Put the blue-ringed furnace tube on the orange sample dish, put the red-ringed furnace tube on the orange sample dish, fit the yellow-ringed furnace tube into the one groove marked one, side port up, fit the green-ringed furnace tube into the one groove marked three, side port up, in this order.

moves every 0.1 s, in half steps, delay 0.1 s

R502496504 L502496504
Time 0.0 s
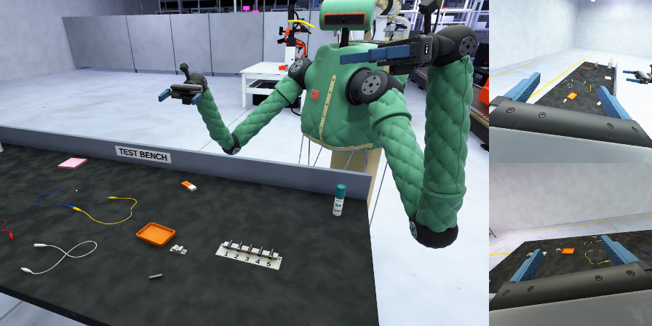C526 R440559493482507402402494517110e482652620 L556516406401507487488517598110e638634415

Le516500501
Le546494499
Le566488497
Le571484497
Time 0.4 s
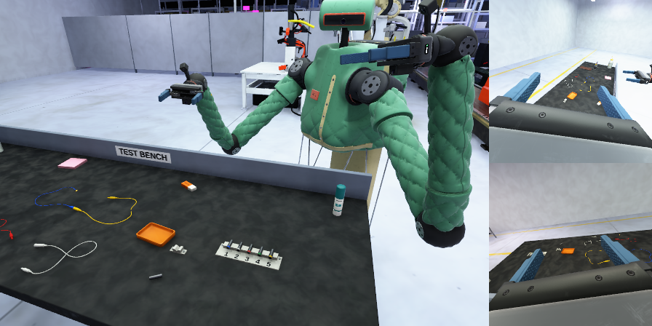C526 R440559493482507402402494517110e481652620 L557516406401507487488517598110e642633415

Le569482498
Le567480499
Le565478500
R501498502 Le562478502
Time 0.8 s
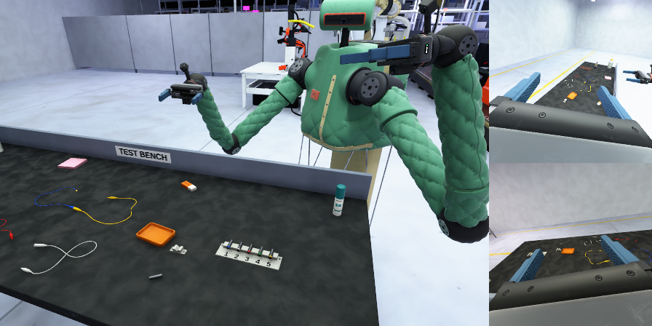C526 R440558493482507402402494517110e481652621 L557516406401507487488517598110e657628414

Le557476502
hold
hold
Le504500500
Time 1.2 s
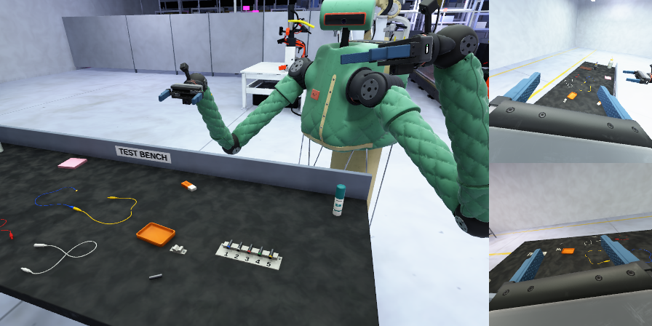C526 R441558493482507402402494517110e482652621 L557516406401507487488517598110e667623414

hold
R502496504
hold
hold
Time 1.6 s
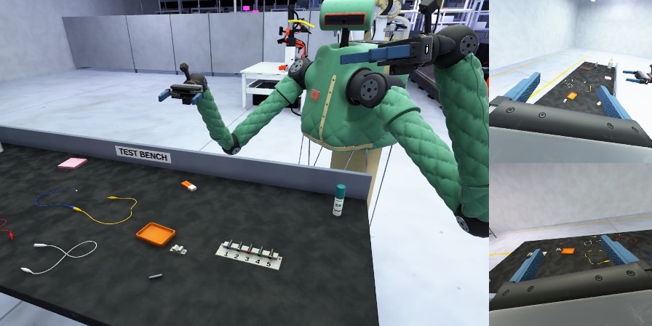C526 R441559493482507402402494517110e481652620 L557516406401507487488517598110e668623414

L497498504
L493498504500502500500
L487500505499504498500
L480502506501504497500e488496495
L474504507501504497500e481494494
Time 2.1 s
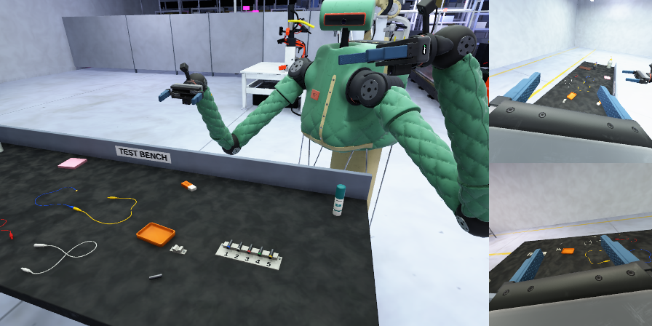C526 R440559493482507402402494517110e481652620 L555516406401508488489517598110e668622414

L469504509500506496500e482494491
L463506510500508496500e481490489
L456508511502510495500e478488489
L451512510501510493500e476486488
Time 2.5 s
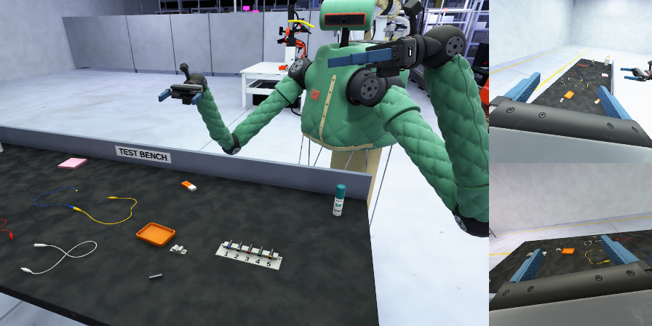C526 R440559493482507402402494517110e481652620 L548518407401511492494517598110e665621412

L446514512500510491500e475484486
L440518515500512491500e472482485
L438518516500512491500e472480485
L436522515502512490500e469478484
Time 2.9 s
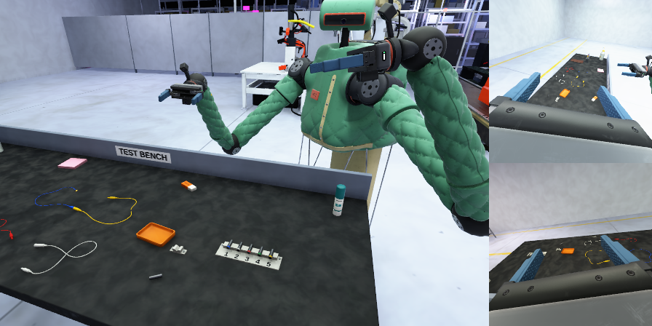C526 R440559493482507402402494517110e482652620 L536522409401517500503516599110e660617409

L434526516501512488500e468476482
L430530518500514487500e468476482
L429532519500514487500e467472483
L430534518500512487500e467468483
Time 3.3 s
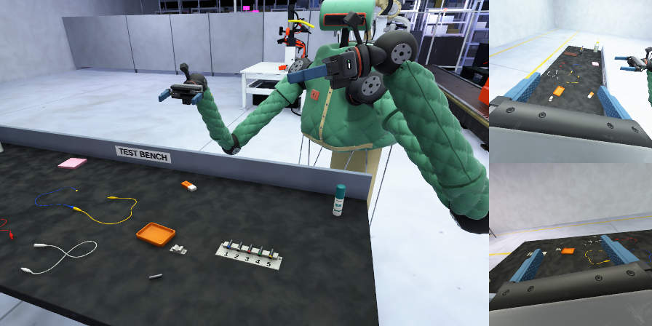C526 R440559493482507402402494517110e481652620 L522528411404525509513515598110e654611405

L433540519499510485500e469470484
L434544516499512485500e469468484
L435546513499510485500e472468485
L438550511499510485500e470468486
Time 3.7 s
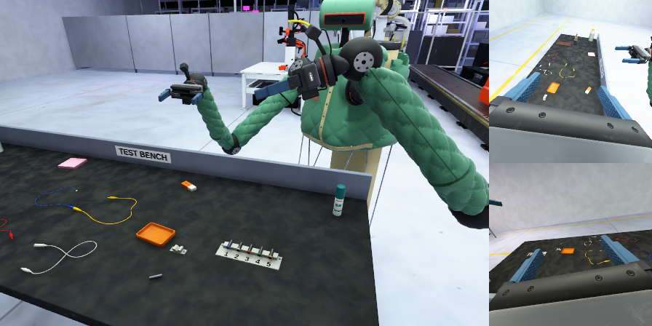C526 R440558493482507402402494517110e482652621 L507537414408535517523513596110e648604401

L444554509498508483500e473468487
L448556504498508483500e476468488
L454558501498506483500e474464489
L458562497497506481500e478464489
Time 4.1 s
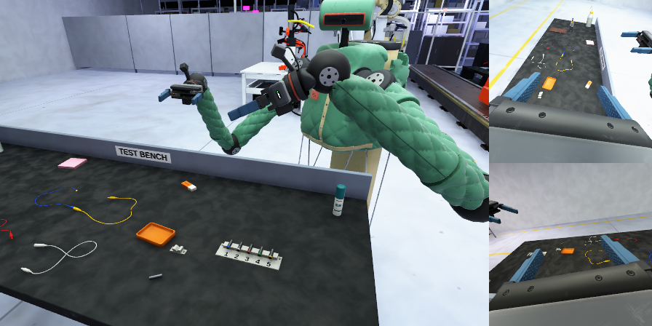C526 R440559493482507402402494517110e481652620 L494549415414546523531511595110e644596398

L462562492497504481500e481464489
L469562489498504483500e482466491
L476562483498502483500e483470493
L481564481498502483500e487470493
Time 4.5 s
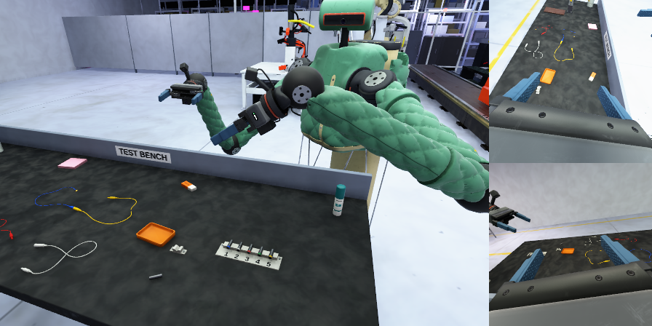C526 R440559493482507402402494517110e482652620 L486563413422557525535508593110e642587396

L485562476496500484500e486470494
L491560473497498486500e488474495
L494558471497498486500e487476496
L500556469497498486500e491474496
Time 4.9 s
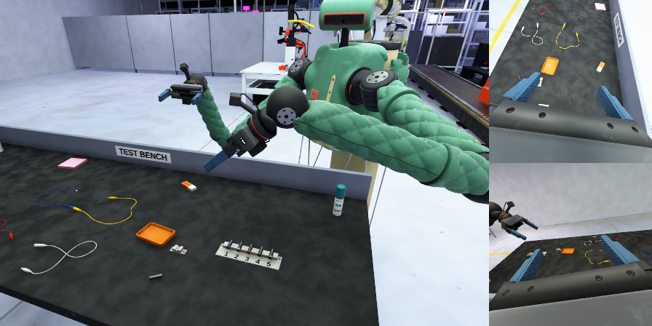C526 R440559493482507402402494517110e482652620 L482577408429566524537505593110e641580395

L504552469497498486500e494476496
L508550467498498487500e492482497
L510546468499498489500e492482497
L511540469499496489500e492482497
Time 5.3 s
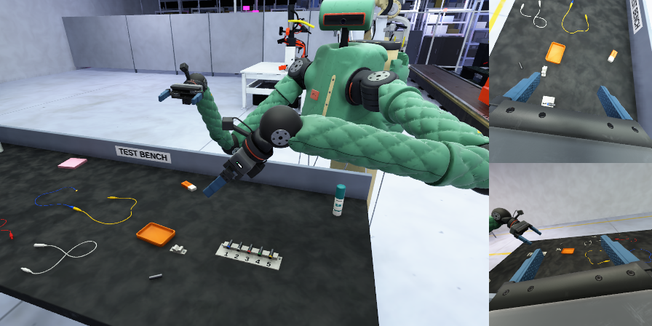C526 R440559493482507402402494517110e482652620 L483589401436573523536502593110e642574394

L511536469497496490500e490488498
L513532473498496492500e490488498
L513528477498498492500e493492499
L513524477499498494500e493494499
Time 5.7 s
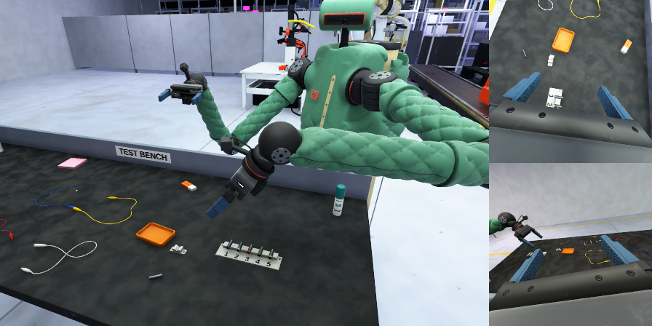C526 R440558493482507402402494517110e481652620 L485598394441578521534501594110e643569393

L511518481499498494500e488498499
L511516486e493498499
L507510492498498496500e488498499
L506504495
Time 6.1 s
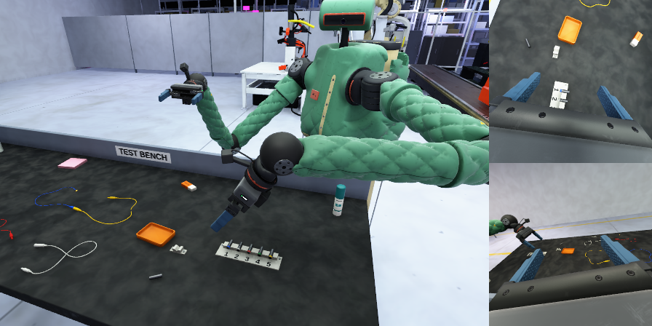C526 R441559493482507402402494517110e481652620 L487603390444580520533500595110e644568393

hold
hold
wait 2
L501496502
L501494502
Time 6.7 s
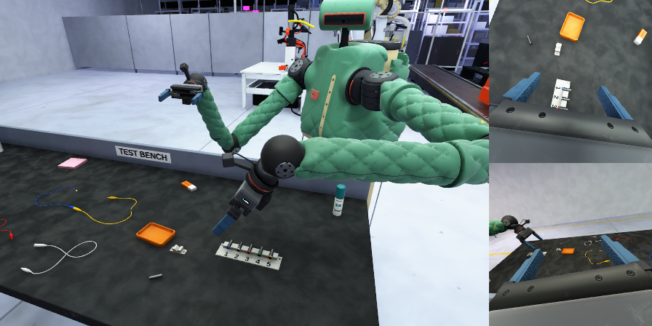C526 R440559493482507402402494517110e482652621 L488604388444581519532500595110e644567393

L502492504
hold
hold
hold
L500506504500500500460
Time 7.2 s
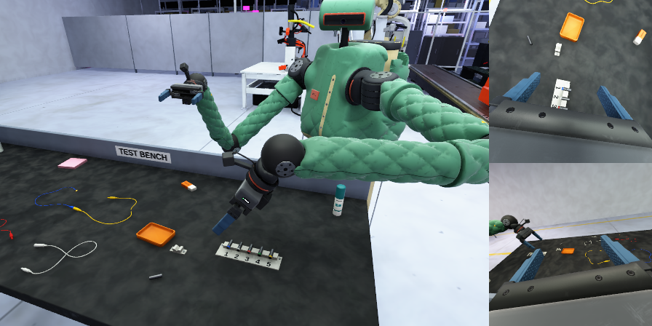C526 R440559493482507402402494517110e482652621 L488604388444581519532500595110e644567393

L500518504500500500460
L502532504500500500460
L502540504500500500460
L502538504500500500461
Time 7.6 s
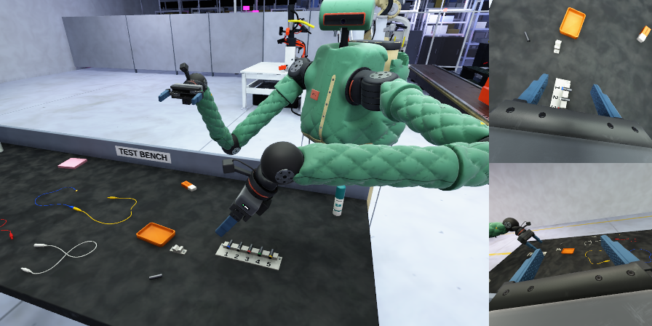C526 R440559493482507402402494517110e482652621 L488609389444581519532500595071e644568394

L500530504
L499520503
L501510502
hold
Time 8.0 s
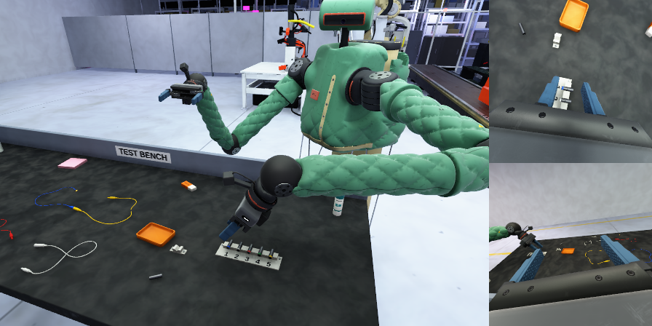C526 R440559493482507402402494517110e482652621 L488616389444581519532500595043e644570394

hold
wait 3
L500510504
L500524504
L501534502
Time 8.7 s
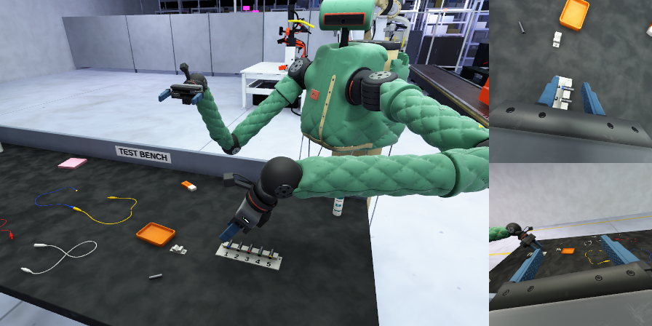C526 R440559493482507402402494517110e482652621 L488617389444581519532500595043e644571394

L501532502
L501524502
L502514504
hold
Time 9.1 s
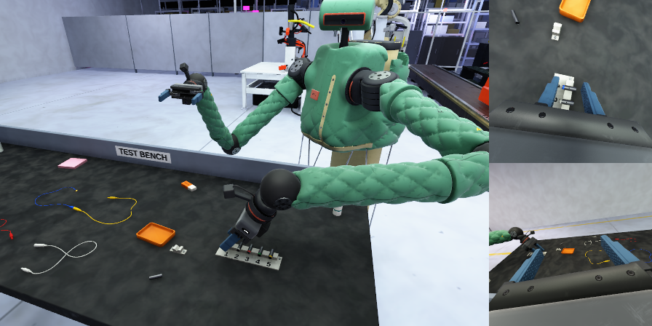C526 R440559493482507402402494517110e482652621 L488624389444581519532500595043e644573394

L501498502
L501496502500500500483
hold
hold
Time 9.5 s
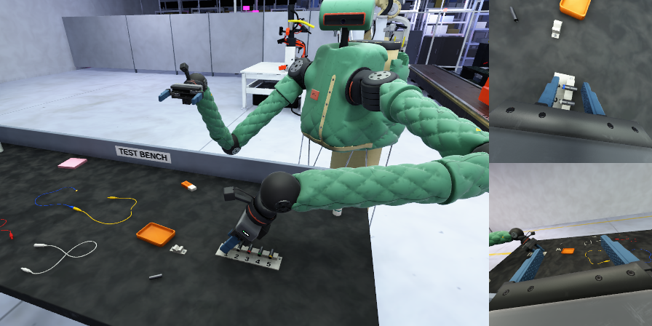C526 R440559493482507402402494517110e482652621 L488625389444581519532499595043e644573394

hold
hold
hold
L499480503
L491464505e479492498
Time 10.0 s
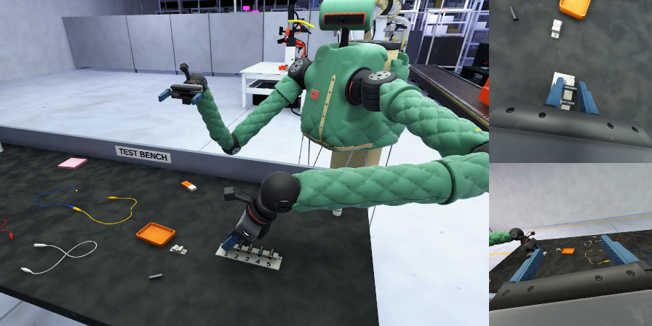C526 R440559493482507402402494517110e482652621 L488625389444581519532499595028e644573394

L465450511498502501500
L438446519499506503500
L410460526501508502500
R499498503 L397478526501506502500
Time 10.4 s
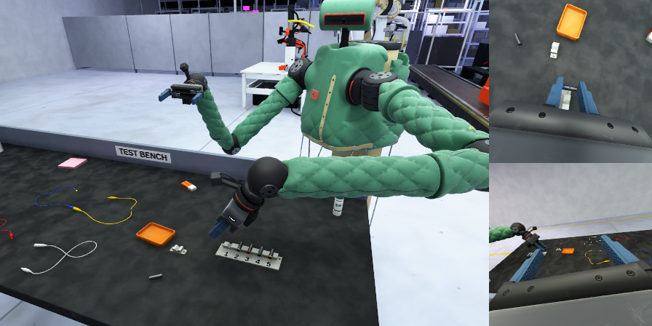C526 R440558493482507402402494517110e481652621 L478615391444580521535500594028e637571393

L389492528501506502500
L390494527499506503500
L393496528499506503500
L404496527500506504500e390514523
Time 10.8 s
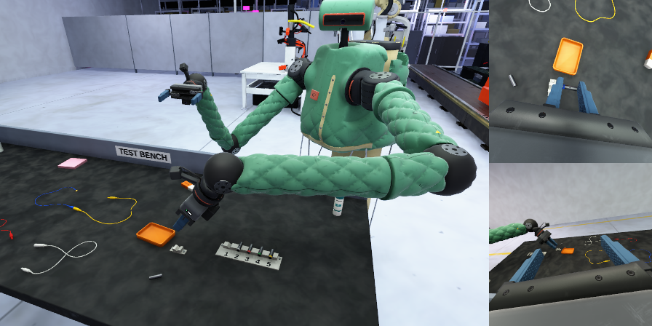C526 R440559493482507402402494517110e481652620 L455614396444580524539500592028e615574395

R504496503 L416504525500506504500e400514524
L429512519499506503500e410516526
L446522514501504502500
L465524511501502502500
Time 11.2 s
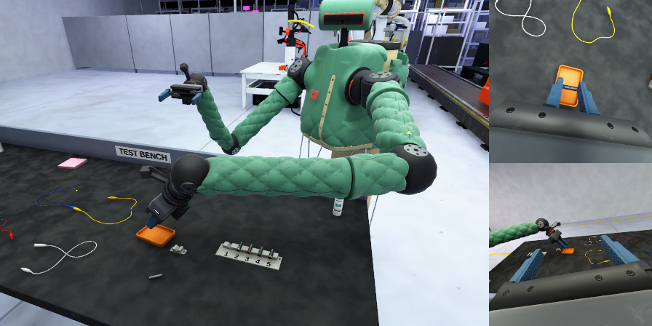C526 R440559493482507402402494518110e482651620 L438617400444578527543500590028e597576399

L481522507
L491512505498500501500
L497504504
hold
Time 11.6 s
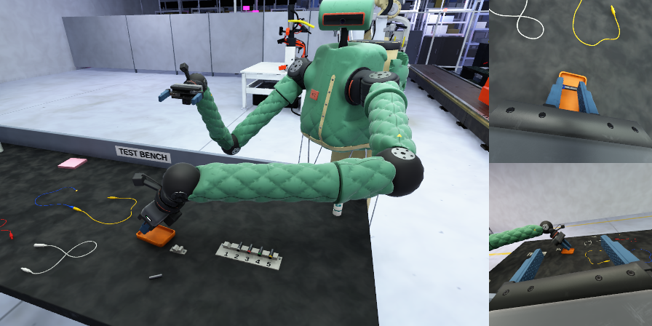C526 R440559493482507402402494517110e482651620 L434621401444578528544500590028e591578401

R500498504
hold
hold
hold
L504502507
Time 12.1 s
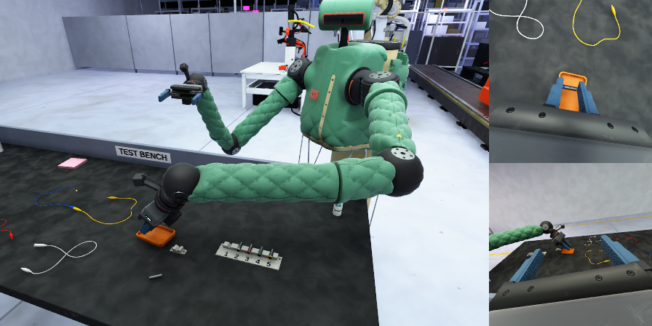C526 R440559493482507402402494517110e482652621 L434621401444578528544500590028e591579401

L505508511
L505514509
L505516504
L502512504
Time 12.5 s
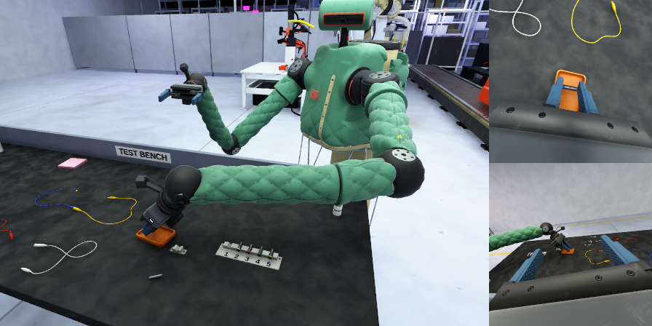C526 R440559493482507402402494517110e482652621 L435624402444578527544500590028e592579401

L501506502
R502496504
hold
hold
L501496502500500500504
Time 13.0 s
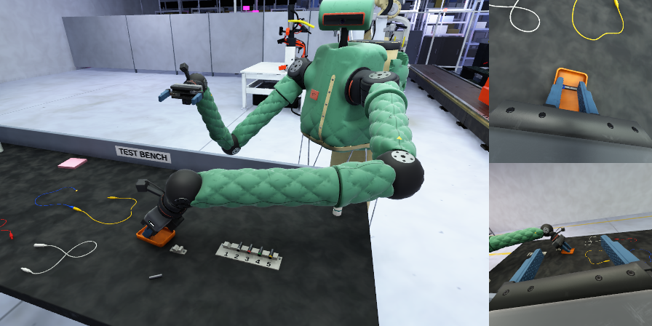C526 R440559493482507402402494517110e482651621 L435626402444578528544500590028e592580401

hold
hold
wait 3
L502480504
L508462503
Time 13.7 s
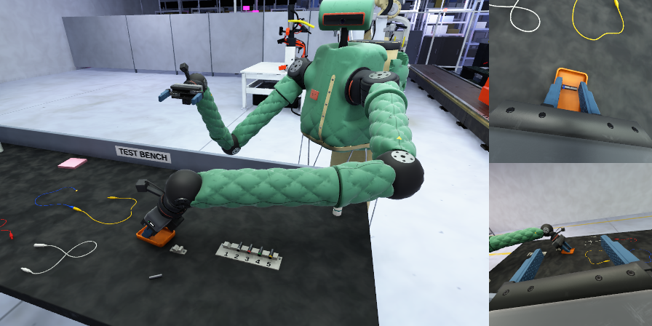C526 R440559493482507402402494517110e482651621 L435626402444578528544500590032e592580401

L529442496
L556436487499498498511
L584448479499496498500
L603468476499496498500
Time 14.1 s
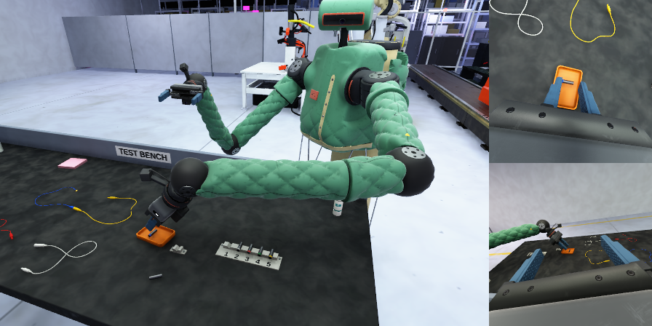C526 R440559493482507402402494517110e482651620 L441617400444578527543500590032e598577398

L615488470499496498500
L615494470499496498500
L614498473501494497500e596490489
L612498474501494497500e593484493
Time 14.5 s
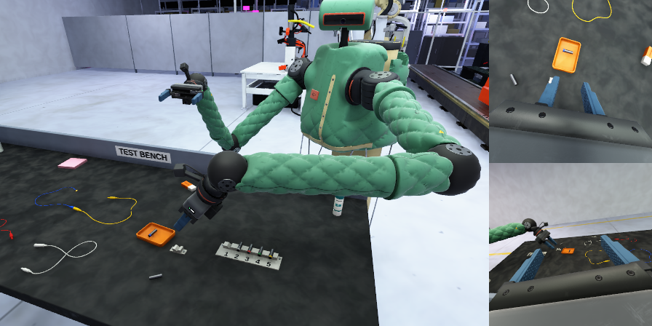C526 R441559493482507402402494517110e482652621 L463613395444579524540501592043e620574394

L609498475499496498500
L604498476499496498500
L590502478500496496500
L576506481500496496500
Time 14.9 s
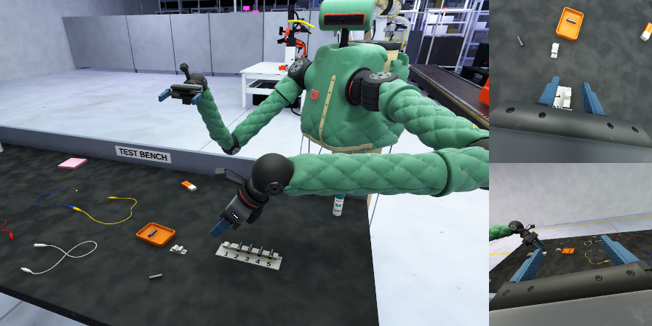C526 R441559493482507402402494517110e481652621 L485613389444580522536500593043e642570393

L559510488499496498500
L545514491499496498500
L529514494499496498500
L517512498
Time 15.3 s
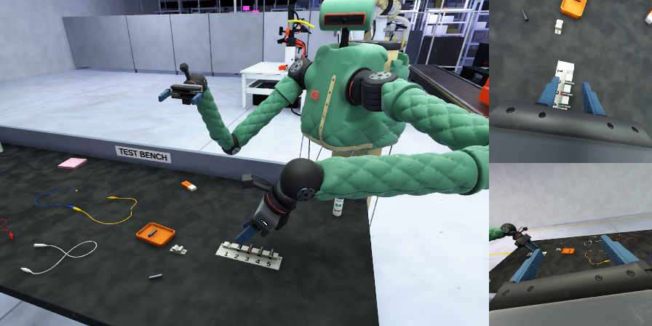C526 R441559493482507402402494517110e481652621 L499616385445581520533500594043e654568395

hold
hold
hold
hold
hold
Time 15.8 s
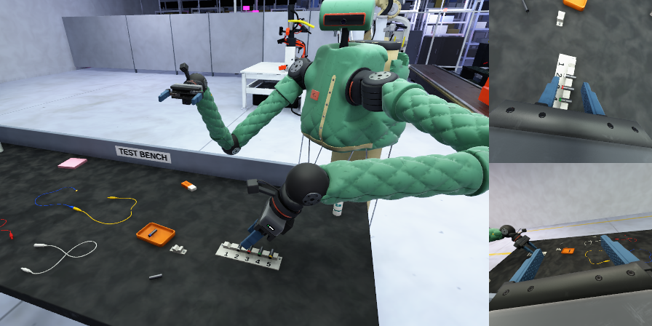C526 R440559493482507402402494517110e481652621 L501618385445581519532500595043e656568395

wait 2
L499508503
L499518503
L499524503
L501524502
L501518502
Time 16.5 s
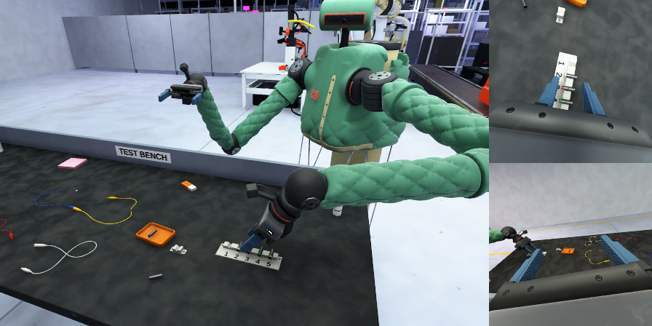C526 R440559493482507402402494517110e481652621 L500622385445581519533500595043e656569395

L501510502
hold
hold
L502496504500500500483
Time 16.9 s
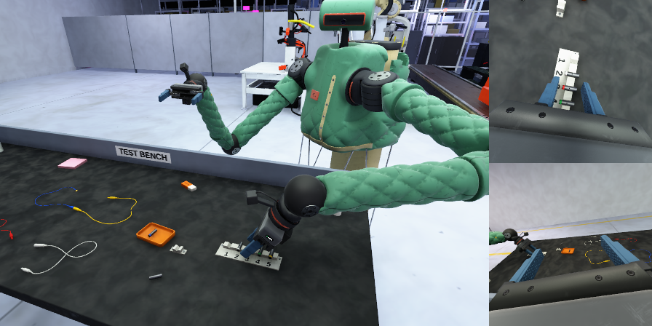C526 R440559493482507402402494517110e481652621 L500625385445581519533500595043e656570395

hold
hold
L501496502
hold
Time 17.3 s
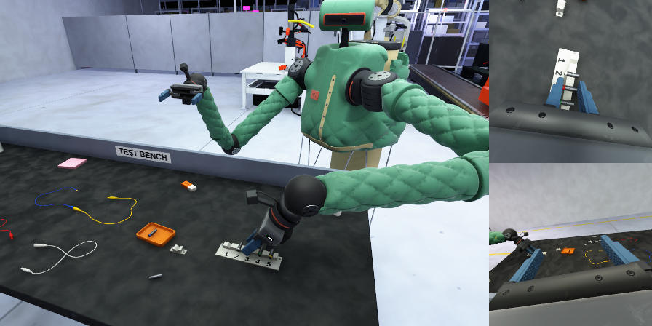C526 R440559493482507402402494517110e481652621 L500625385445581519533500595028e656570395

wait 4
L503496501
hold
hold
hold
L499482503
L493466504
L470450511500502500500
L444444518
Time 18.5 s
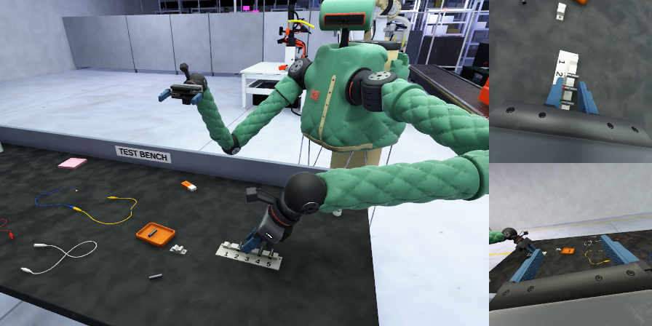C526 R440559493482507402402494517110e481652621 L500622385445581519532500595028e655570395

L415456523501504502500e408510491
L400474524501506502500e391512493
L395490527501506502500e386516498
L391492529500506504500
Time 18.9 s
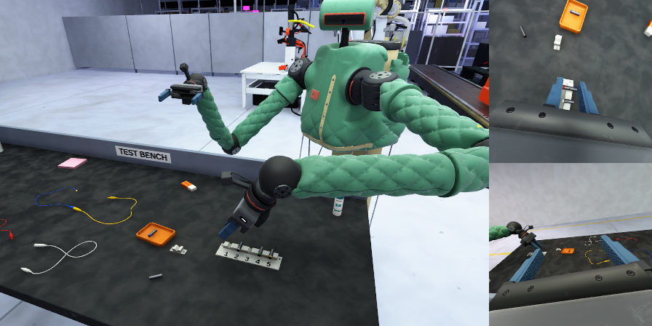C526 R440559493482507402402494517110e482652621 L484614388445581521535499594028e640570393

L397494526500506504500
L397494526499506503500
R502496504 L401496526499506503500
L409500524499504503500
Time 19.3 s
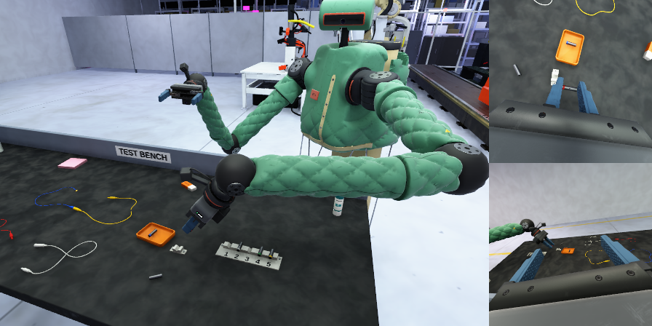C526 R440559493482507402402494517110e482652621 L461614393444579525540499592028e618574394

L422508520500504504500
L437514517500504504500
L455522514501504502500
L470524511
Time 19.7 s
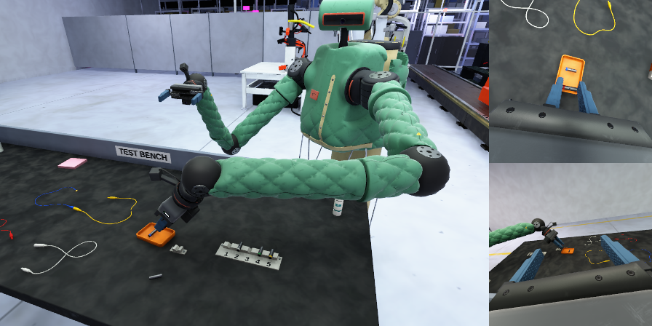C526 R440559493482507402402494517110e482651621 L444616397444578527543500590028e602577398

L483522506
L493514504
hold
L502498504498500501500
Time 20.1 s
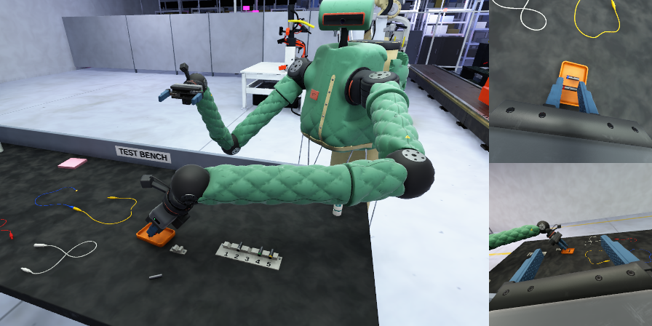C526 R440559493482507402402494517110e482651621 L440621398444578528544499590028e597579399

hold
hold
hold
L505502509
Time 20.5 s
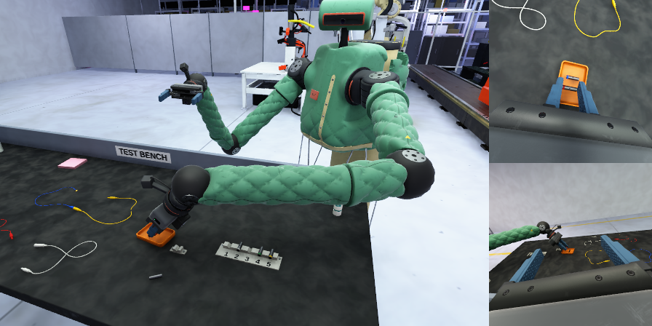C526 R440559493482507402402494517110e482651621 L440621398444578528544500590028e597579399

L509506513
R502496504 L508512512e490504503
L505514504e487506505
L501512502
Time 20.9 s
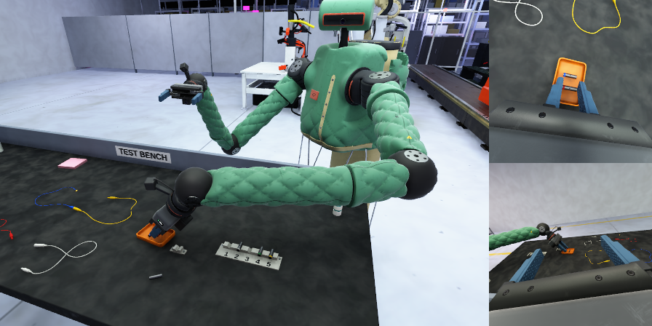C526 R441559493482507402402494517110e481652620 L441624400444578527544500590028e598579399

L501510502
hold
L502496504
hold
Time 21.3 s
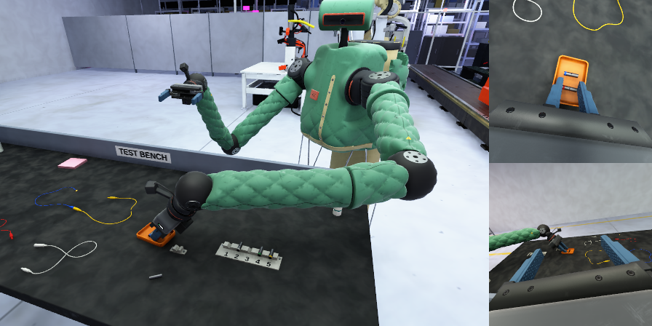C526 R440559493482507402402494517110e481652620 L441626400444578528544500590028e598580399

hold
L501496502500500500504
hold
hold
hold
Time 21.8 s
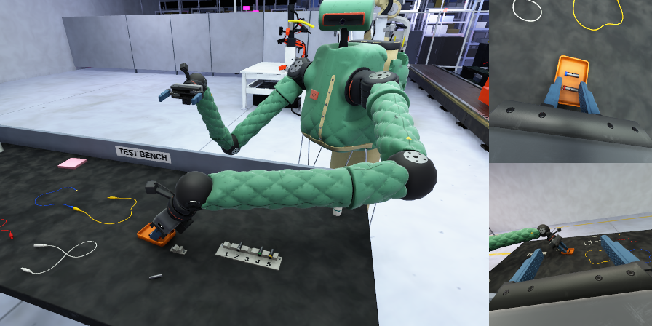C526 R440559493482507402402494517110e481652620 L441626400444578528544500590032e598580399

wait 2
L502480504
L505462502
L527442495
L553438489499498498511
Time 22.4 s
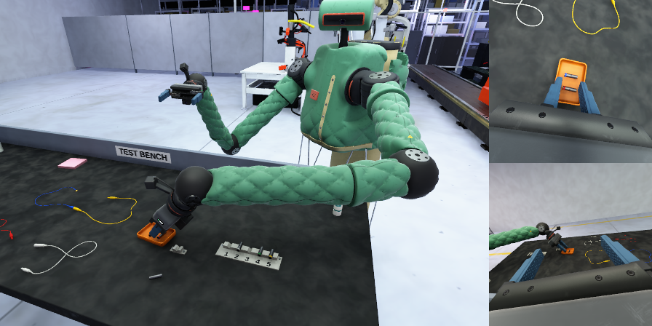C526 R440559493482507402402494517110e481652620 L441623400444578528544500590032e599579399

L580448481499496498500
L596466477499496498500
L605486473499496498500
L605494473499496498500
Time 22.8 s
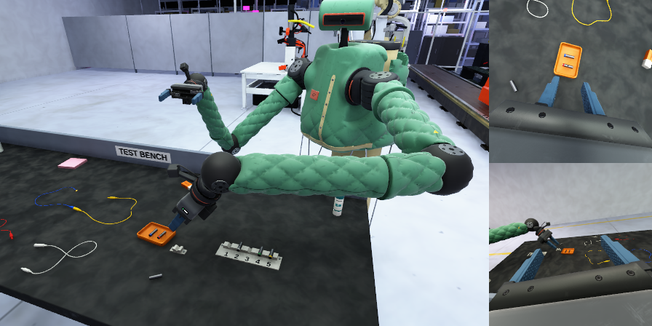C526 R441558493482507402402494517110e481652620 L459613395444579525542500591043e614574395

L608496474501496497500
L610498473501496497500
L608498474
L608496474499496498500
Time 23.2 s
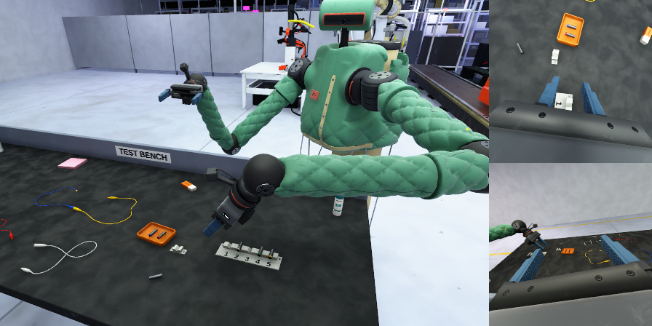C526 R440559493482507402402494517110e481652621 L481613389444579523539500592043e635572393

L600496476498496496500e577480505
L594498477498496496500
L579502482501496497500
L570510484501496497500
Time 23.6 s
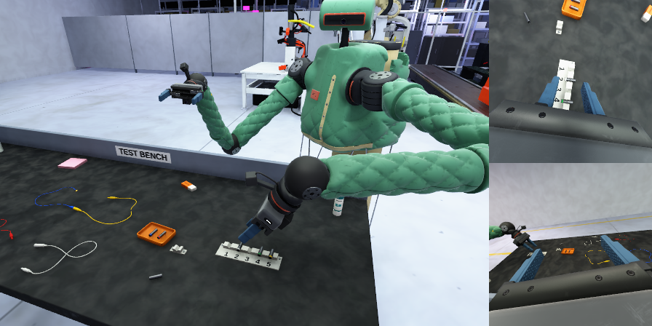C526 R441558493482507402402494517110e481652621 L502613384445581521536500593043e655568395

R499498503 L554514488499496498500
L540516491499496498500
L525516496
L513512500499498498500
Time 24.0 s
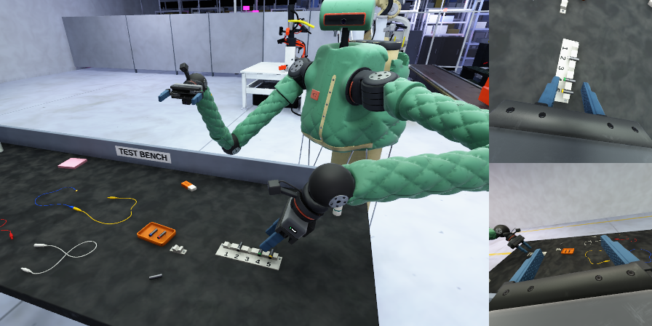C526 R440559493482507402402494517110e481652621 L512617380445581519533500594043e666566397

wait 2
R502496504 L501494502
hold
L501498502
L501506502
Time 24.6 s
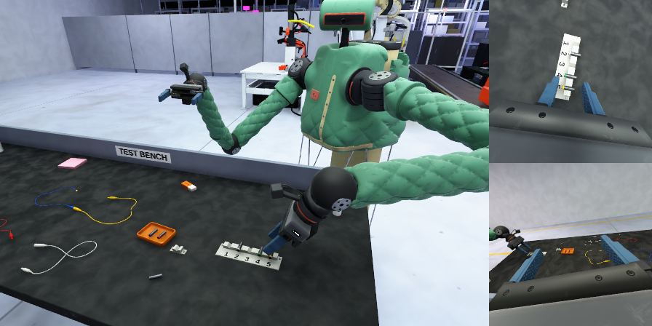C526 R440559493482507402402494517110e481652621 L513618380445582519532500595043e667566397

L501516502
L501524502
L501524502
L501516502
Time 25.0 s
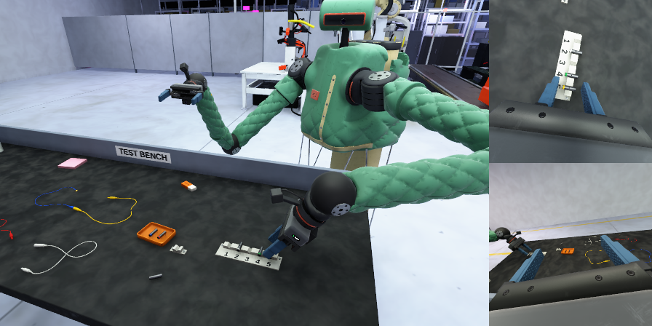C526 R440559493482507402402494517110e481652621 L513622380445582519532500595043e667566397

L501510502
hold
hold
L502496504500500500483
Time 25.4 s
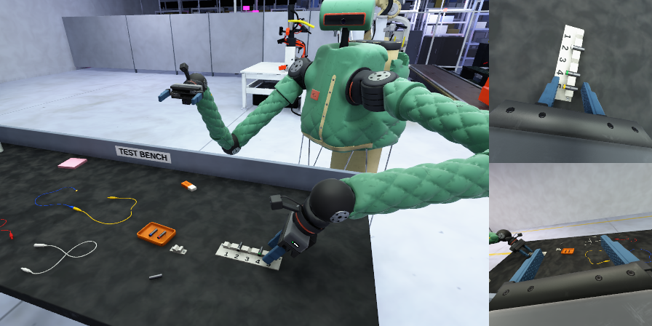C526 R440559493482507402402494517110e481652621 L513625380445582519532500595043e667567397

hold
L501496502
hold
hold
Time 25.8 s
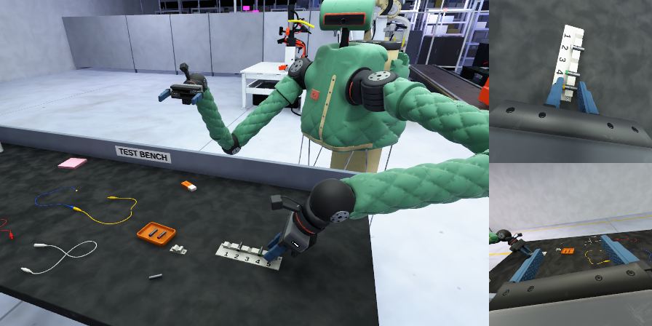C526 R440559493482507402402494517110e481652621 L513625380445582519532500595028e667567397

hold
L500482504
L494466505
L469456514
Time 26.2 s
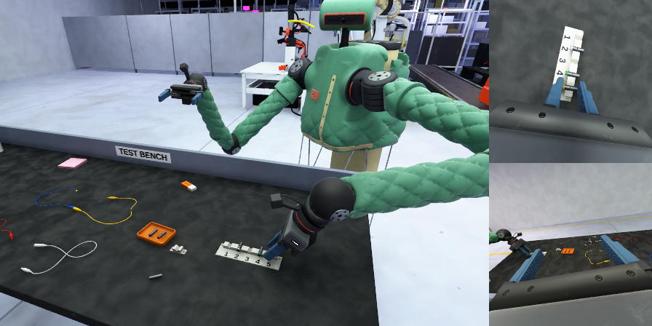C526 R440559493482507402402494517110e481652621 L513623380445582519532500595028e667567397

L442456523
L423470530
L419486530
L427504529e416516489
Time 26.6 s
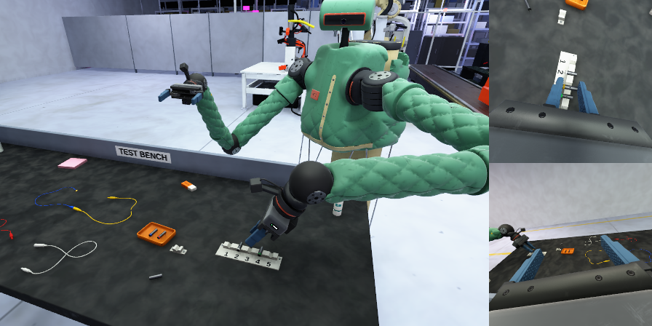C526 R440559493482507402402494517110e481652621 L500617384446582519532500595028e658568395

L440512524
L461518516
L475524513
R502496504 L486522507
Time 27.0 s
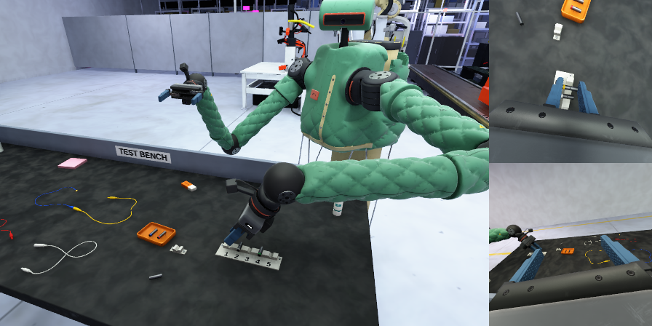C526 R440559493482507402402494517110e481651621 L490620388446582519532500595028e646571394

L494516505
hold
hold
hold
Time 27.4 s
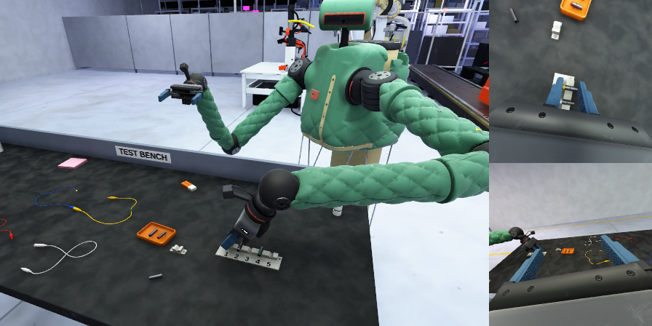C526 R440559493482507402402494517110e481651621 L488624389445582519532500595028e644572394

hold
L501496502
L501498502499500498500
L501504502496500493500
L501508502496500488500
L499506503497500490500
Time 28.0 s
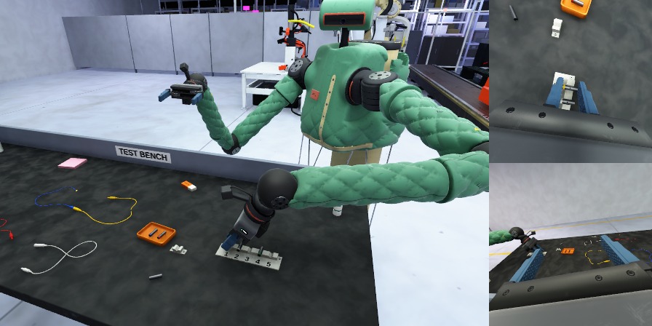C526 R440559493482507402402494517110e481651621 L488625389448584518532500595028e643572394

L499502503497500495500
L501500502
hold
hold
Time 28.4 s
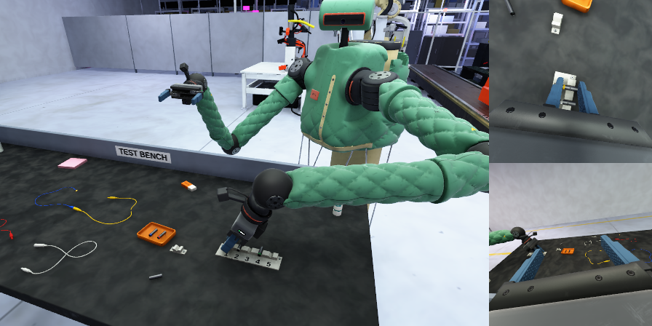C526 R440559493482507402402494517110e481651621 L488626388451586517532500595028e641572394

hold
L501494502500500500509
hold
hold
hold
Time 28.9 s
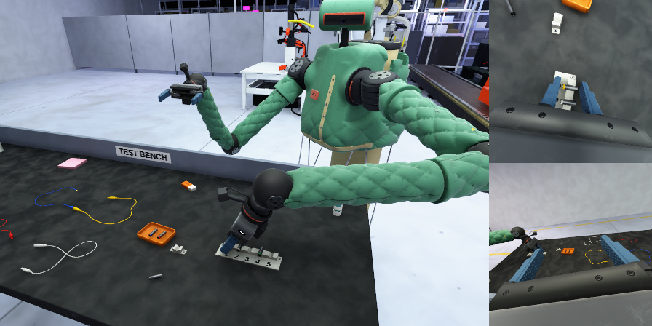C526 R440559493482507402402494517110e481651621 L488626388451586517532500595037e641572394

hold
hold
hold
L499494503496500493500
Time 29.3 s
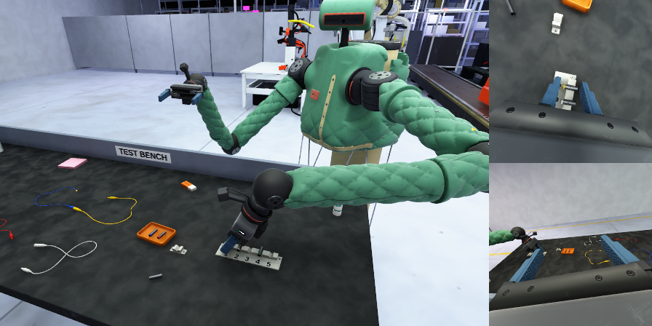C526 R440559493482507402402494517110e481651621 L488626388451586517532500595037e641572394

L499494503494500485500
L497494504494500480500
R500498504 L501498502493500481500
hold
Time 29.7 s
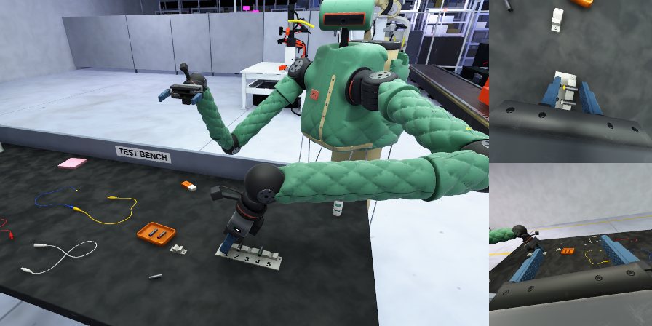C526 R440559493482507402402494517110e481651621 L487626388461591514532500595037e636572393

R502496504 L504496503497500495500
hold
L499496503500500500489
hold
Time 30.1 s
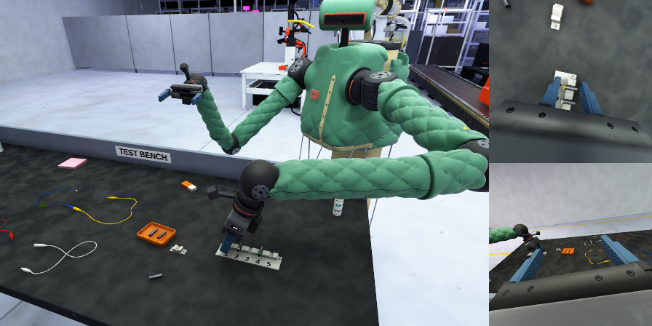C526 R440559493482507402402494517110e481651621 L488626388464592512532500595037e634571393

hold
hold
hold
hold
L502488504
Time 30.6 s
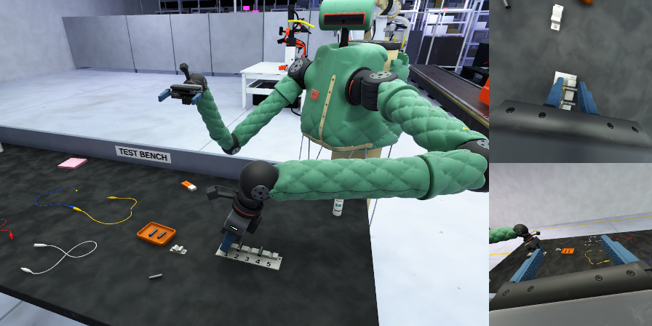C526 R440559493482507402402494517110e481651621 L487626388464592512532500595028e634571393

L502480504501500502500
L502476504503500510500
L502482504505500518500
L502490504508500525500
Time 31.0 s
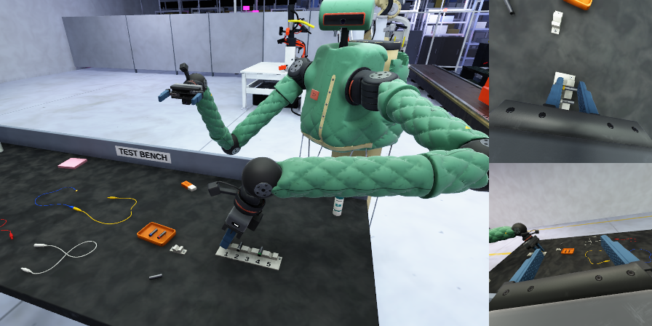C526 R440559493482507402402494517110e481651621 L487623389460590514532500595028e635571393

L500496504510500529500
L502500504510500529500
L500502504511500530500
L501500502511500530500
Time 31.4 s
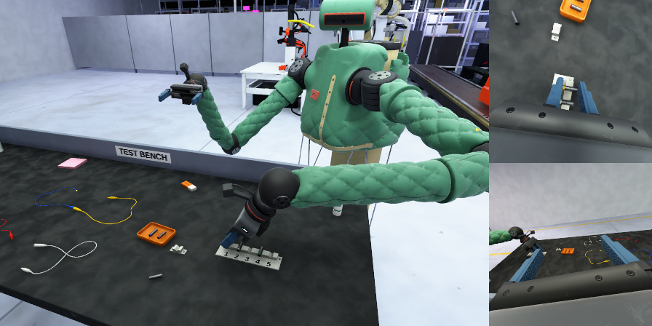C526 R440559493482507402402494517110e481651621 L487623389443580520532500595028e644573394

L501498502508500529500
L501496502507500523500
L501496502506500515500
L502498504502500508500
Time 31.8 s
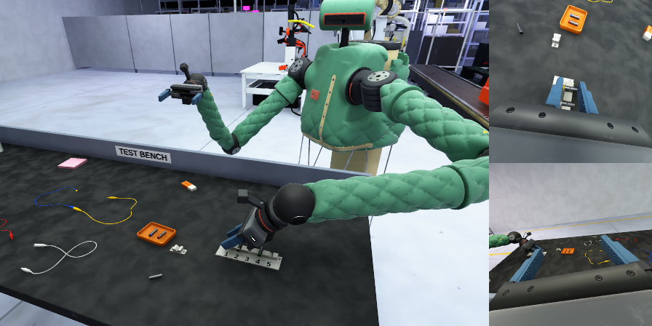C526 R440559493482507402402494517110e481651621 L487623389429566524532500595028e651575395

hold
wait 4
L500496504
hold
hold
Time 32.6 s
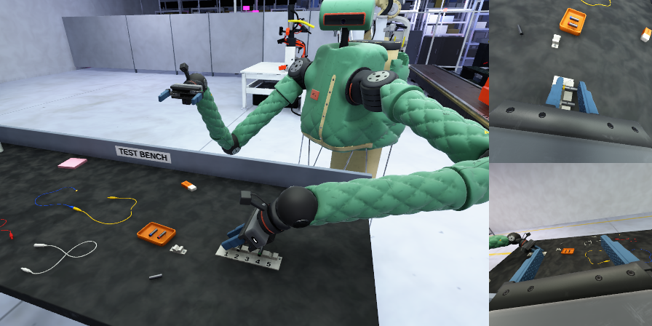C526 R440559493482507402402494517110e481651621 L487624389428565524532500595028e652575395

hold
L499500503
L498506501
L499508503
L501504502
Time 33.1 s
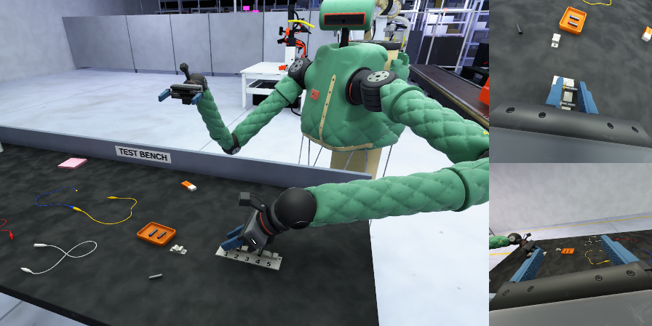C526 R440559493482507402402494517110e481651621 L487625389428565525532500595028e652576395

hold
hold
hold
L499498503500500500509
hold
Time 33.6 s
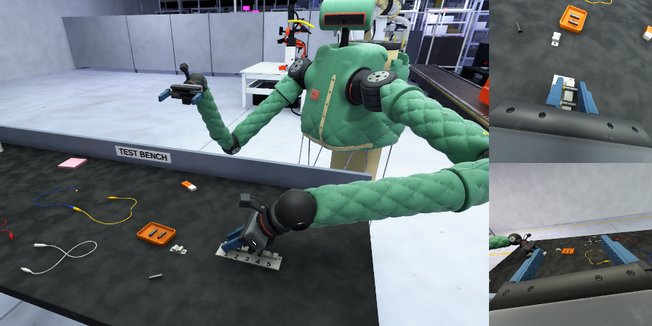C526 R440559493482507402402494517110e481651621 L487625389428565525532500595028e652576395

hold
hold
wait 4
L503494501
hold
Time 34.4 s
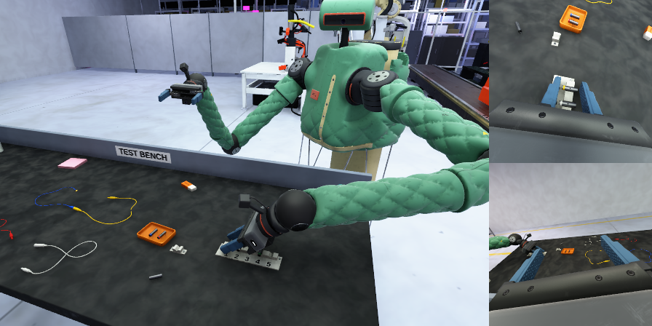C526 R440559493482507402402494517110e481651621 L487626389428565525532500595037e651576395

hold
hold
L501482502
L505466502e492490497
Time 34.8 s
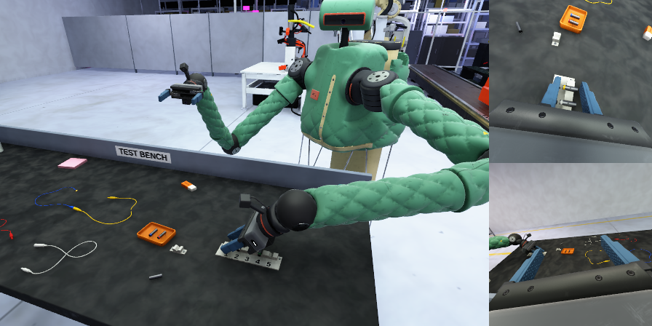C526 R440559493482507402402494517110e481651621 L487625389428565525532500595037e652576395

L527454495497500495500
L552454487496500488506
L565470482494500483500
L567488481494500480500
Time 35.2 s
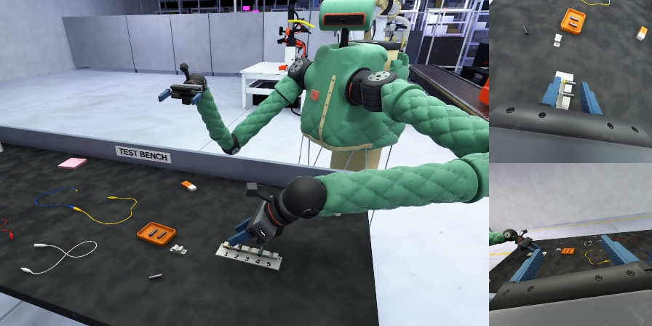C526 R440559493482507402402494517110e481652621 L494617387431569523532500595043e656571395

L555500485493500479500
L545504486493500479500
L530504493494500483500
L521502496496500488500
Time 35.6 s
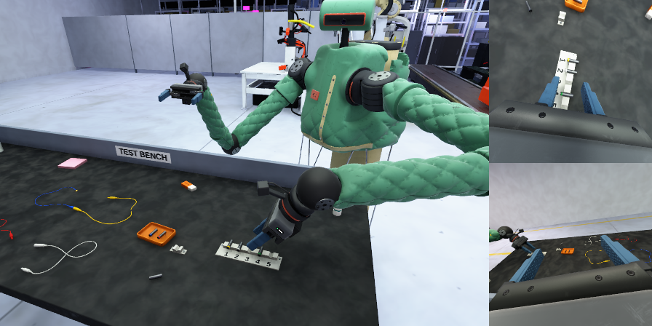C526 R440559493482507402402494517110e481652621 L505618383442579520532500595043e661568396

hold
L503496501499500498500
hold
hold
L502496504
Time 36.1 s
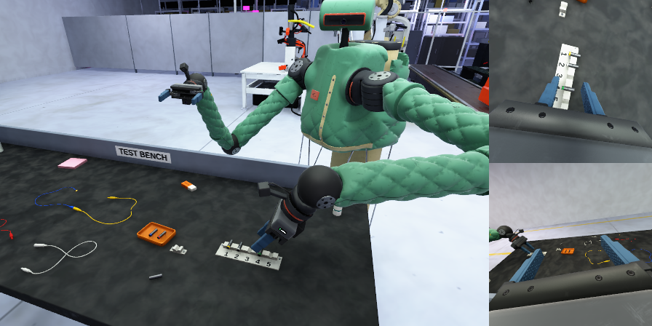C526 R440559493482507402402494517110e481652621 L507619383445581519532500595043e662568396

hold
hold
L500496504
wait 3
L501506502
L502518499
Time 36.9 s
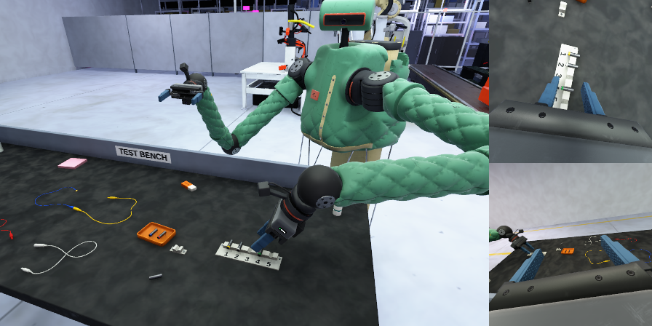C526 R440559493482507402402494517110e481652621 L507619383445581519532500595043e662568396

L502524499
L503524501
L502518504
L502510504
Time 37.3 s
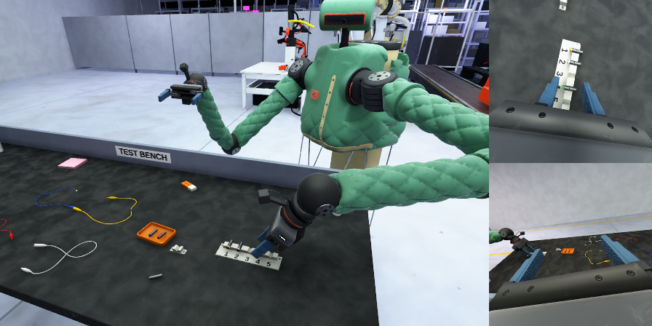C526 R440559493482507402402494517110e481652621 L507624382445581519532500595043e661569396

hold
hold
L501496502500500500483
hold
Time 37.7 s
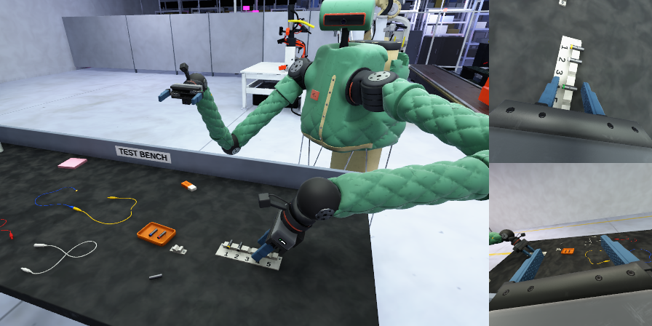C526 R440559493482507402402494517110e481652621 L507625382445581519532500595043e661569396

hold
hold
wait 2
L499482503
L496472505
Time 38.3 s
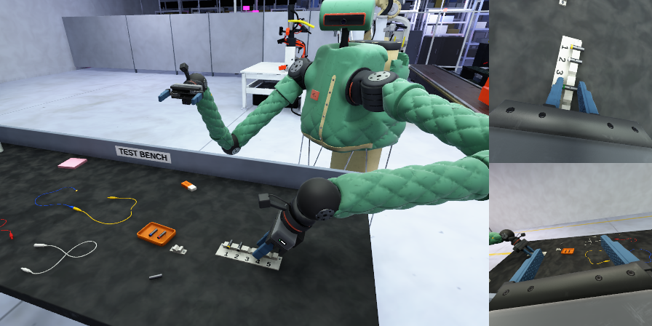C526 R440559493482507402402494517110e481652621 L507625382445581519532500595028e661569396

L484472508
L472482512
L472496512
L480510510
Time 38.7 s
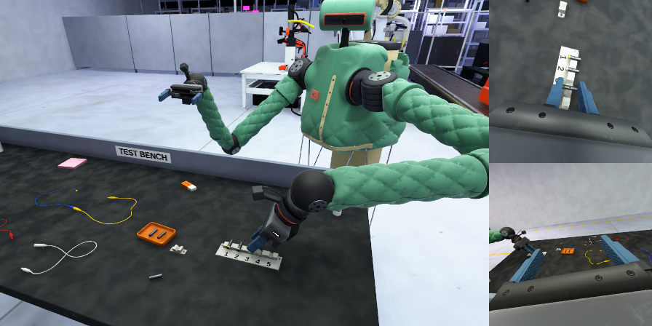C526 R440559493482507402402494517110e481652621 L503621384445581519532500595028e659569395

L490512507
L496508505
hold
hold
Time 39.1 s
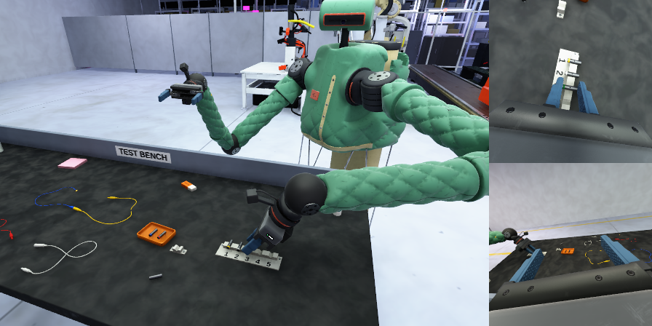C526 R440559493482507402402494517110e481652621 L500624385445581519532500595028e656571395

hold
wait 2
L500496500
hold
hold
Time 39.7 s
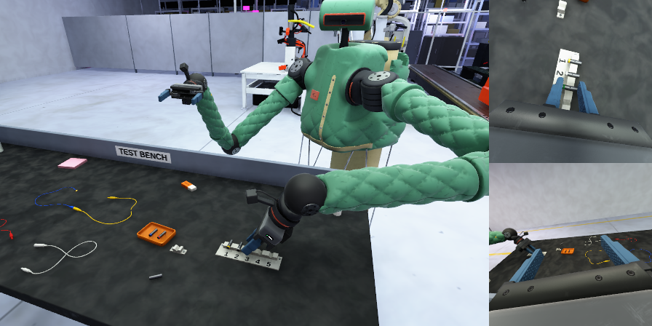C526 R440559493482507402402494517110e481652621 L500624384445581519532500595028e656571395

hold
L500500504504500512500
L501504506507500521500
L504504503505500518500
L504502503
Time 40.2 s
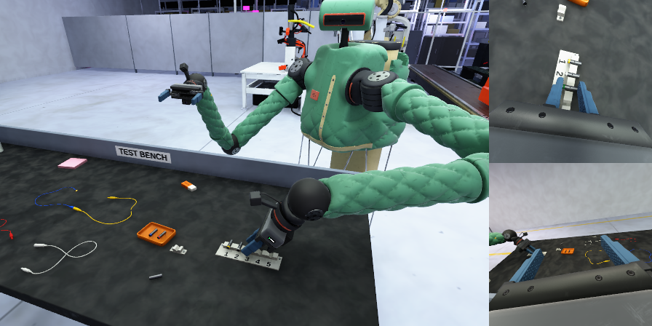C526 R440559493482507402402494517110e481652621 L500625385439577521532500595028e658571396

hold
L500498504
hold
hold
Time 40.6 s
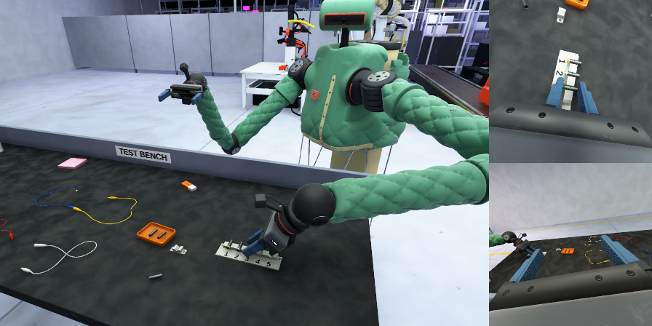C526 R440559493482507402402494517110e481652621 L500625384436574521532500595028e660571396

L499498503500500500509
hold
hold
hold
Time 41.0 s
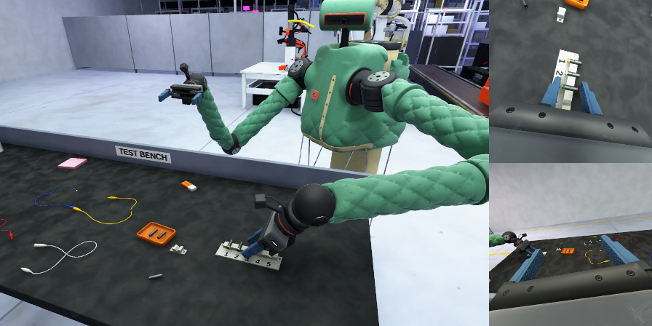C526 R440559493482507402402494517110e481652621 L500626385437574522532500595037e660571396

hold
hold
L502480504
L504464503
L513442498
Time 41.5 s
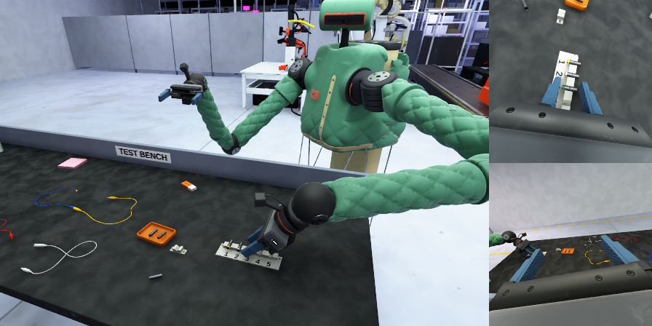C526 R440559493482507402402494517110e481652621 L500624385436574521532500595037e660571396

L522428495500500500540
L534422492500500500540
L540430491500500500540
L541440488500500500540
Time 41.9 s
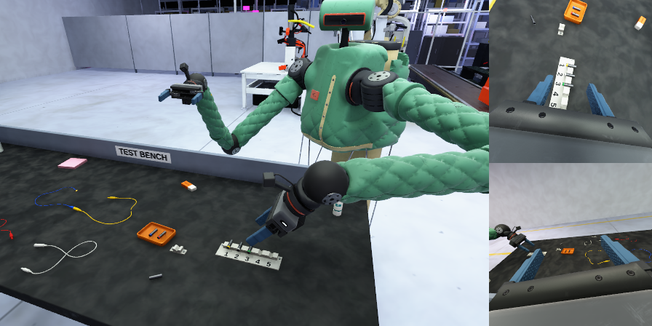C526 R440559493482507402402494517110e481652621 L506610383436574521532500595075e664568397

L536448491500500500527
L529458492
L524468494
L517478498
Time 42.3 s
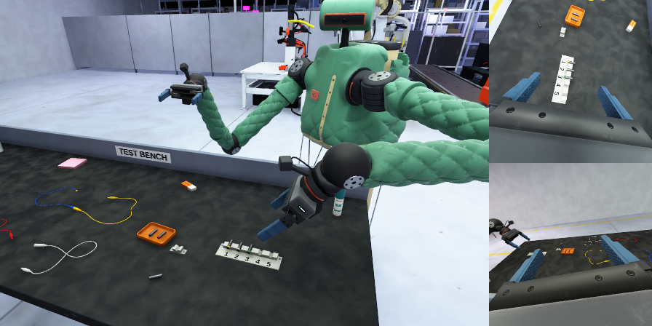C526 R440559493482507402402494517110e481652621 L512601381436574521532500595110e671564398

L511482499
L506488499
hold
hold
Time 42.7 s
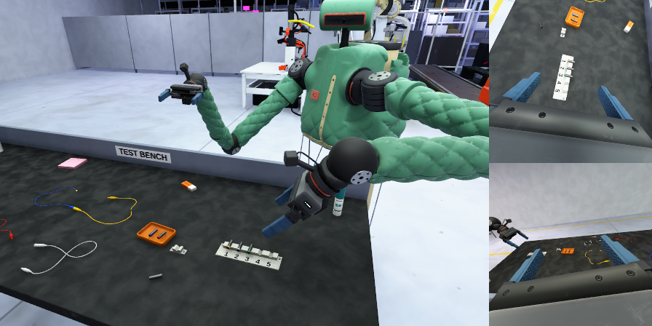C526 R440559493482507402402494517110e481652621 L515598380437574521532500595110e672563399

hold
hold
hold
hold
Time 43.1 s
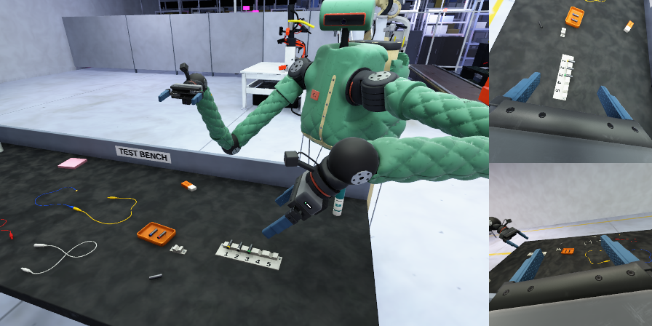C526 R440559493482507402402494517110e481652621 L515598380437574521532500595110e673563399

L502496504
hold
hold
hold
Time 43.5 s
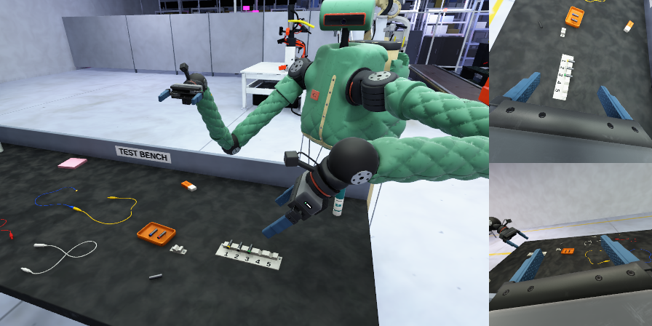C526 R440559493482507402402494517110e481652621 L515598380437574521532500595110e673563399

done
